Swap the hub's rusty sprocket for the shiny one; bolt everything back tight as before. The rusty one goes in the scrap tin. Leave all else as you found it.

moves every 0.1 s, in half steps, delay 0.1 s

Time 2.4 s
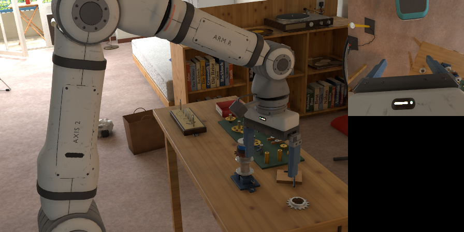C522 R538616449501600500440500580110e458523419

hold
B500500502
B501500508
B503500518
B504500530
R499500502 B506500542
B507501552
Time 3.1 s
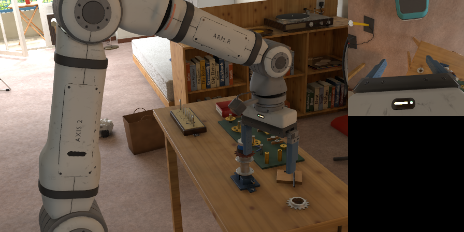C522 R538615454501600500438500578110e458523420

R499500502 B508501563
B509502573
R499500502 B510502582
B511503589
B512504596
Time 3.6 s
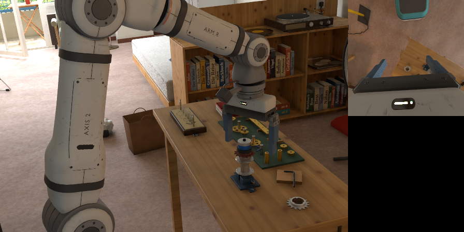C522 R530615476501600500425501566110e458523428

B513505602
R499500502 B513507603
R499500502500498500500 B512507606
B515510605
B516512597
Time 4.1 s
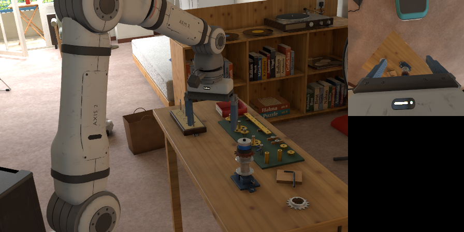C522 R508615508501600501408500538110e455523440

B513509591
B513510593
B515516584
B512513580
B509512578
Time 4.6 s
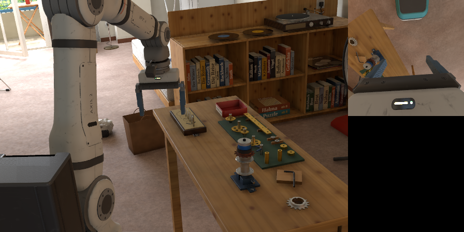C522 R474616537501600500400501507110e446523454

B511518565
B509518559
R502502501 B506516558
B507519552
B505521543
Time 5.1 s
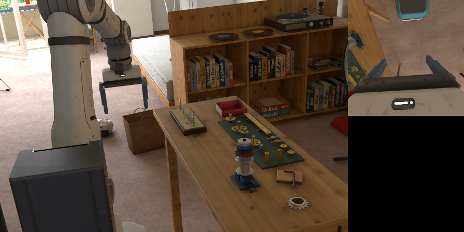C522 R448615547500600501402500482110e439523462

B502520538
R510496494 B502521535
R500500500500502500500 B501522528
B499522523
hold
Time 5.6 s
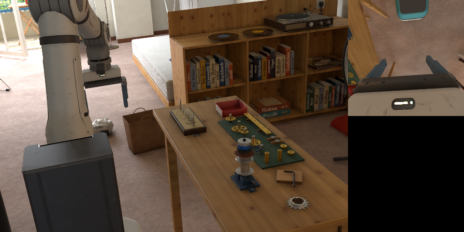C522 R434616552501600500404501473110e434523465

B502523511
R497500501 B507523508
B513523500
B520522491
B526522485
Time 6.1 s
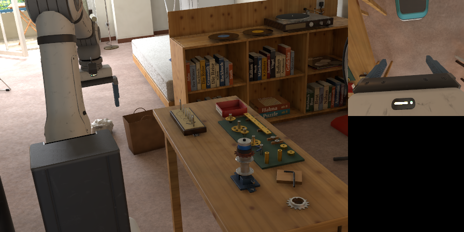C522 R427615554500600501405501468110e431523468

B531521483
R501500503 B535521482
B540520482
B544519481
R499502502 B548519481
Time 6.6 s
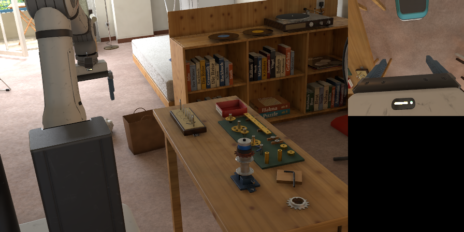C522 R421615571500600501406501467110e426523483

B550518481
B552517481
B554517481
B555516481
B555515481
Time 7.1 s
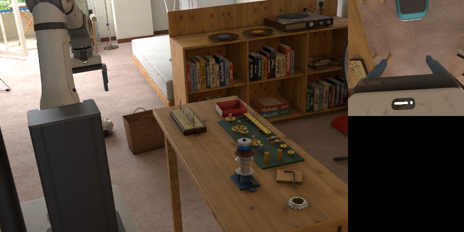C522 R412615596500600501406501467110e417523508

B555514481
B553514481
B551513481
B548512481
B545512481
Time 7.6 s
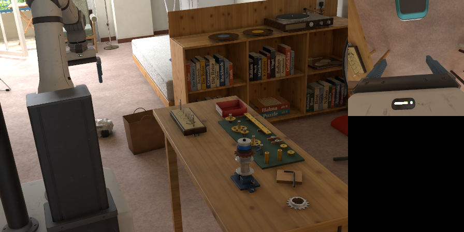C522 R403616622500600501406501467110e408523534

B541511481
B537511481
B532510481
B526510481
B521510481
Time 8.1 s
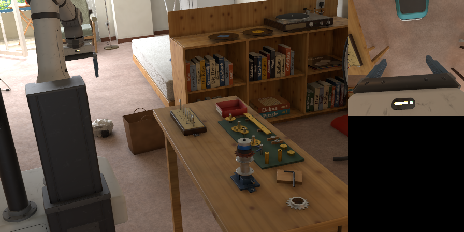C522 R396616640500600501406501467110e402523553

R501498498 B515510481
B509510481
B504509481
B505509479
B509508472
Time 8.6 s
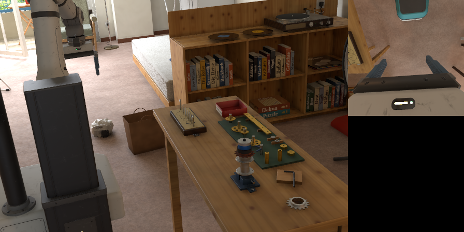C522 R397615645500600501405501469110e400523559

R500502504 B514508459
B518507443
B522506426
R502500501 B527505410
R503502502 B531504396
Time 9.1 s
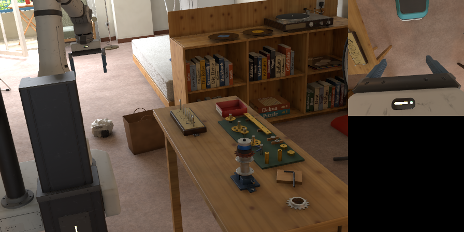C522 R405615654500600501403501477110e400523567

B534502383
R502500501500502500500 B535500373
R503500499 B537498368
B538495367
B539492368
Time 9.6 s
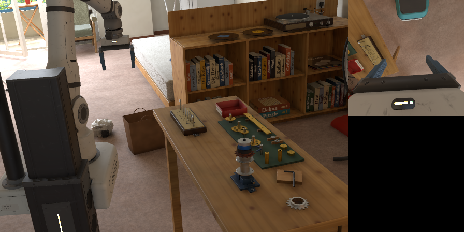C522 R434615667501600501400501504110e406523583

B538491373
B537489381
B537485399
B534484416
R501502503 B526487430
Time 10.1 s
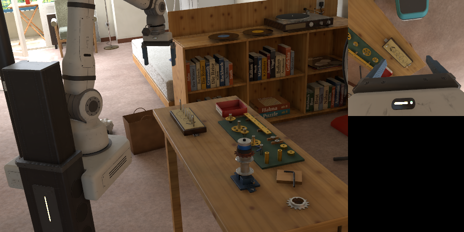C522 R477616668500600500408500539110e421523599

B523482452
R500500500500498500500 B520479471
R503502502 B515479475
B511478484
B506477497
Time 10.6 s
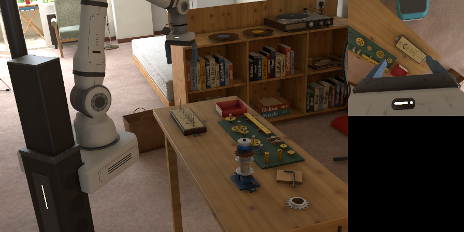C522 R496615663501600500416501555110e430523607

hold
hold
R497498498
hold
hold
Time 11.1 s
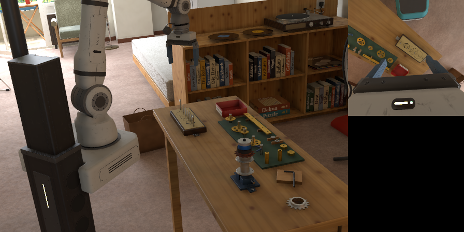C522 R496615664501600500416501555110e431523608

hold
hold
hold
R506500485500510500460 B500500500
R512502466500524500460
R524504440500550500460
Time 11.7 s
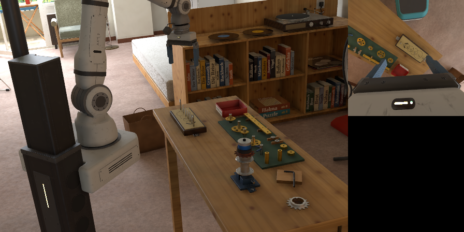C522 R497616663501600500418501557109e431523608

R533506417500574500460
R537506406500590500460
R538506404498598499460
R536506408497604501460
R536506412497604501466
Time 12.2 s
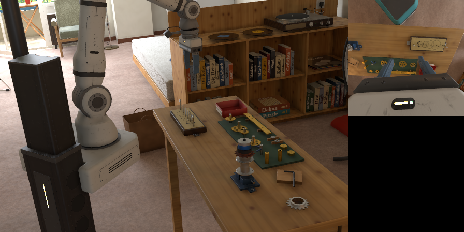C522 R505617642501600500471500596064e430522602

R533506417498604499500
R531506421498604499500
R530506423498604499500
R532506424498602499500
R532506424498602499500
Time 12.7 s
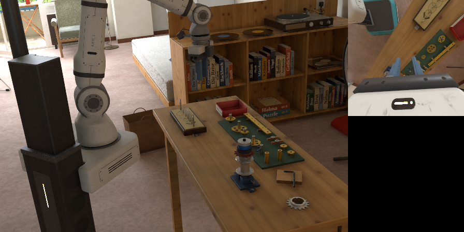C522 R514619620500600500562500579030e433522599

R532504424500604500500
R532504424500604500500
R531506425497604501500
R530506423497604501500
R531506421498602499500
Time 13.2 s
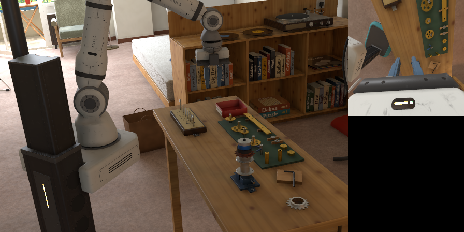C522 R522620600499600500600501496030e438523595

R533506417498602499500
R534506416498604499500
R536508412497604501500
R539508407499602502500
R538516404500596500500
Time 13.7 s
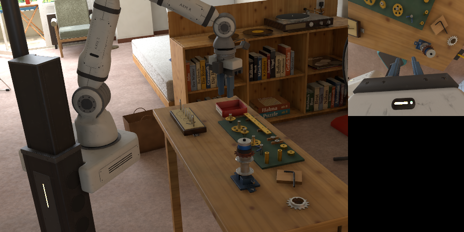C522 R530622578499600500555501416030e447526589

R537526406498586499500
R531548421497560501500
R523564442497532501500
R514560467
R505542487
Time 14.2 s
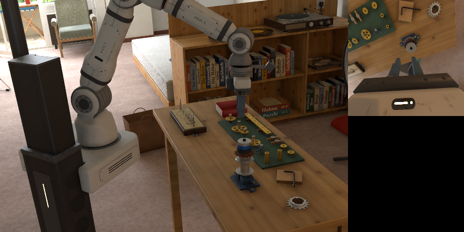C522 R539632556499600501494501400030e460533580

R498522499500500500500
R499508502
hold
hold
hold
R500514496500500500489
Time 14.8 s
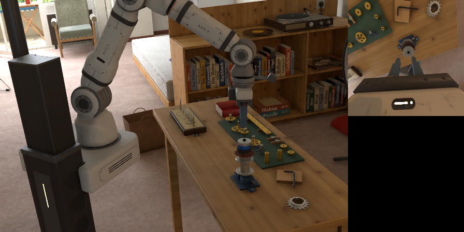C522 R540637554499600501492501400030e463534578

R503530490
R504548489
R503558490
R499546493
R499528497500500500481
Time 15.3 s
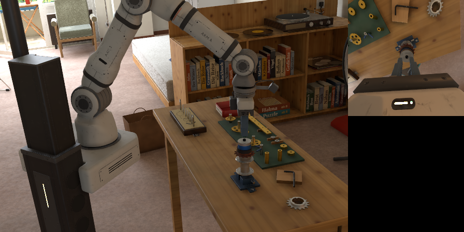C522 R540646552499600501492501400019e468537576

hold
R499504502
hold
R500502500500496500500
R500502500500478500500
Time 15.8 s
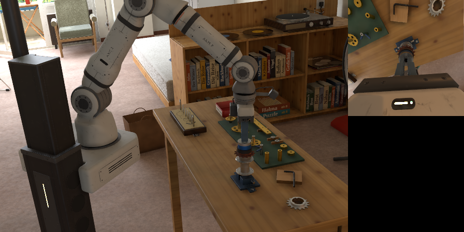C522 R540650552499600501492501400008e469539575

R500502500500456500500
R500502500500426500500
R498502499501400498500
R498502499501386498500
R498502499502384501500
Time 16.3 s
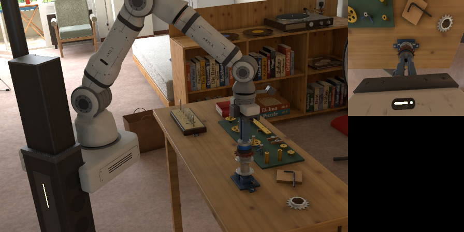C522 R541650552499600500542500409008e469538576

R498502499501384503500
R498502499500384500500
R498502499500384500500
R501502498500384500500
R501502498500384500500
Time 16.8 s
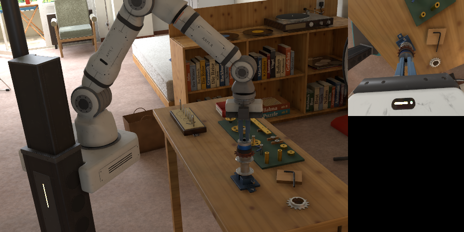C522 R540650552500600499600500490007e469538576

R501502498500384500500
R501502498500384500500
R501502498500384500500
R501502498500384500500
R501502498502384501500
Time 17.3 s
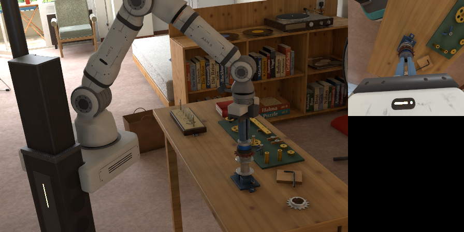C522 R540650552501600499558500581007e468538576

R501502498502384501500
R502500501501384498500
R502500501501384498500
R502500501501384498500
R502500501501384498500
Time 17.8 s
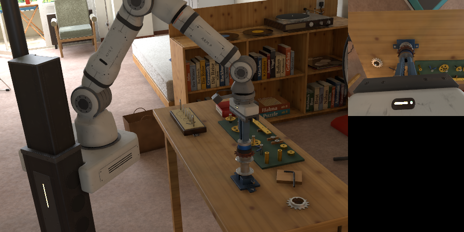C522 R540650552501600500459500591007e468538576

R502500501501384498500
R502500501500384500500
R502500501500386500500
R500500500501386498500
R499500502503386499500
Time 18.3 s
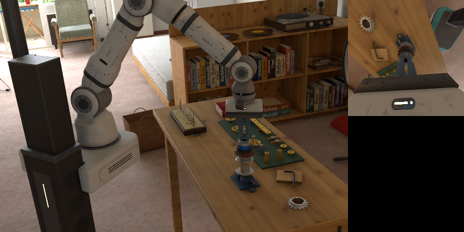C522 R540650552500600500400500509007e469538576

R499500502502386501500
R499500502500388500500
R499500502500410500500
R499500502500438500510
R499500502502466501507
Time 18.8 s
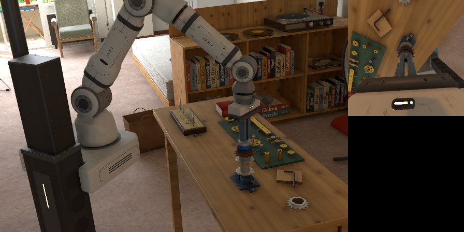C522 R541650552500600500436500423007e469538576

hold
R500500500
hold
hold
hold
R500500500498550499500
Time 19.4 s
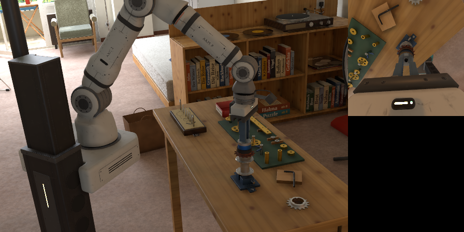C522 R540650552499600501449500414014e469539575

R500500500498600499500
R500500500500622500500
R500500500500622500500
R501500498499622502500
R500500500499624502500
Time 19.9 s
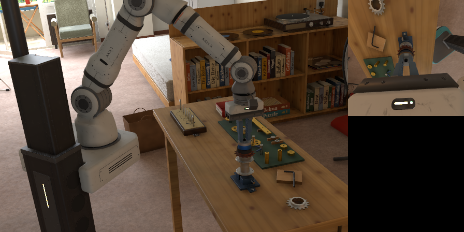C522 R540650552500600501401500487014e469538575

R500500500500624500500
R500500500498622499500
R500500500499622502500
R500500500499624502500
R500500500499624502500
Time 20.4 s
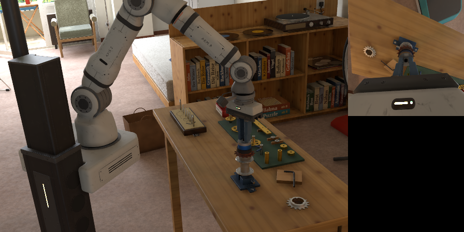C522 R541650552501600500446500584014e468538576

R500500500500622500500
R500500500500622500500
R500500500500624500500
R500500500499624502500
R500500500499624502500
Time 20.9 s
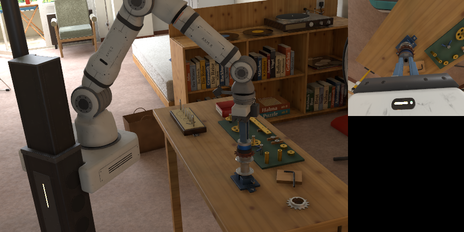C522 R541650552501600499552500585014e468538576

R500500500500622500500
R500500500498622499500
R498500499500624500500
R500500500499624502500
R500500500499622502500
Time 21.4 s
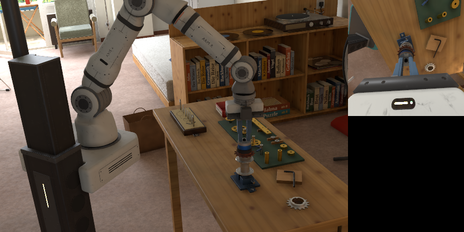C522 R540650552500600499600500490014e469538576

R500500500498622499500
R500500500498624499500
R500498500500608500485
R500500500500524500500
R500500500500432500500
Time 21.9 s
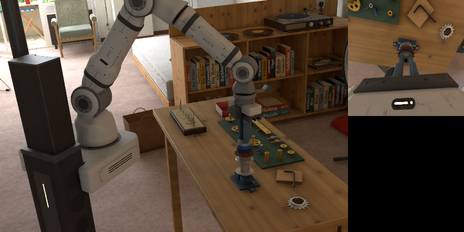C522 R540650552499600500545500411014e469539576

R500500500500386500500
R500500500500378500500
R500500500503376499500
R500500500503376499500
R500500500500376500500
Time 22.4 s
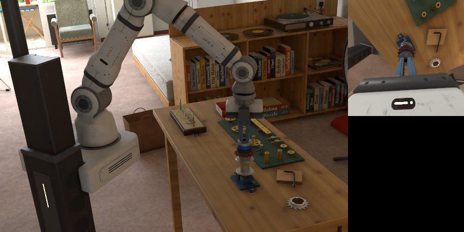C522 R540650552500600500600500492008e469538576

R500500500500378500500
R500500500500378500500
R500498500500378500500
R500498500501376498500
R500498500503376499500
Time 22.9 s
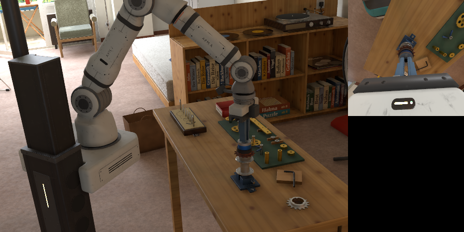C522 R541650552500600499551501586008e469538576

R500498500500376500500
R500498500500378500500
R500498500500378500500
R500498500501376498500
R500498500501376498500
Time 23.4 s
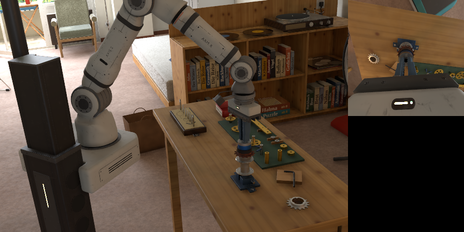C522 R541650552501600500444500583008e468538576

R500498500500378500500
R500498500500378500500
R500498500500376500500
R500498500501376498500
R500498500501378498500
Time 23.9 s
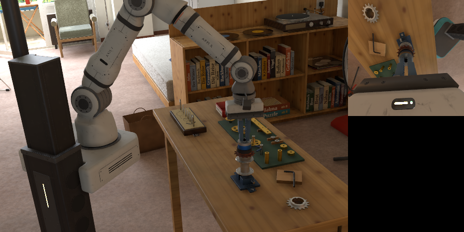C522 R540650552500600501401500486008e469538575

R500498500501378498500
R500498500500384500500
R500498500500426500500
R500498500500472500500
hold
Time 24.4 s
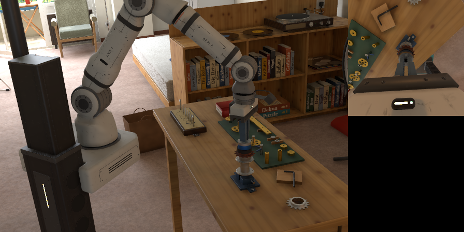C522 R540650552499600500448500415008e469538576

hold
hold
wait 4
R500498500500550500510
R500498500500600500507
R500498500500622500500
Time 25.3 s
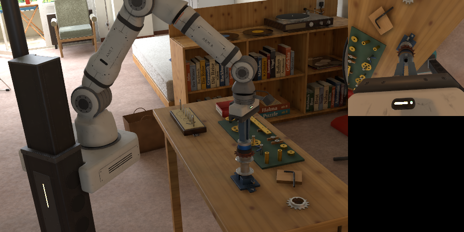C522 R540650552500600501430500429014e469538575

R500500500500622500500
R500500500499622502500
R500500500499622502500
R500500500499622502500
R500500500500624500500
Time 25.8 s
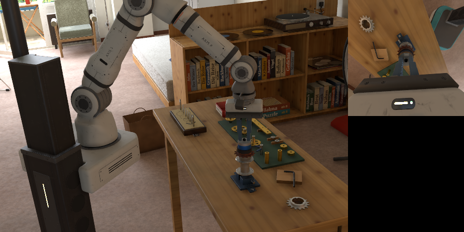C522 R541650552500600501405500532015e468538575

R500500500500624500500
R500500500499624502500
R500500500499622502500
R500500500499622502500
R498500499500624500500
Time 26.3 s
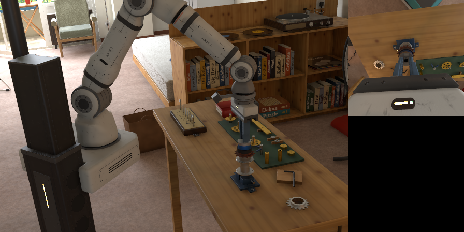C522 R541650552501600500487500599015e468538576

R500500500500624500500
R500500500499622502500
R500500500499622502500
R500500500498624499500
R500498500498624499500
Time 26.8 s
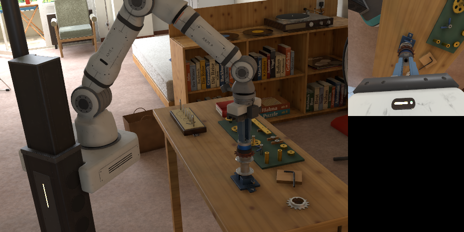C522 R541650552500600499584500555015e469538576

R500498500500622500500
R500500500500622500500
R500502500499624502500
R500500500499624502500
R500500500500622500500
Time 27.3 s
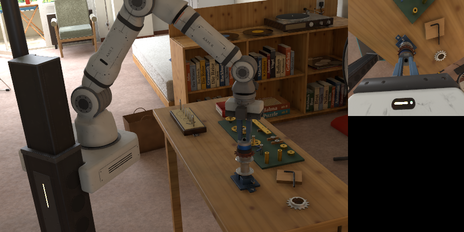C522 R540650552499600499585501448015e469538576

R498500499500606500485
R498500499500524500500
R500500500500434500500
R502500501500386500500
R502500501501376498500
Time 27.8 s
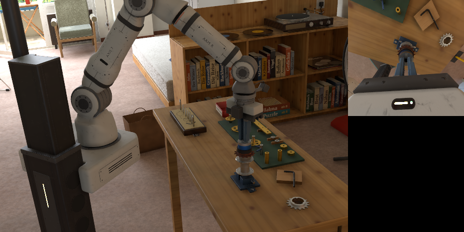C522 R540650552499600500573501432008e469539576

R500500500501376498500
R500500500501378498500
R500500500500378500500
R500500500500378500500
R500500500500376500500
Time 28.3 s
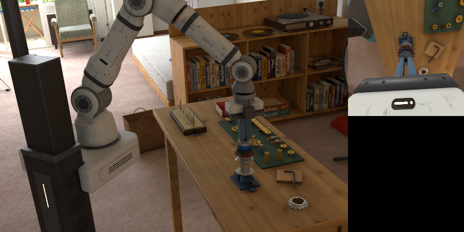C522 R541650552500600499593500536008e469538576

R500500500502376501500
R500500500502378501500
R500500500501378498500
R500500500501376498500
R498500499500376500500
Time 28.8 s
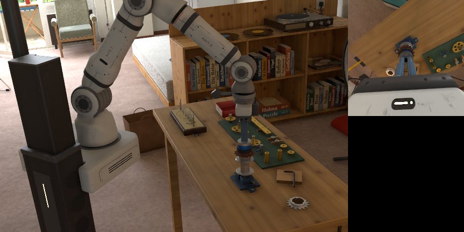C522 R541650552501600500508500600008e468538576

R498500499500378500500
R498500499500378500500
R498500499500376500500
R498500499500376500500
R498500499500376500500
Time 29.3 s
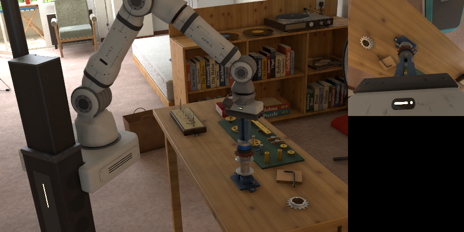C522 R541650552501600501414500551008e468538576

R499498497500378500500
R501498498500378500500
R501498498501376498500
R501498498501376498500
R501498498501386498500
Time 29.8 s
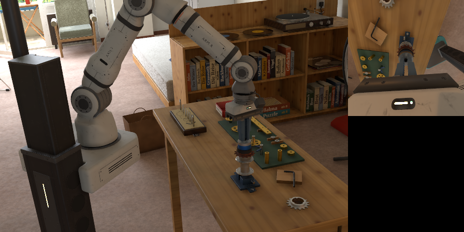C522 R540650552500600501417500444008e469538575

R501498498500426500500
hold
hold
hold
R501500498500550500510
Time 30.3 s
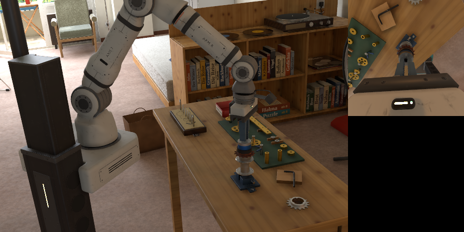C522 R540650552499600501448500414008e469538575

R501500498498600499507
R501500498498622499500
R500500500500624500500
R502500501499624502500
R502500501499624502500
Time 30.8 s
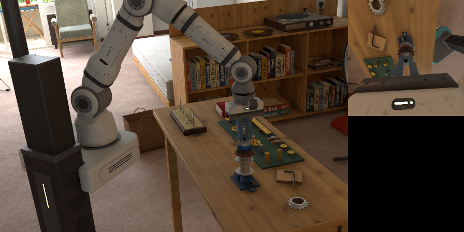C522 R540650552501600501401501488015e468538575

R500500500499622502500
R498498499500622500500
R500500500500624500500
R500500500499624502500
R500500500499622502500
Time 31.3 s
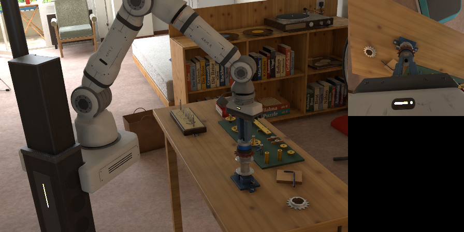C522 R541650552501600501446500584015e468538575

R500500500499622502500
R500500500499624502500
R500500500500624500500
R500500500498622499500
R498500499499622502500
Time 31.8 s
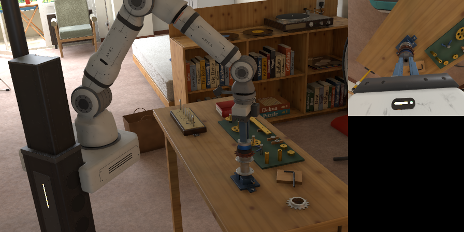C522 R541650552501600499552500585015e468538576

R500500500499624502500
R500500500500624500500
R499500502498622499500
R500500500500622500500
R500500500500624500500
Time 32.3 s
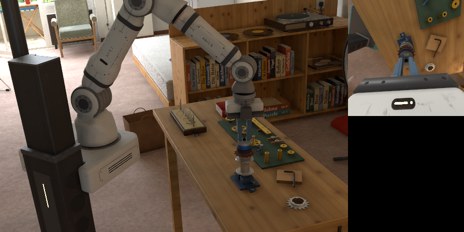C522 R540650552500600499600500491015e469538576

R500500500499624502500
R500498500499622502500
R500500500500606500485
R500500500500524500500
R500500500500434500500
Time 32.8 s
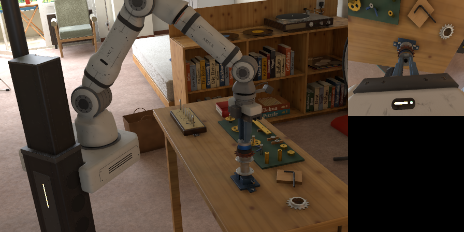C522 R540650552499600500546501411012e469539575

R500500500500386500500
R500500500501378498500
R500498500501376498500
R500498500501376498500
R500498500500376500500
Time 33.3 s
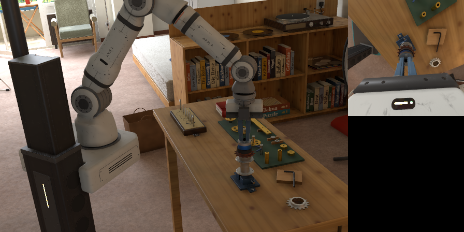C522 R540650552500600499600500492008e469538576

R500498500500378500500
R500498500500378500500
R500498500502376501500
R500498500502376501500
R500498500501378498500
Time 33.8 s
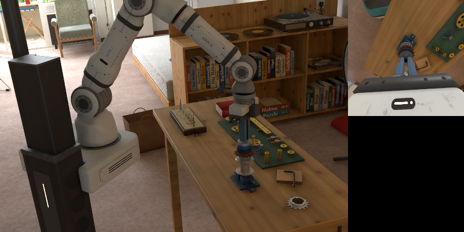C522 R541650552500600499550501587008e469538576

R500498500501378498500
R500498500500378500500
R500498500500376500500
R498498499500376500500
R498498499500376500500
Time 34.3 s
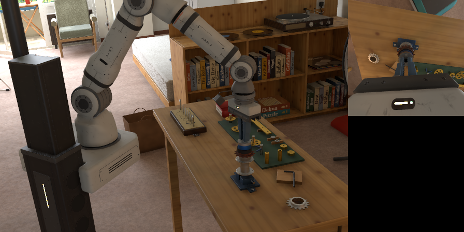C522 R541650552501600500444501583008e468538576

R498498499502378501500
R498498499502378501500
R500498500501376498500
R501498498501376498500
R501498498501378498500
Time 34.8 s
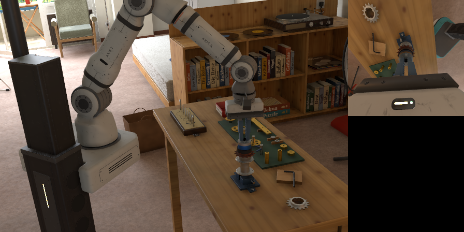C522 R540650552500600501401500486008e469538575

R501498498501378498500
R501498498501384498500
R501498498500426500500
R501498498500472500500
hold
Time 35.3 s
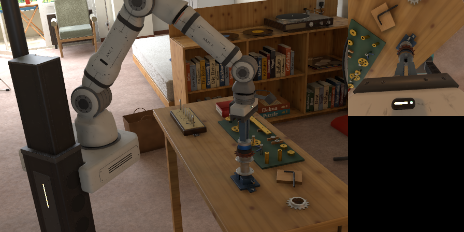C522 R540650552499600501448500415008e469539575

hold
R501498498498550499510
R501498498498600499506
R501498498498624499500
R500500500500626500500
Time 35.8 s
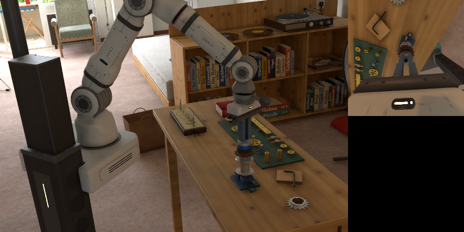C522 R540650552500600501416500445014e469538575

R499500502500624500500
R500500500499622502500
R500500500499622502500
R502500501499622502500
R500500500499624502500
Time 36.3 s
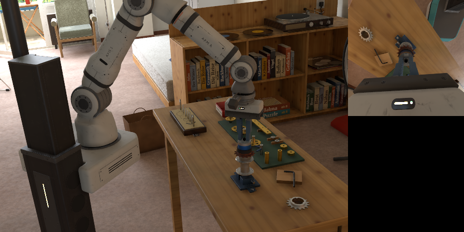C522 R540650552501600501415500552014e468538575

R500500500500624500500
R500500500498622499500
R500498500499622502500
R500500500499624502500
R500500500500624500500
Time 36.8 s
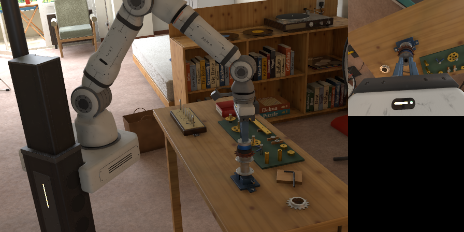C522 R541649552501600500510500600014e468538576

R500500500500622500500
R498498499500622500500
R500500500499624502500
R500500500499624502500
R500500500500624500500
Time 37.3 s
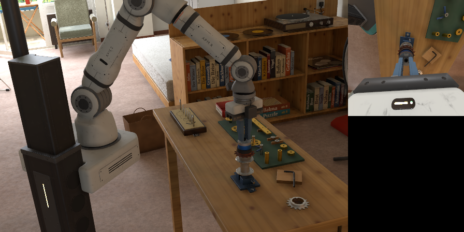C522 R540650552500600499594501534014e468538576

R500500500498622499500
R500500500497622501500
R500500500499622502500
R500500500500624500500
R498500499500608500485
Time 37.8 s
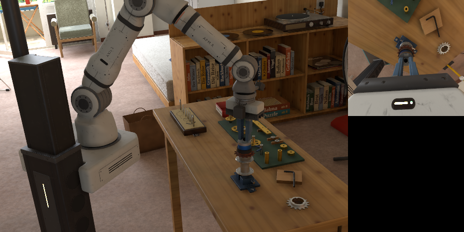C522 R541650552499600500572501431014e469538576

R499500502500524500500
R500500500500434500500
R500498500501386498500
R500498500501376498500
R500498500500376500500
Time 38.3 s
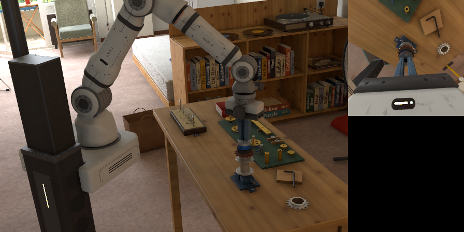C522 R540650552499600500586500450009e469538576

R500498500500376500500
R500498500501378498500
R500498500501378498500
R500498500500378500500
R500498500500376500500
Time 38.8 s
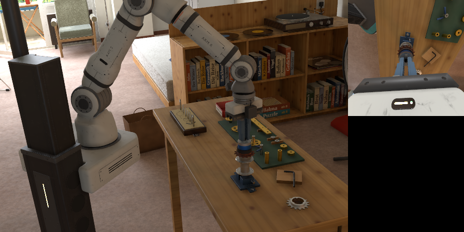C522 R540650552501600499583500556009e468538576

R500498500500376500500
R500498500500376500500
R500498500502378501500
R500498500502378501500
R500498500501378498500
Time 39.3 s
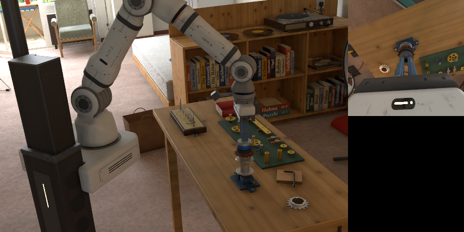C522 R541650552501600500486500599009e468538576

R500498500501376498500
R500498500501376498500
R500498500500376500500
R500498500500378500500
R500498500500378500500
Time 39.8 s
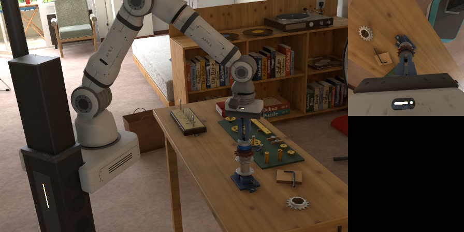C522 R540650552500600501405500530009e468538576

R500498500501376498500
R500498500501376498500
R500496500501378498500
R500494500500386500500
R500496500500426500500
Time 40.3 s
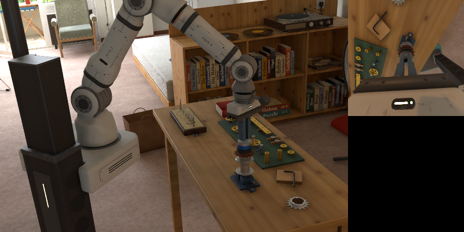C522 R540649552500600501431501428009e468538576

hold
R498500499502496501500
hold
R500500500500500500500
hold
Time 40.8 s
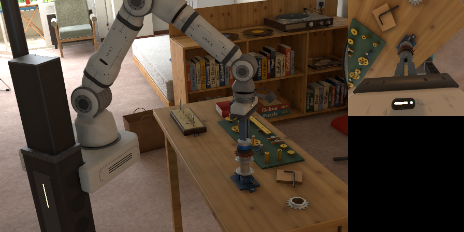C522 R540649552499600501448501414009e468538575

R499504502
R500506500500500500540
R500506500500500500540
R500502500500500500540
R500500500500500500540
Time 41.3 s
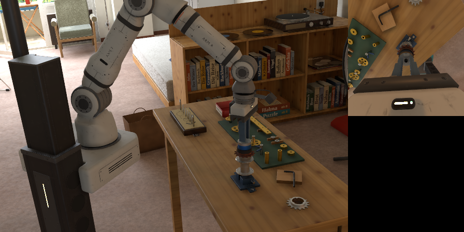C522 R540650552500600501448500414023e469538575

R500500500500500500535
hold
hold
hold
R500500500500504500500
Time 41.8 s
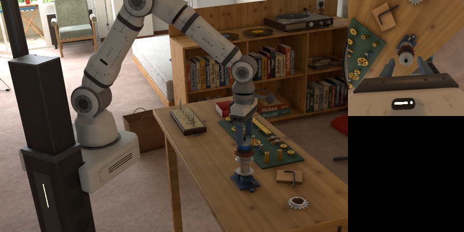C522 R540650552500600501448500414062e469538575

R500510500500518500500
R500520500500536500500
R500528500500550500500
R500530500500556500500
R500530500500540500500
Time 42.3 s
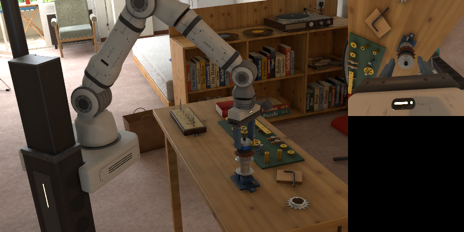C522 R540654552500600501426501432062e470540575

R500526500499518502469
R500516500
hold
hold
hold
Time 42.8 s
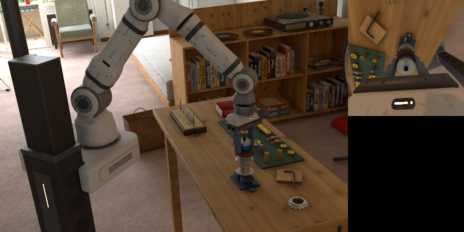C522 R540659552499600501418500443048e473542574

hold
hold
R500496500501494498500
R500492500501488498500
R498490499500480500500
R500492500500472500500
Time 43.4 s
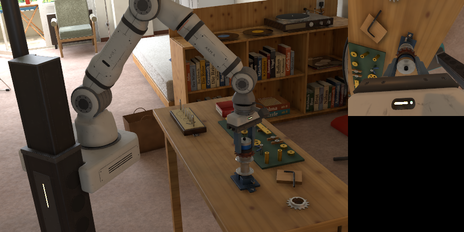C522 R541658552500600501421501439048e473541574

R500496500500466500500
R500496500500466500500
R500498500500468500500
R500498500500470500500
R500498500500480500500
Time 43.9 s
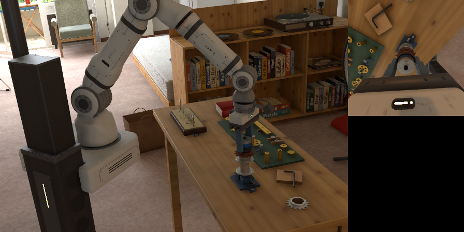C522 R541657552499600501441500419048e472541574

R500498500
hold
hold
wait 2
R500502500
hold
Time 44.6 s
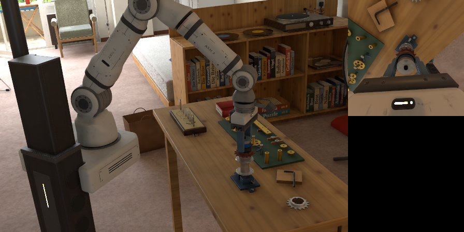C522 R541657552499600501448500414048e472541574

hold
hold
R500490500
R500480500
R500466500
R498458503
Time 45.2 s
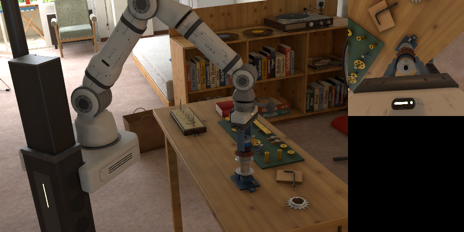C522 R541655552499600501448500414048e471540575

R495456513
R488462530
R475476557
R465490582
R460498595
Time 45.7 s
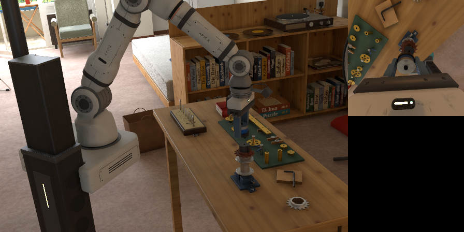C522 R538646559500600501448500415048e465535579

R458502598
R458510595
R461524590
R469552572
R480578548
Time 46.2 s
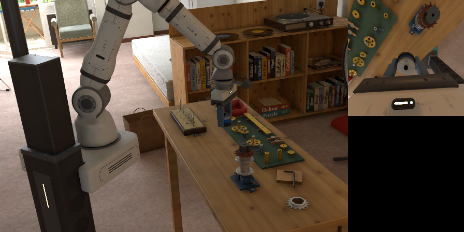C522 R527648584500600500448500414048e457530590

R489596524
R495604509
R499606502
R498602499
R499584497
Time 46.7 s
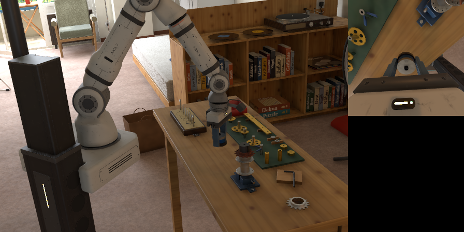C522 R524673590499600501448500414048e472539592

R499560497
R500536500
R500522500
hold
R500502500
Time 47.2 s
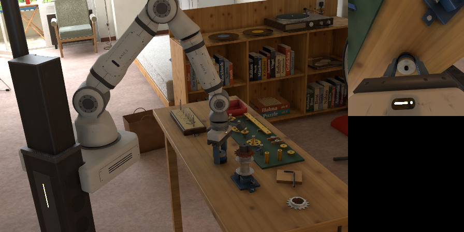C522 R524689590499600501448501414048e483548591

hold
hold
R500500500500500500513
hold
hold
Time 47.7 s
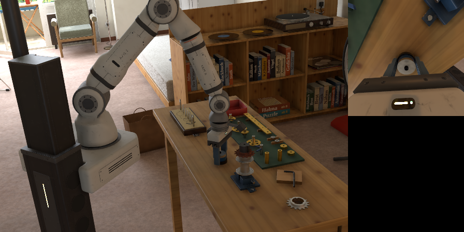C522 R525689590499600501448500414052e483548591

hold
R500490500
R500474500
R500448500
R500418500
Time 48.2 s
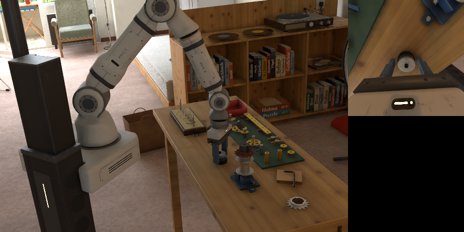C522 R525685590500600501448501414061e481546591

R500398500
R500390500
R504390493
R511396481
R520414456500500500497
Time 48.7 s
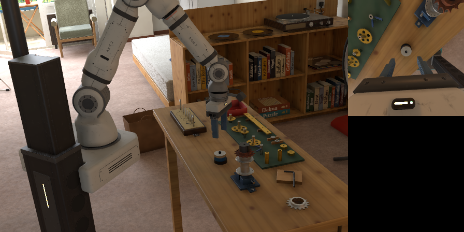C522 R525658589500600501448501414061e463533592

R530442430
R539470410
R545490399
R544498398
R543502400
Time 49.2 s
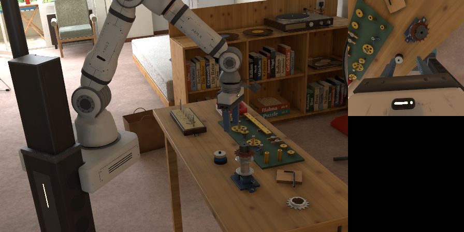C522 R534647568500600501448501415058e461532584

R536516417
R523538442
R512550470
R504552489
R501546498
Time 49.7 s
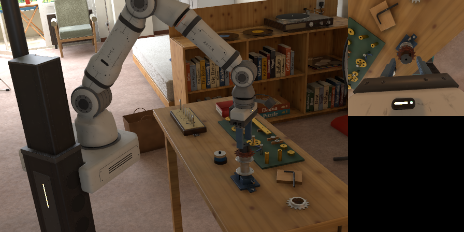C522 R540655552500600501448501414058e470540575

R499534502
R499518502500500500500
hold
R500502500
R500500500500500500468
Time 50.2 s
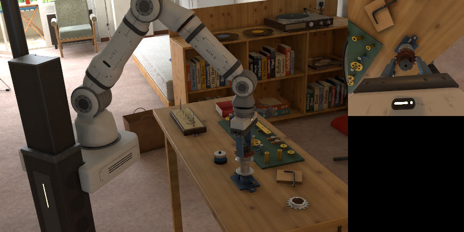C522 R540661552499600501448500414058e474542574

hold
hold
hold
hold
hold
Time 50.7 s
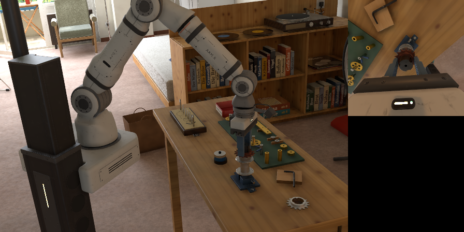C522 R540661552499600501448500414043e474542574

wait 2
R500494500
R500486500
R500470500
R500456500
R500444500
R501440503
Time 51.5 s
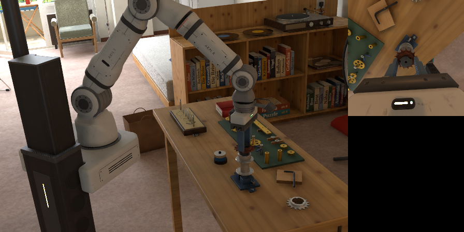C522 R540655552499600501448500414043e472541574

R503438515
R503450536
R503480568
R505500597
R505502613
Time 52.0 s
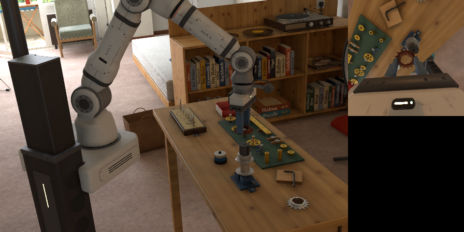C522 R541645562499600501448500414043e466536580

R505500618500500500500
R506500616
R506500616
R504500615
R504498615
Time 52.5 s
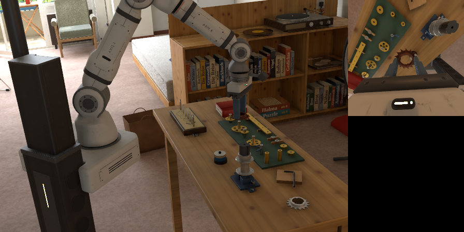C522 R543645593500600500448500414043e466535592

R506500616
R508500617
R506500616500500500500
R506498616
R504500615
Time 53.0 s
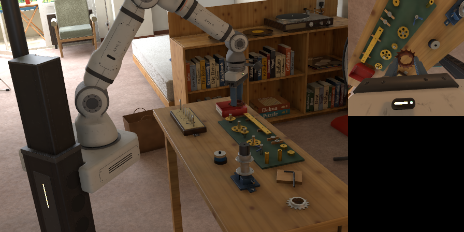C522 R544645624500600500448500414043e468537605

R506500616
R507500614
R506498616
R506500616
R506500616
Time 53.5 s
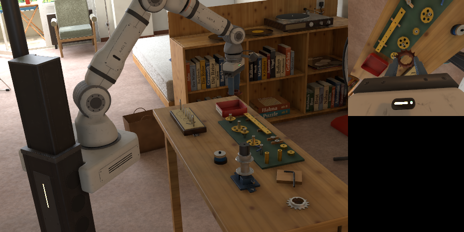C522 R546645655499600500448500414043e472542619

R507500614
R507500614
R506500616
R506502616
R505510613
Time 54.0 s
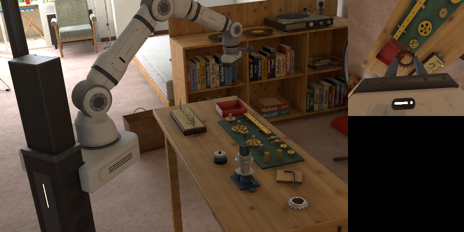C522 R548645686499600500448500415043e476553635

R505524606
R504552583498500499500
R504582555
R500600528501500498500
R500602509
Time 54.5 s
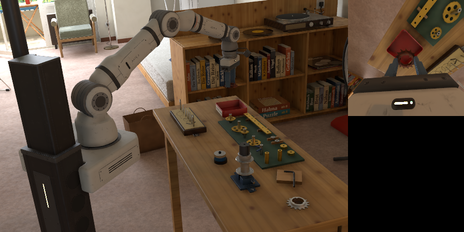C522 R549658707500600499448499414043e481571650

R498580499
R499554497
R499524497
hold
hold
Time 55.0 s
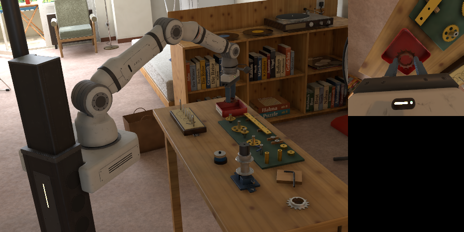C522 R549674708500600500448500415043e484579653

hold
R500516500
R500536500
R500554500
R500556500
R498544499
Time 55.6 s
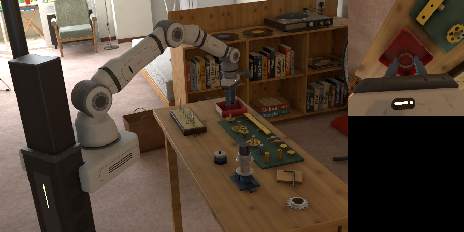C522 R549680708500600500448500414043e485583654

R500524500
R498510499
hold
hold
R500500500500500500500
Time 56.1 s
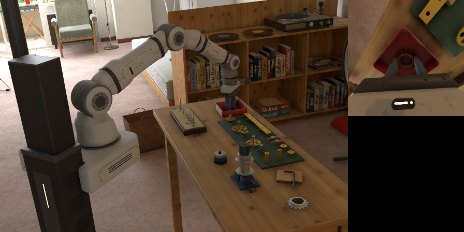C522 R549687708501600500448501415043e486586654

hold
hold
hold
R500500500500500500511
hold
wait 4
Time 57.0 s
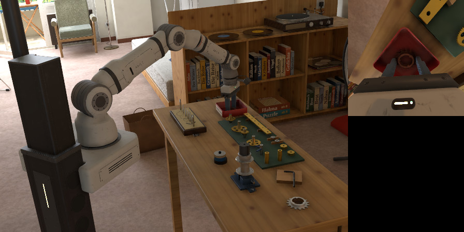C522 R549687708501600501448501415054e486586654

R500494500
R498478499499500502500
R498454499
R501422498
R501398498500502500500
R501386498500504500500
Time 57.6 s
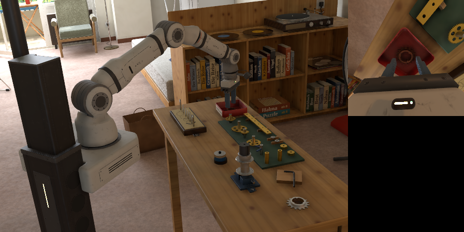C522 R549678708500600500448500415054e485581653

R501390489
R505402466500502500500
R510422437500504500504
R513452408
R514478393499504502500
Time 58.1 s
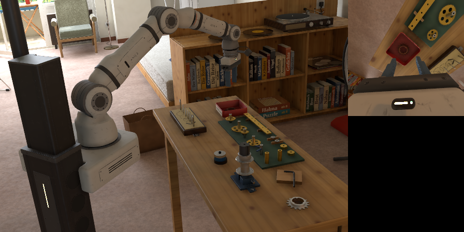C522 R550651701500600500445501416054e480566646

R515494387499504502500
R516498385500504500500
R516498385498504499500
R516498385498504499500
R515500387500504500500
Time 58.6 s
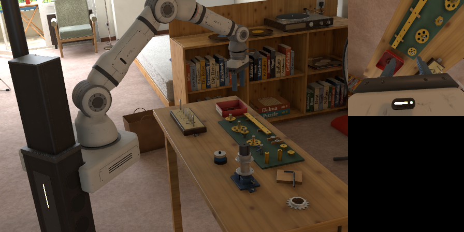C522 R554648671500600500443500418058e480554630

R516500385500504500500
R516498385500504500500
R516498385500504500500
R515500387497504501500
R515500387497506501500
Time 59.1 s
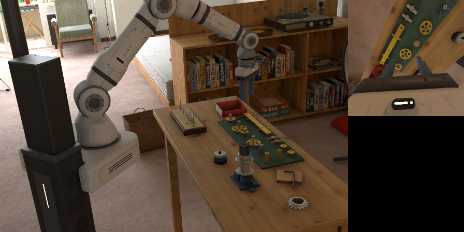C522 R558648641500600501440501420058e480548615

R515500387
R515500384500504500500
R516500385500504500500
R518498386500504500500
R516500385498504499500
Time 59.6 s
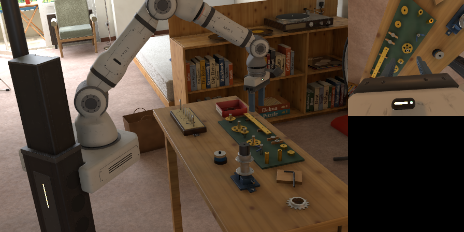C522 R562649611500600500436500423058e481546601

R516500385498506499500
R515500387
R515500387500504500500
R516500385500504500500
R516500385500504500500
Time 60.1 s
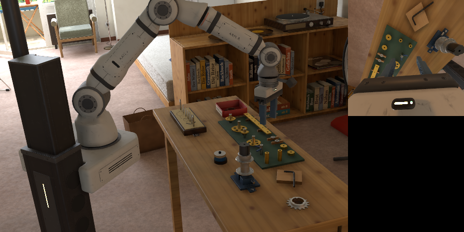C522 R566648581500600500433500425058e484549587

R516500385498504499500
R515500387498504499500
R515500387500504500500
R516500385
R518500386500502500500
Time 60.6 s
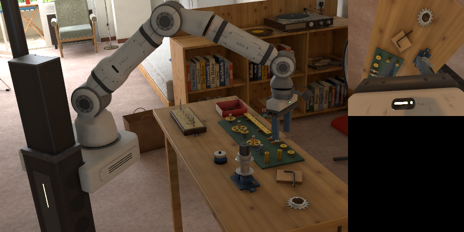C522 R570648550500600500431500428058e488556573

R516506390498504499500
R515522396
R513546408
R509576436
R504598465
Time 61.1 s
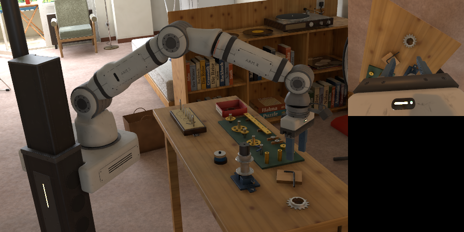C522 R574653522500600500429500429058e493570558

R501606489
R501598498
R500574500
R499544502
R499518502
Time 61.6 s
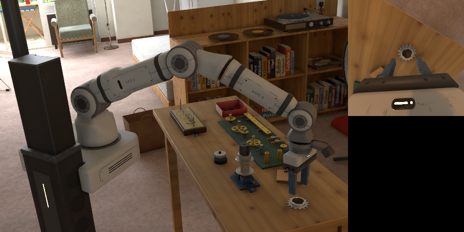C522 R575678517500600500429500429058e498583554

R500504500
hold
hold
R498518495500502500500
R498534492
R498538492
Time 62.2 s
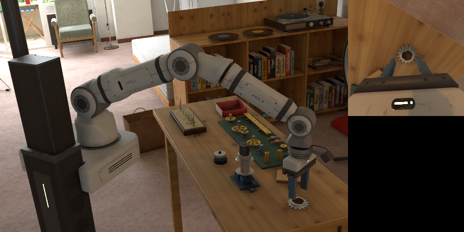C522 R575681517500600500429500430058e499584553

R499528497
R500514500
hold
hold
R500500500500500500468
hold
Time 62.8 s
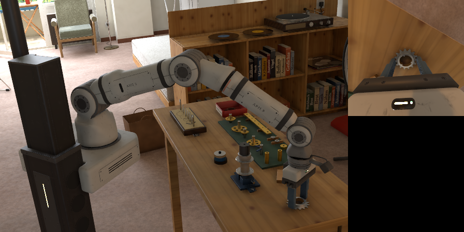C522 R575687516500600500429500430058e500588552

hold
hold
hold
hold
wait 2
R500484500500504500500
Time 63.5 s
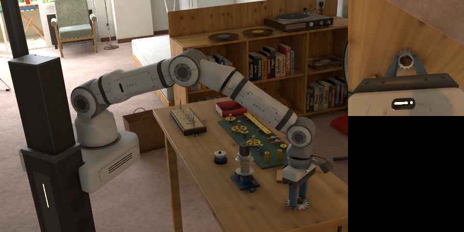C522 R575687516500600500429500430043e500588552

R500464500500506500500
R500432500500512500500
R500408500500518500500
R499394502500524500500
R497392505500526500500
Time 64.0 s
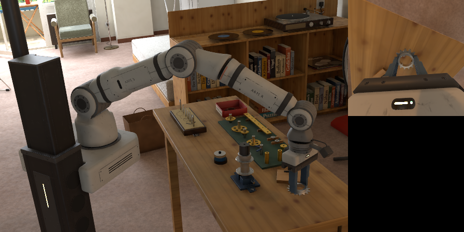C522 R575672516500600500422500438043e497581553

R486396517500528500500
R468406532501530503500
R448430551501532503500
R435454567500532500500
R427478576500532500500
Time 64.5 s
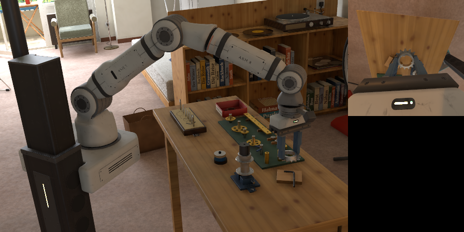C522 R567649524500600500408500462043e489563559

R425490580500530500500
R424498579501528503500
R425498577501524503500
R431502569500520500500
R443506560500516500500
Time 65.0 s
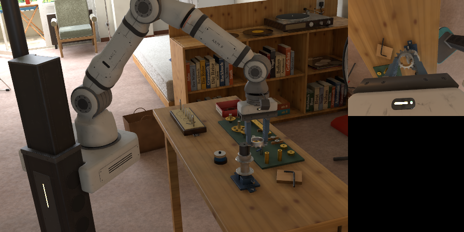C522 R547647545500600499401500486043e474543571

R464516539
R483522518
R495518504502500501500
hold
hold
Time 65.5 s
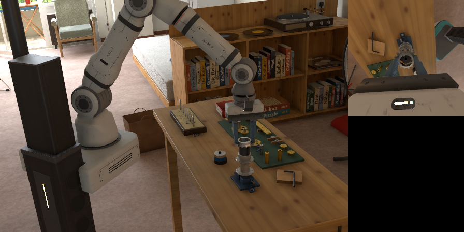C522 R540652552500600500400500492043e469539575

hold
R500500500
R500504500
R500508500
R500510500
R500510500
R500510500
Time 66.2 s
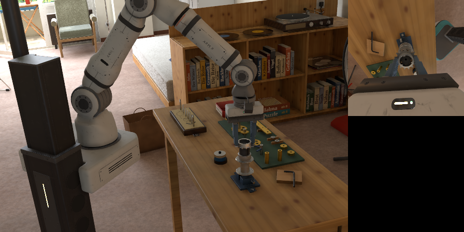C522 R540653552500600500400500492043e470539575

R500510500
R500508500
R500508500
R500510500
R499512502
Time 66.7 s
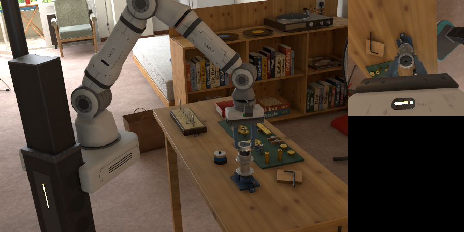C522 R541656552500600500400500492043e471540575

R499510502
R500508500
R498510499
R498510499
R500510500
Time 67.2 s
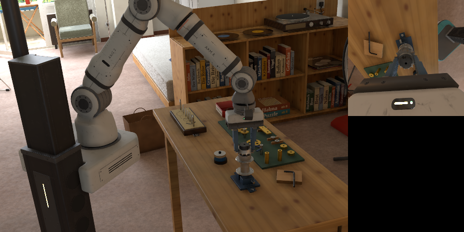C522 R540659552500600500400500492043e473541574

R500510500
R500510500
R500508500
hold
hold
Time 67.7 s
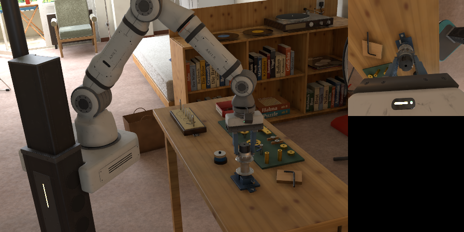C522 R540661552500600500400500492043e474542574

R500500500
hold
hold
hold
R500500500500500500512
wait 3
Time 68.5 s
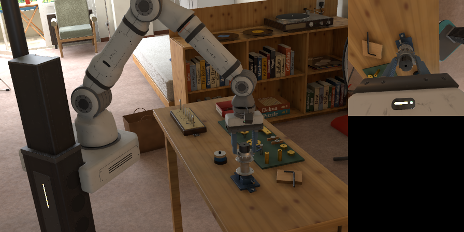C522 R540661552500600500400500492055e474542574

R500498500
R500492500500496500500
R500480500500492500500
R500462500500484500500
R497448505500474500500
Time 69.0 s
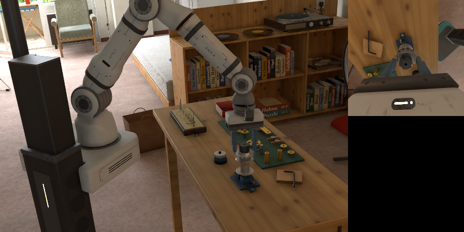C522 R540658552500600500401500488055e473542574

R493444517500468500500
R484454537500460500508
R473474565500448500500
R463490587500440500500
R458498598500436500500
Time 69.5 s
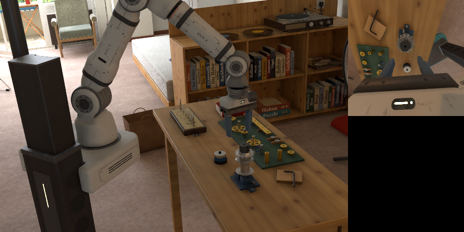C522 R536647562500600500412500452063e465535580

R458502598500436500500
R458512595502442501500
R461530586502454501500
R471558564502474501500
R482580540500490500500
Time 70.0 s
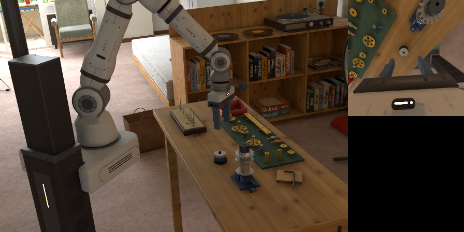C522 R526652587500600499446500416063e458530590

R492596518
R497590505
R498568499
R501540498
R500516500
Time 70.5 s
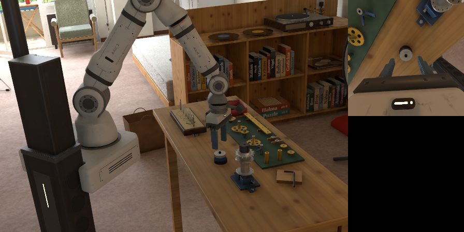C522 R524673590500600499448500414063e471538592

hold
hold
R500516500
R503534499
R503552499
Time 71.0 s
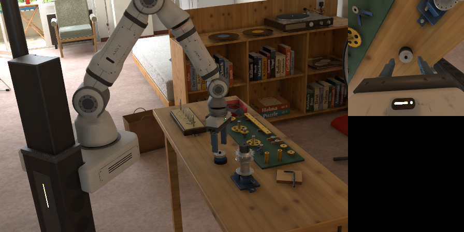C522 R524676590500600500448500415063e473540592

R500560500
R500552500
R500536500
R500516500
hold
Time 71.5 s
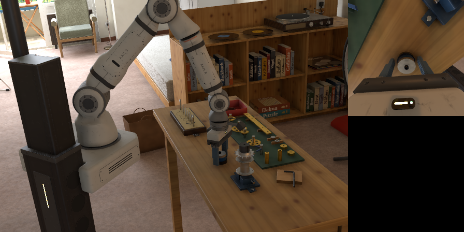C522 R524689590500600500448500415063e483547592

hold
R500500500500500500468
hold
hold
hold
hold
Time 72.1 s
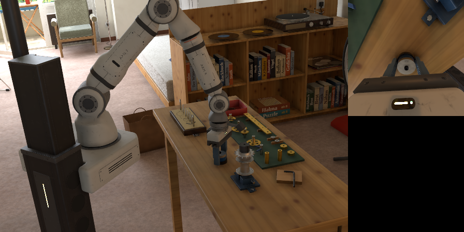C522 R524689590500600500448500415048e483548592

hold
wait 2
R500484500
R500466500500504500500
R500438500500508500500
R500416500500510500500
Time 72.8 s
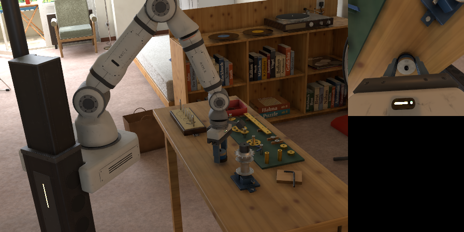C522 R525686590500600500447500415048e481546592

R500400500500514500500
R501396498502516501500
R504398493502518501500
R509404484500518500500
R516424463499518502500
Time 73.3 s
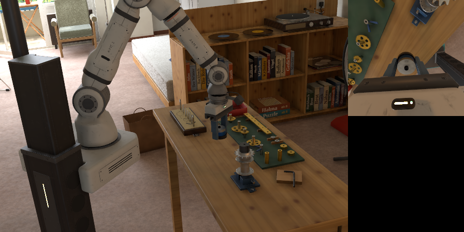C522 R525661590500600500437500423048e463533592

R527448440499518502500
R536476419500518500500
R540492408500518500500
R541498404500518500500
R540500405500516500500
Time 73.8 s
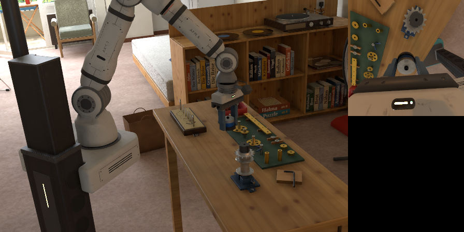C522 R532648573500600500425500434048e461532585

R535504414498512499500
R530506430498510499500
R520514456
R509520480
R501516494
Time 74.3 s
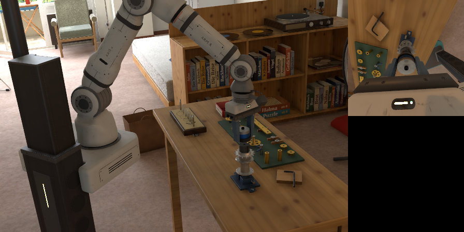C522 R540650553500600500418500443048e468538576

hold
R500500500
hold
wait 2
R500500500
R500504500
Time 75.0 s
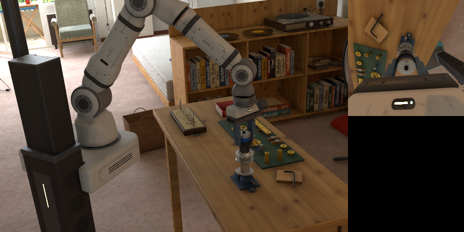C522 R540652552500600500418500443048e470539575

R500508500
R500510500
R500510500
R500510500
R498510499
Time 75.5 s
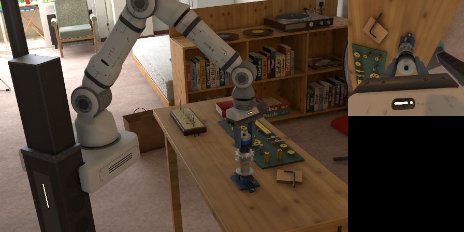C522 R541655552500600500418500443048e471540575

R498510499
R500510500
R500508500
R499508502
R500510500
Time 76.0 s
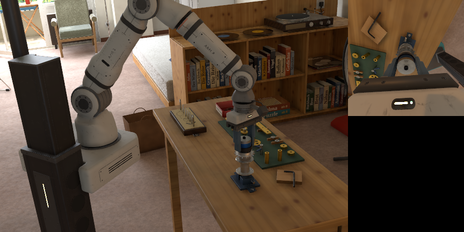C522 R540657552500600500418500443048e472541575

R500510500
R500508500
R500506500
hold
R500500500
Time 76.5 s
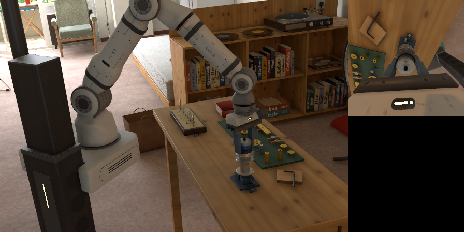C522 R540659552500600500418500443048e473541574

hold
hold
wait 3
R500500500500500500511
hold
hold
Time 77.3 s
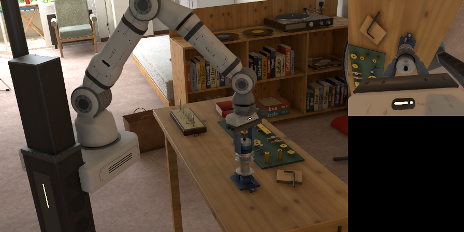C522 R540659552500600500418500443050e473541574

hold
hold
R500492500500492500500
R500482500500482500500
R500476500500474500500
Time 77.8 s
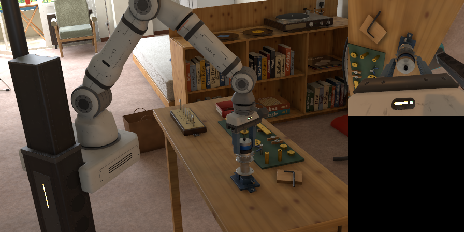C522 R540658552500600500420500439059e473541574

R500478500500468500500
R500478500500466500500
R500478500500466500500
R500478500500470500500
R500480500500476500460
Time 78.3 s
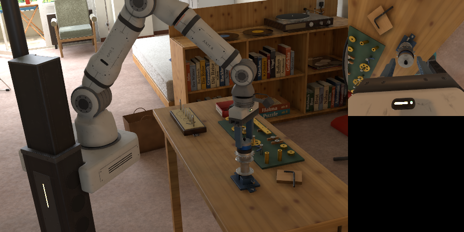C522 R540652552500600500441500419059e470539575

R500486500500486500460
R500494500500494500460
R502500501500500500460
R502500501500500500460
R500500500500500500466
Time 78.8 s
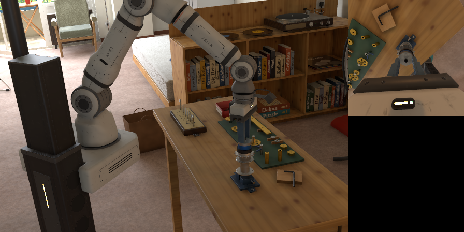C522 R540650552500600500448500414029e468538576

hold
hold
hold
hold
R500500500500502500500
R500500500500520500500
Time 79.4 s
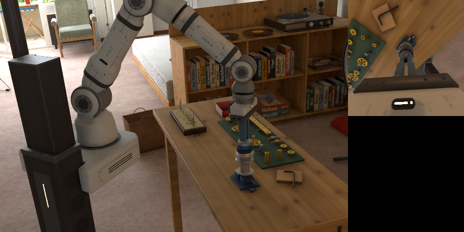C522 R540650552500600500448500414009e468538576

R500500500500542500500
R500500500500572500500
R500500500500598500500
R500500500500612500500
R500500500500614500500
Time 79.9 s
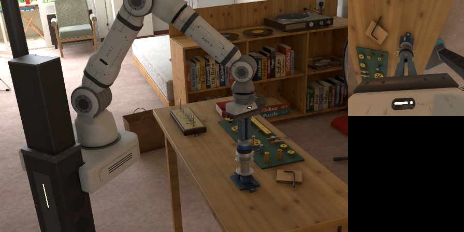C522 R540650552500600500409500458009e468538576

R500500500499614502500
R500500500499616502500
R500500500499616502500
R500500500500616500500
R500500500500614500500
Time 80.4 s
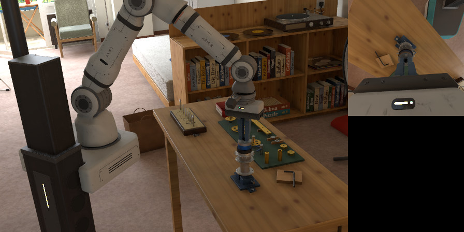C522 R540650552500600500419500558009e469538576

R500500500499614502500
R500500500499616502500
R500500500499616502500
R500500500500614500500
R500500500500614500500
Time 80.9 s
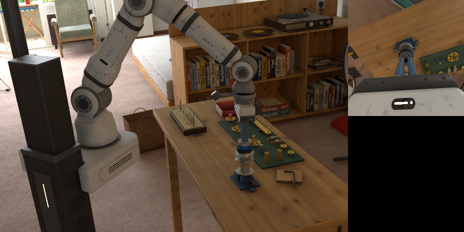C522 R541650552500600500510500600009e469538576

R500500500499616502500
R500500500499616502500
R499500502497614501500
R499500502498614499500
R499500502500616500500
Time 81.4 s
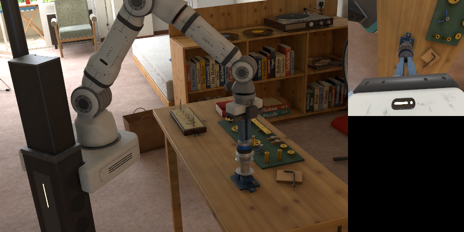C522 R540650552500600500591500542009e469538576

R499500502500616500500
R499500502500616500500
R499500502500614500500
R500500500500614500500
R500500500500616500500
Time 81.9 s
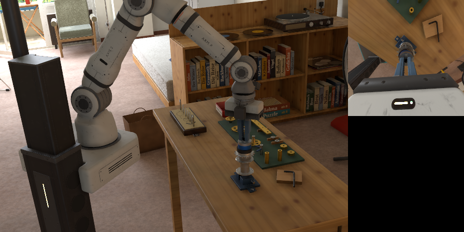C522 R540650552500600500581500442009e468538576

R500500500499616502500
R500500500499612502500
R500500500500592500500
R500500500500566500500
R500500500500536500500
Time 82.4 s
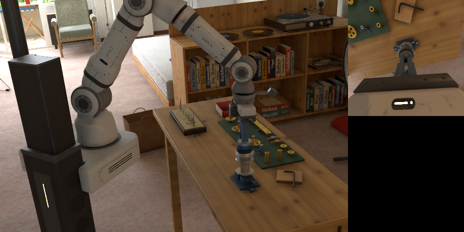C522 R540650552500600500501500400009e469538576

hold
hold
R500500500500450500510
R500500500500400500506
R500500500501378498500
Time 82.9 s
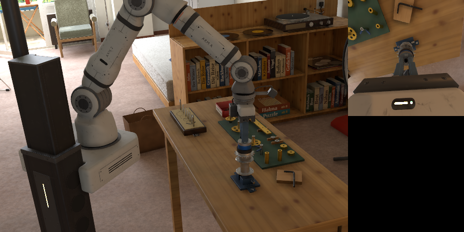C522 R540650552500600500514500401016e469538576

R500500500501378498500
R500500500500378500500
R500500500500376500500
R500500500502376501500
R500500500502378501500
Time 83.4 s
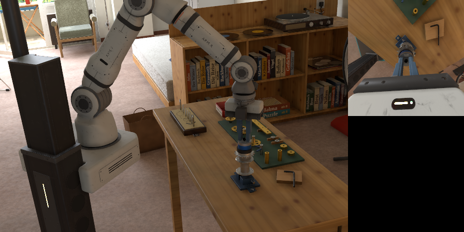C522 R540650552500600500595500470015e469538576

R500500500501378498500
R500500500501376498500
R500498500500376500500
R500498500500378500500
R500500500500378500500
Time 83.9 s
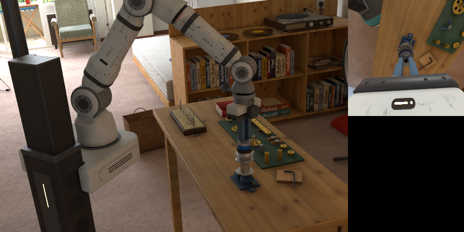C522 R540650552500600500569500573015e469538576

R500500500500376500500
R500500500502376501500
R500500500502378501500
R500500500501378498500
R500500500501376498500
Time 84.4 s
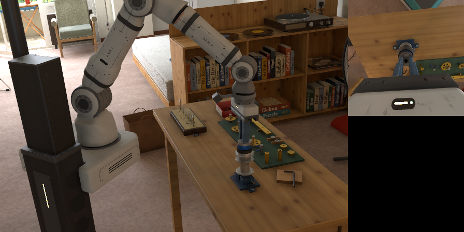C522 R540650552500600500465500594015e469538576

R500500500500376500500
R500500500500378500500
R500500500501378498500
R500498500501376498500
R500498500500376500500
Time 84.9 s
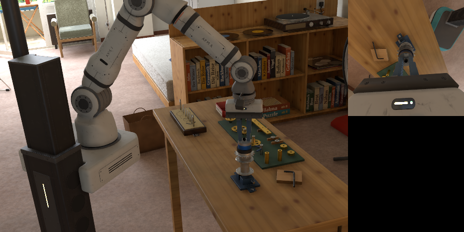C522 R540650552500600500400500509015e469538576

R500500500500394500485
R500500500500476500500
R500500500500566500500
R500500500500614500500
R500500500500624500500
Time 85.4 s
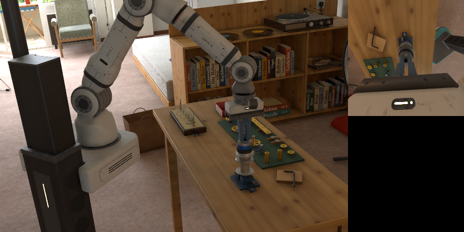C522 R540650552500600500401500488009e469538576

R500500500499624502500
R500500500499622502500
R500500500499622502500
R500500500500624500500
R500500500500624500500
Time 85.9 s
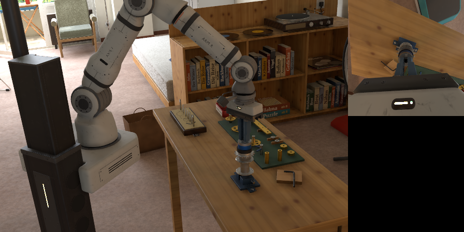C522 R540650552500600500446500584009e469538576

R500500500499622502500
R500500500499622502500
R500500500499624502500
R500500500500624500500
R500500500498622499500
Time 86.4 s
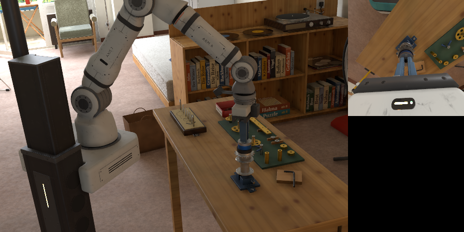C522 R540650552500600500553500585009e469538576

R500500500497622501500
R500500500499624502500
R500500500500624500500
R500500500500622500500
R500500500500622500500
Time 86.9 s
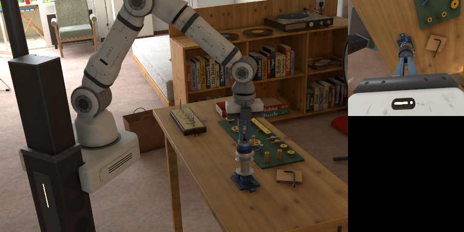C522 R540650552500600500599500490009e469538576

R500500500500624500500
R500500500499624502500
R500500500499622502500
R500500500499622502500
R500500500498616499500
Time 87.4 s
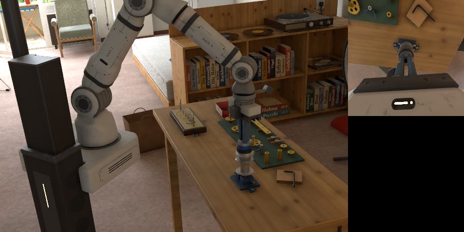C522 R540650552500600500535500406009e469538575

R500500500498574499500
R500500500500528500500
hold
hold
R500500500500450500510
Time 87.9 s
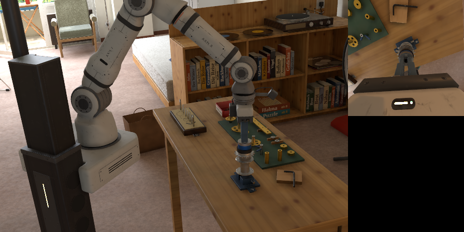C522 R540650552500600500491500400009e469538576

R500500500500400500506
R500500500500378500500
R500500500500378500500
R500500500500378500500
R500500500503376499500
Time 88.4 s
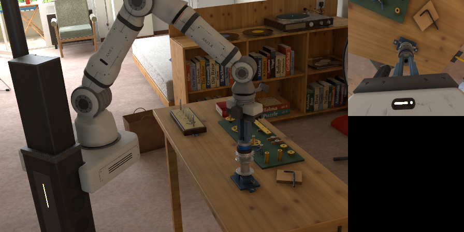C522 R540650552500600500573500431015e469538576

R500500500503376499500
R500498500500378500500
R500498500500378500500
R500500500500376500500
R500500500501376498500
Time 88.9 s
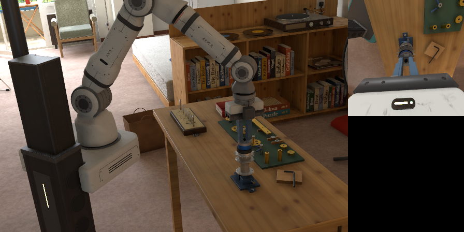C522 R540650552500600500594500535015e469538576

R500500500503376499500
R500498500502378501500
R500500500500378500500
R500500500500376500500
R500500500501376498500
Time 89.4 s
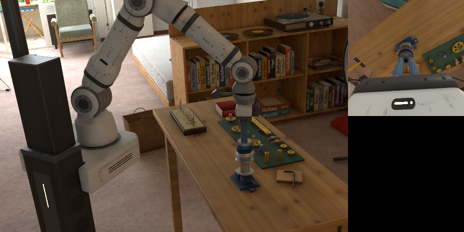C522 R540650552500600500509500600015e469538576

R500500500501378498500
R500498500500378500500
R500498500500376500500
R500500500501376498500
R500500500501378498500
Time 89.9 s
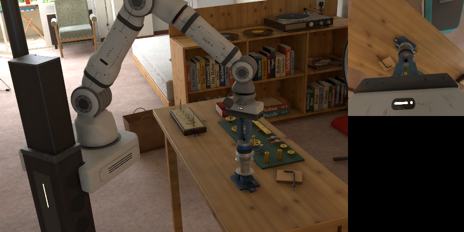C522 R541650552500600500414500551015e469538576

R500498500500378500500
R500500500500378500500
R500500500500394500485
R500500500500476500500
R500500500500566500500
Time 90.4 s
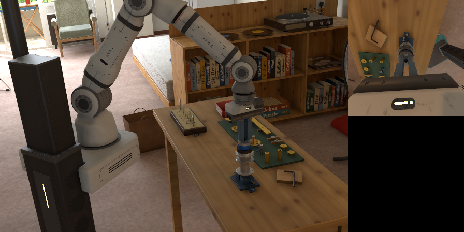C522 R540650552500600500410500456009e469538576

R500500500500614500500
R500500500500622500500
R500500500500622500500
R500500500499624502500
R500500500499624502500
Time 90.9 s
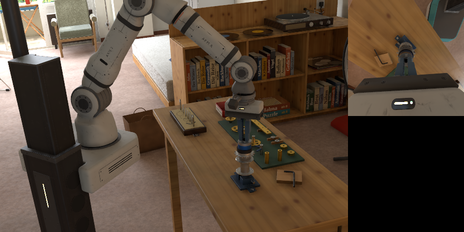C522 R540650552500600500415500553008e469538576

R500500500499622502500
R500500500500622500500
R500500500500624500500
R500500500499624502500
R500500500499622502500
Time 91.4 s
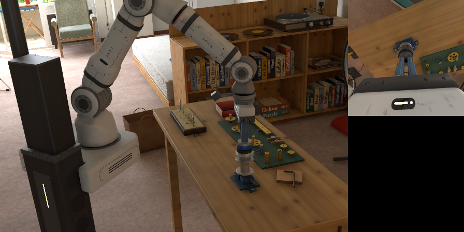C522 R540650552500600500511500599008e469538575

R500500500499622502500
R500500500498624499500
R500500500497624501500
R500500500499622502500
R500500500500622500500
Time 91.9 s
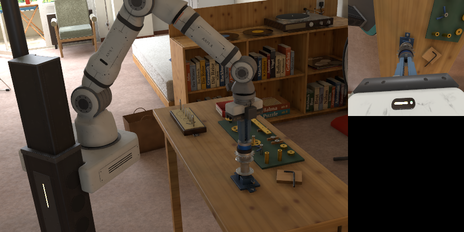C522 R540650552500600500594500534009e469538576

R500500500500624500500
R500500500500624500500
R500500500499622502500
R500500500499622502500
R500500500499624502500
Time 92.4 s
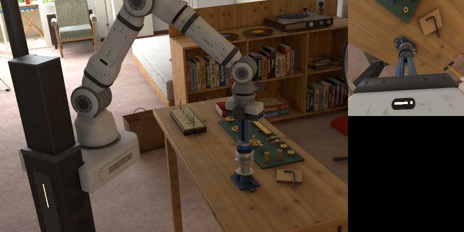C522 R540650552500600500572500430009e469538575

R500500500498624499500
R500500500497614501500
R500500500499572502500
R500500500500528500500
hold
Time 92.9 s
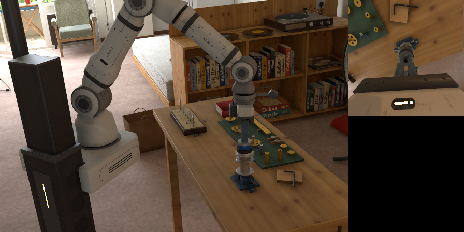C522 R540650552500600500492500400009e469538576

hold
R500500500500450500510
R500500500500400500506
R500500500500378500500
R500500500502378501500
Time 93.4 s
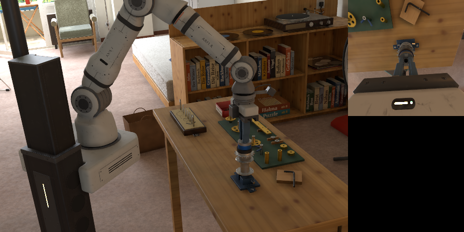C522 R540650552500600500536500407015e469538576

R500500500503378499500
R500500500501378498500
R500498500501376498500
R499498502500376500500
R500500500500378500500
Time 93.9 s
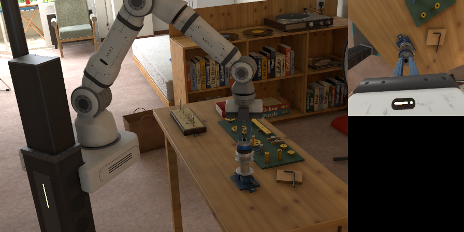C522 R540650552500600500600500492015e469538576

R500500500500378500500
R500500500502376501500
R500500500502376501500
R500500500501378498500
R500498500501378498500
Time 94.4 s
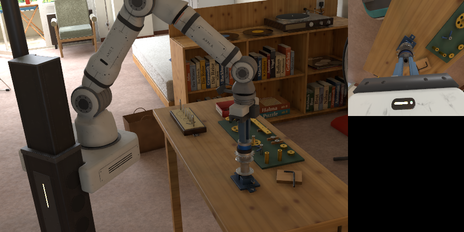C522 R541650552500600500551500586015e469538576

R500498500500376500500
R500500500500376500500
R500500500500378500500
R500500500501378498500
R500500500501376498500
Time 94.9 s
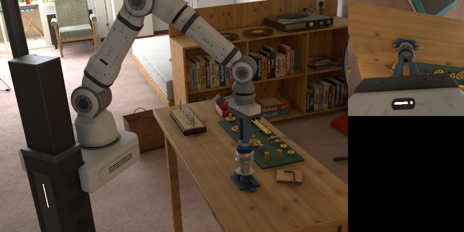C522 R540650552500600500445500584015e469538576

R500500500500376500500
R500498500500378500500
R500498500500378500500
R498500499500376500500
R500500500500392500485
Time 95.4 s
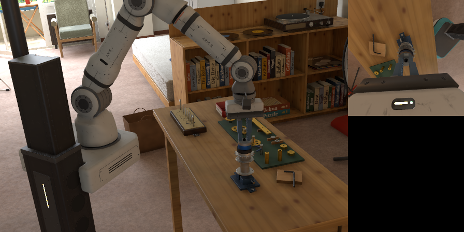C522 R540650552500600500401500487015e469538576

R500500500500476500500
R500500500500568500500
R500500500500614500500
R500500500500622500500
R500500500500622500500
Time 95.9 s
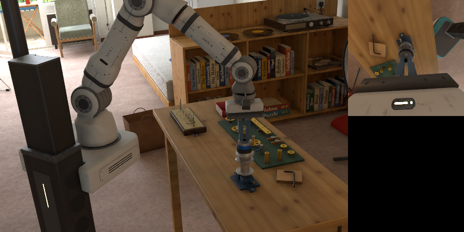C522 R540650552500600500401500511008e469538576

R500500500500624500500
R500500500499624502500
R500500500499622502500
R500500500499622502500
R500500500500624500500
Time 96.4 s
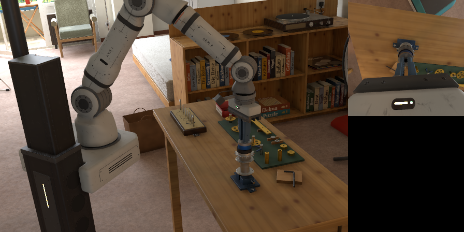C522 R541650552500600500466500594008e469538576

R500500500500624500500
R500500500500622500500
R500500500499622502500
R500500500499624502500
R499500502499624502500
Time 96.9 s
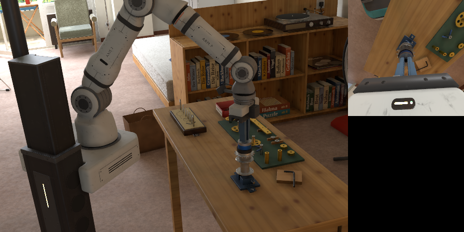C522 R541650552500600500570500571008e469538575

R499500502498622499500
R499500502500622500500
R499500502500624500500
R499500502499624502500
R500500500499622502500
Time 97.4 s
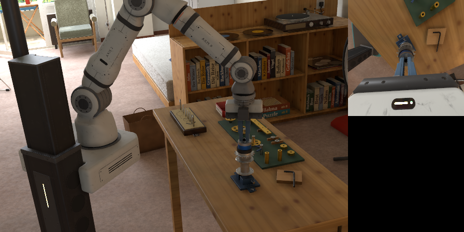C522 R540650552500600500595500468008e469538576

R500500500500622500500
R500500500500624500500
R500500500500624500500
R500500500500614500500
R500500500500572500500
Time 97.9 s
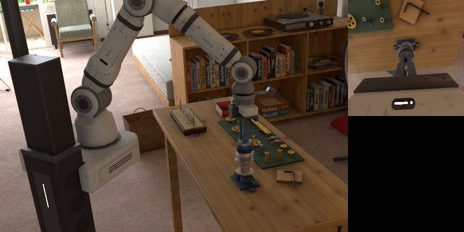C522 R540650552500600500513500401008e469538576

R500500500500528500500
hold
hold
R500500500500450500510
R500500500500400500507
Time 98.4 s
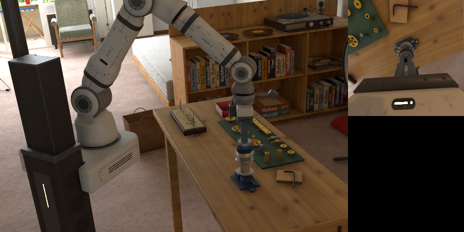C522 R540650552500600500494500400008e469538576

R500500500500378500500
R500498500500378500500
R500498500500378500500
R500500500501378498500
R500500500503376499500
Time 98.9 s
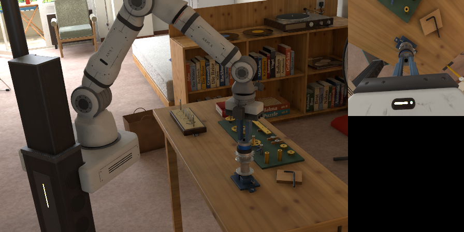C522 R540650552500600500586500449015e469538576

R500500500502376501500
R500500500500378500500
R500500500501378498500
R500498500501376498500
R500498500500376500500
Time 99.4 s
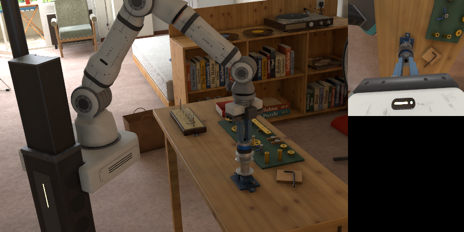C522 R540650552500600500583500555015e469538576

R500500500500378500500
R500500500500378500500
R500500500500376500500
R500500500500376500500
R500500500500378500500
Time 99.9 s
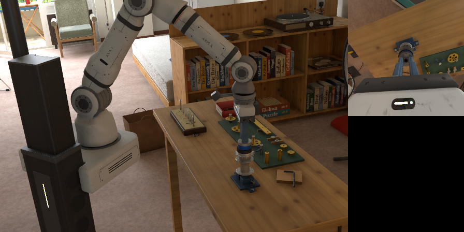C522 R540650552500600500486500599015e469538576

R500498500503378499500
R500498500503376499500
R500500500500376500500
R500500500498378499500
R500500500501378498500
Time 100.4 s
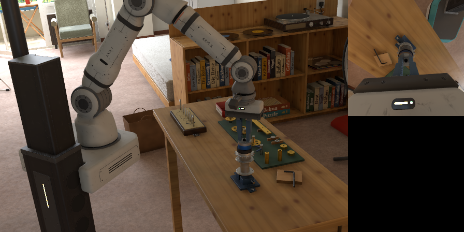C522 R540650552500600500405500531015e469538576

R500498500503376499500
R500500500500392500485
R500500500500476500500
R500500500500568500500
R500500500500614500500
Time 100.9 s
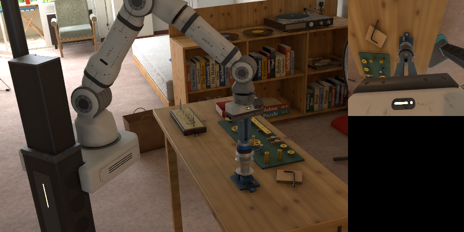C522 R540650552500600500406500467009e469538576

R500500500497622501500
R500500500499624502500
R500500500500624500500
R500500500500624500500
R500500500499622502500
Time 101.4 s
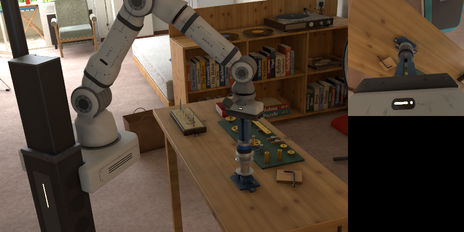C522 R540650552500600500429500570008e469538576

R500500500499622502500
R500500500499622502500
R500500500500624500500
R500500500500624500500
R500500500499624502500
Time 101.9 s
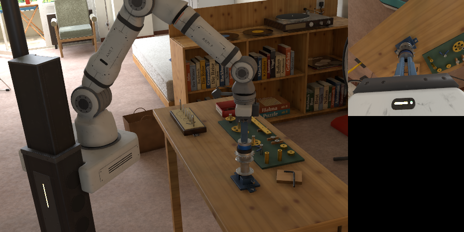C522 R541650552500600500532500595008e469538576

R500500500499622502500
R500500500497622501500
R500500500498624499500
R500500500500624500500
R500500500500622500500
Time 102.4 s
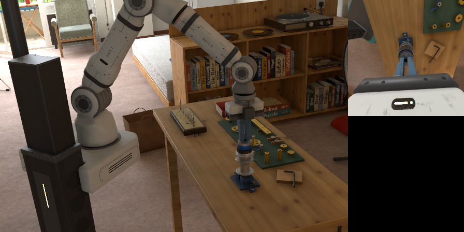C522 R540650552500600500599500512008e469538576

R500500500499622502500
R500500500499624502500
R500500500500624500500
R500500500498624499500
R500500500497624501500
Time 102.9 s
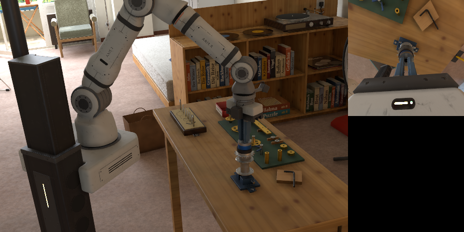C522 R540650552500600500555500416009e469538575

R500500500499616502500
R500500500500574500500
R500500500500528500500
R500500500500506500500
hold
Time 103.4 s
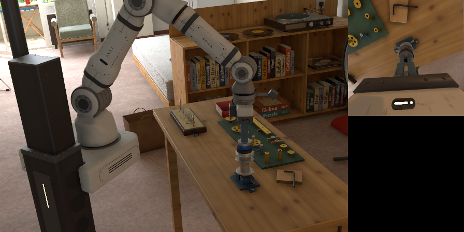C522 R540650552500600500491500400008e469538576

hold
R500500500500452500510
R500500500501402498506
R500500500501380498500
R500500500500380500500
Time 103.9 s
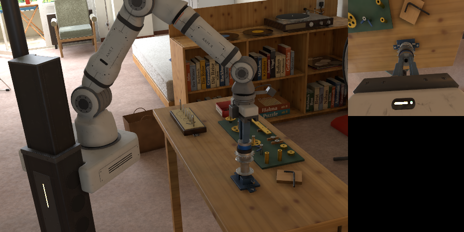C522 R540650552500600500535500406018e469538576

R500500500500380500500
R500500500500380500500
R500498500503380499500
R500498500503378499500
R500500500500380500500
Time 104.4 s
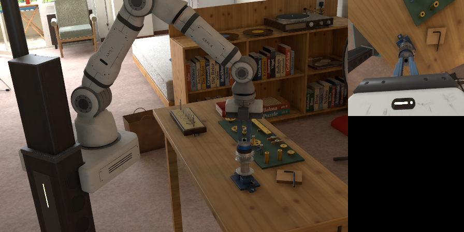C522 R540650552500600501599500488014e469538576

R500500500500380500500
R500500500500380500500
R500500500501380498500
R500500500501380498500
R500500500500396500485
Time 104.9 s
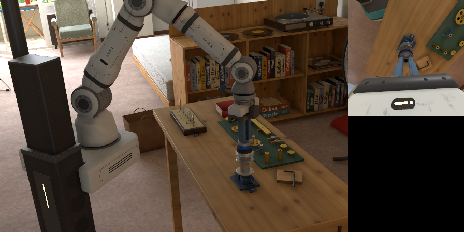C522 R540650552500600500556500583014e469538576

R500500500499476502500
R500500500500566500500
R500500500500614500500
R499500502500624500500
R500500500499622502500
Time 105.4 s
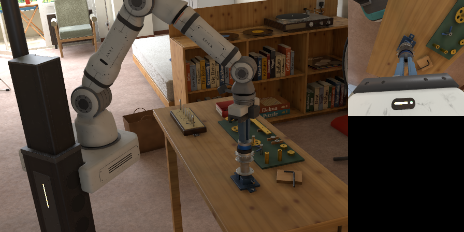C522 R540650552500600500574500567009e469538576

R500500500500622500500
R500500500500624500500
R500500500500624500500
R500500500499624502500
R500500500499616502500
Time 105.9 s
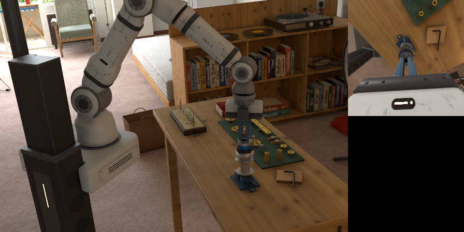C522 R540650552500600500593500463009e469538576

R500500500500574500500
R500500500500530500500
hold
hold
R500500500498546499500
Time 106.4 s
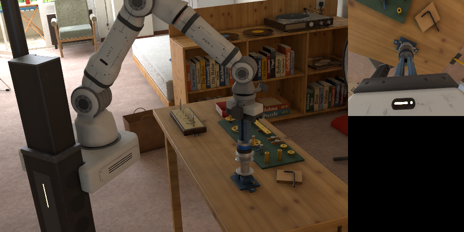C522 R540650552500600500568500426008e469539575

R500500500498584499500
R500500500500566500500
R500500500500526500500
R500500500500506500500
hold
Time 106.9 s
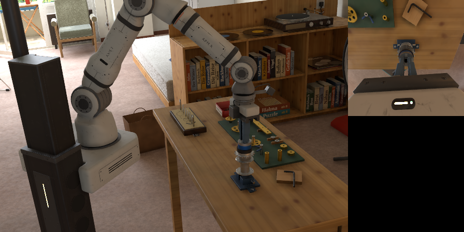C522 R541650552500600500533500405009e469538576

R500500500500500500513
hold
hold
hold
R500496500500500500540
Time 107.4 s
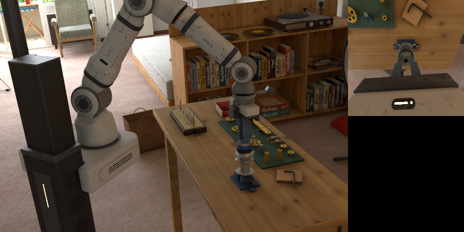C522 R541650552500600500533500405021e469538576

R500480500500500500540
R500458500500500500540
R500428500
R500408500
R500418500
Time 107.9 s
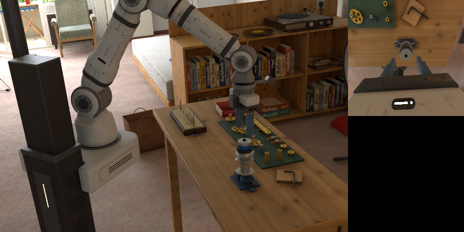C522 R540639552501600500532500405062e465536577

R500444500
R500472500
hold
hold
hold
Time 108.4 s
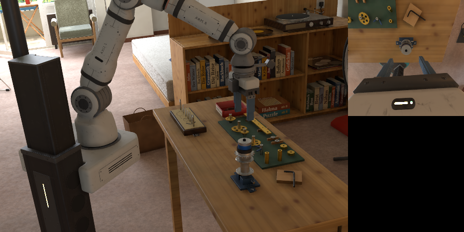C522 R540629552500600500532500405070e460533578

hold
hold
hold
hold
hold
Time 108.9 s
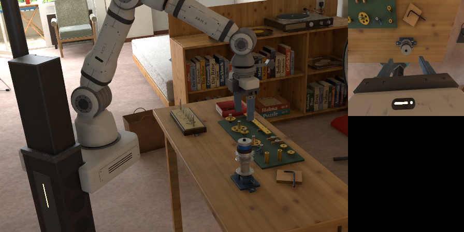C522 R540629552500600500532500405070e460533578

hold
hold
hold
hold
hold
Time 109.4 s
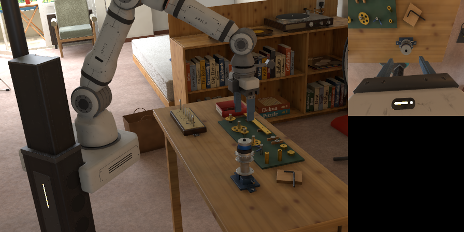C522 R540629552500600500532500405070e460533578

done
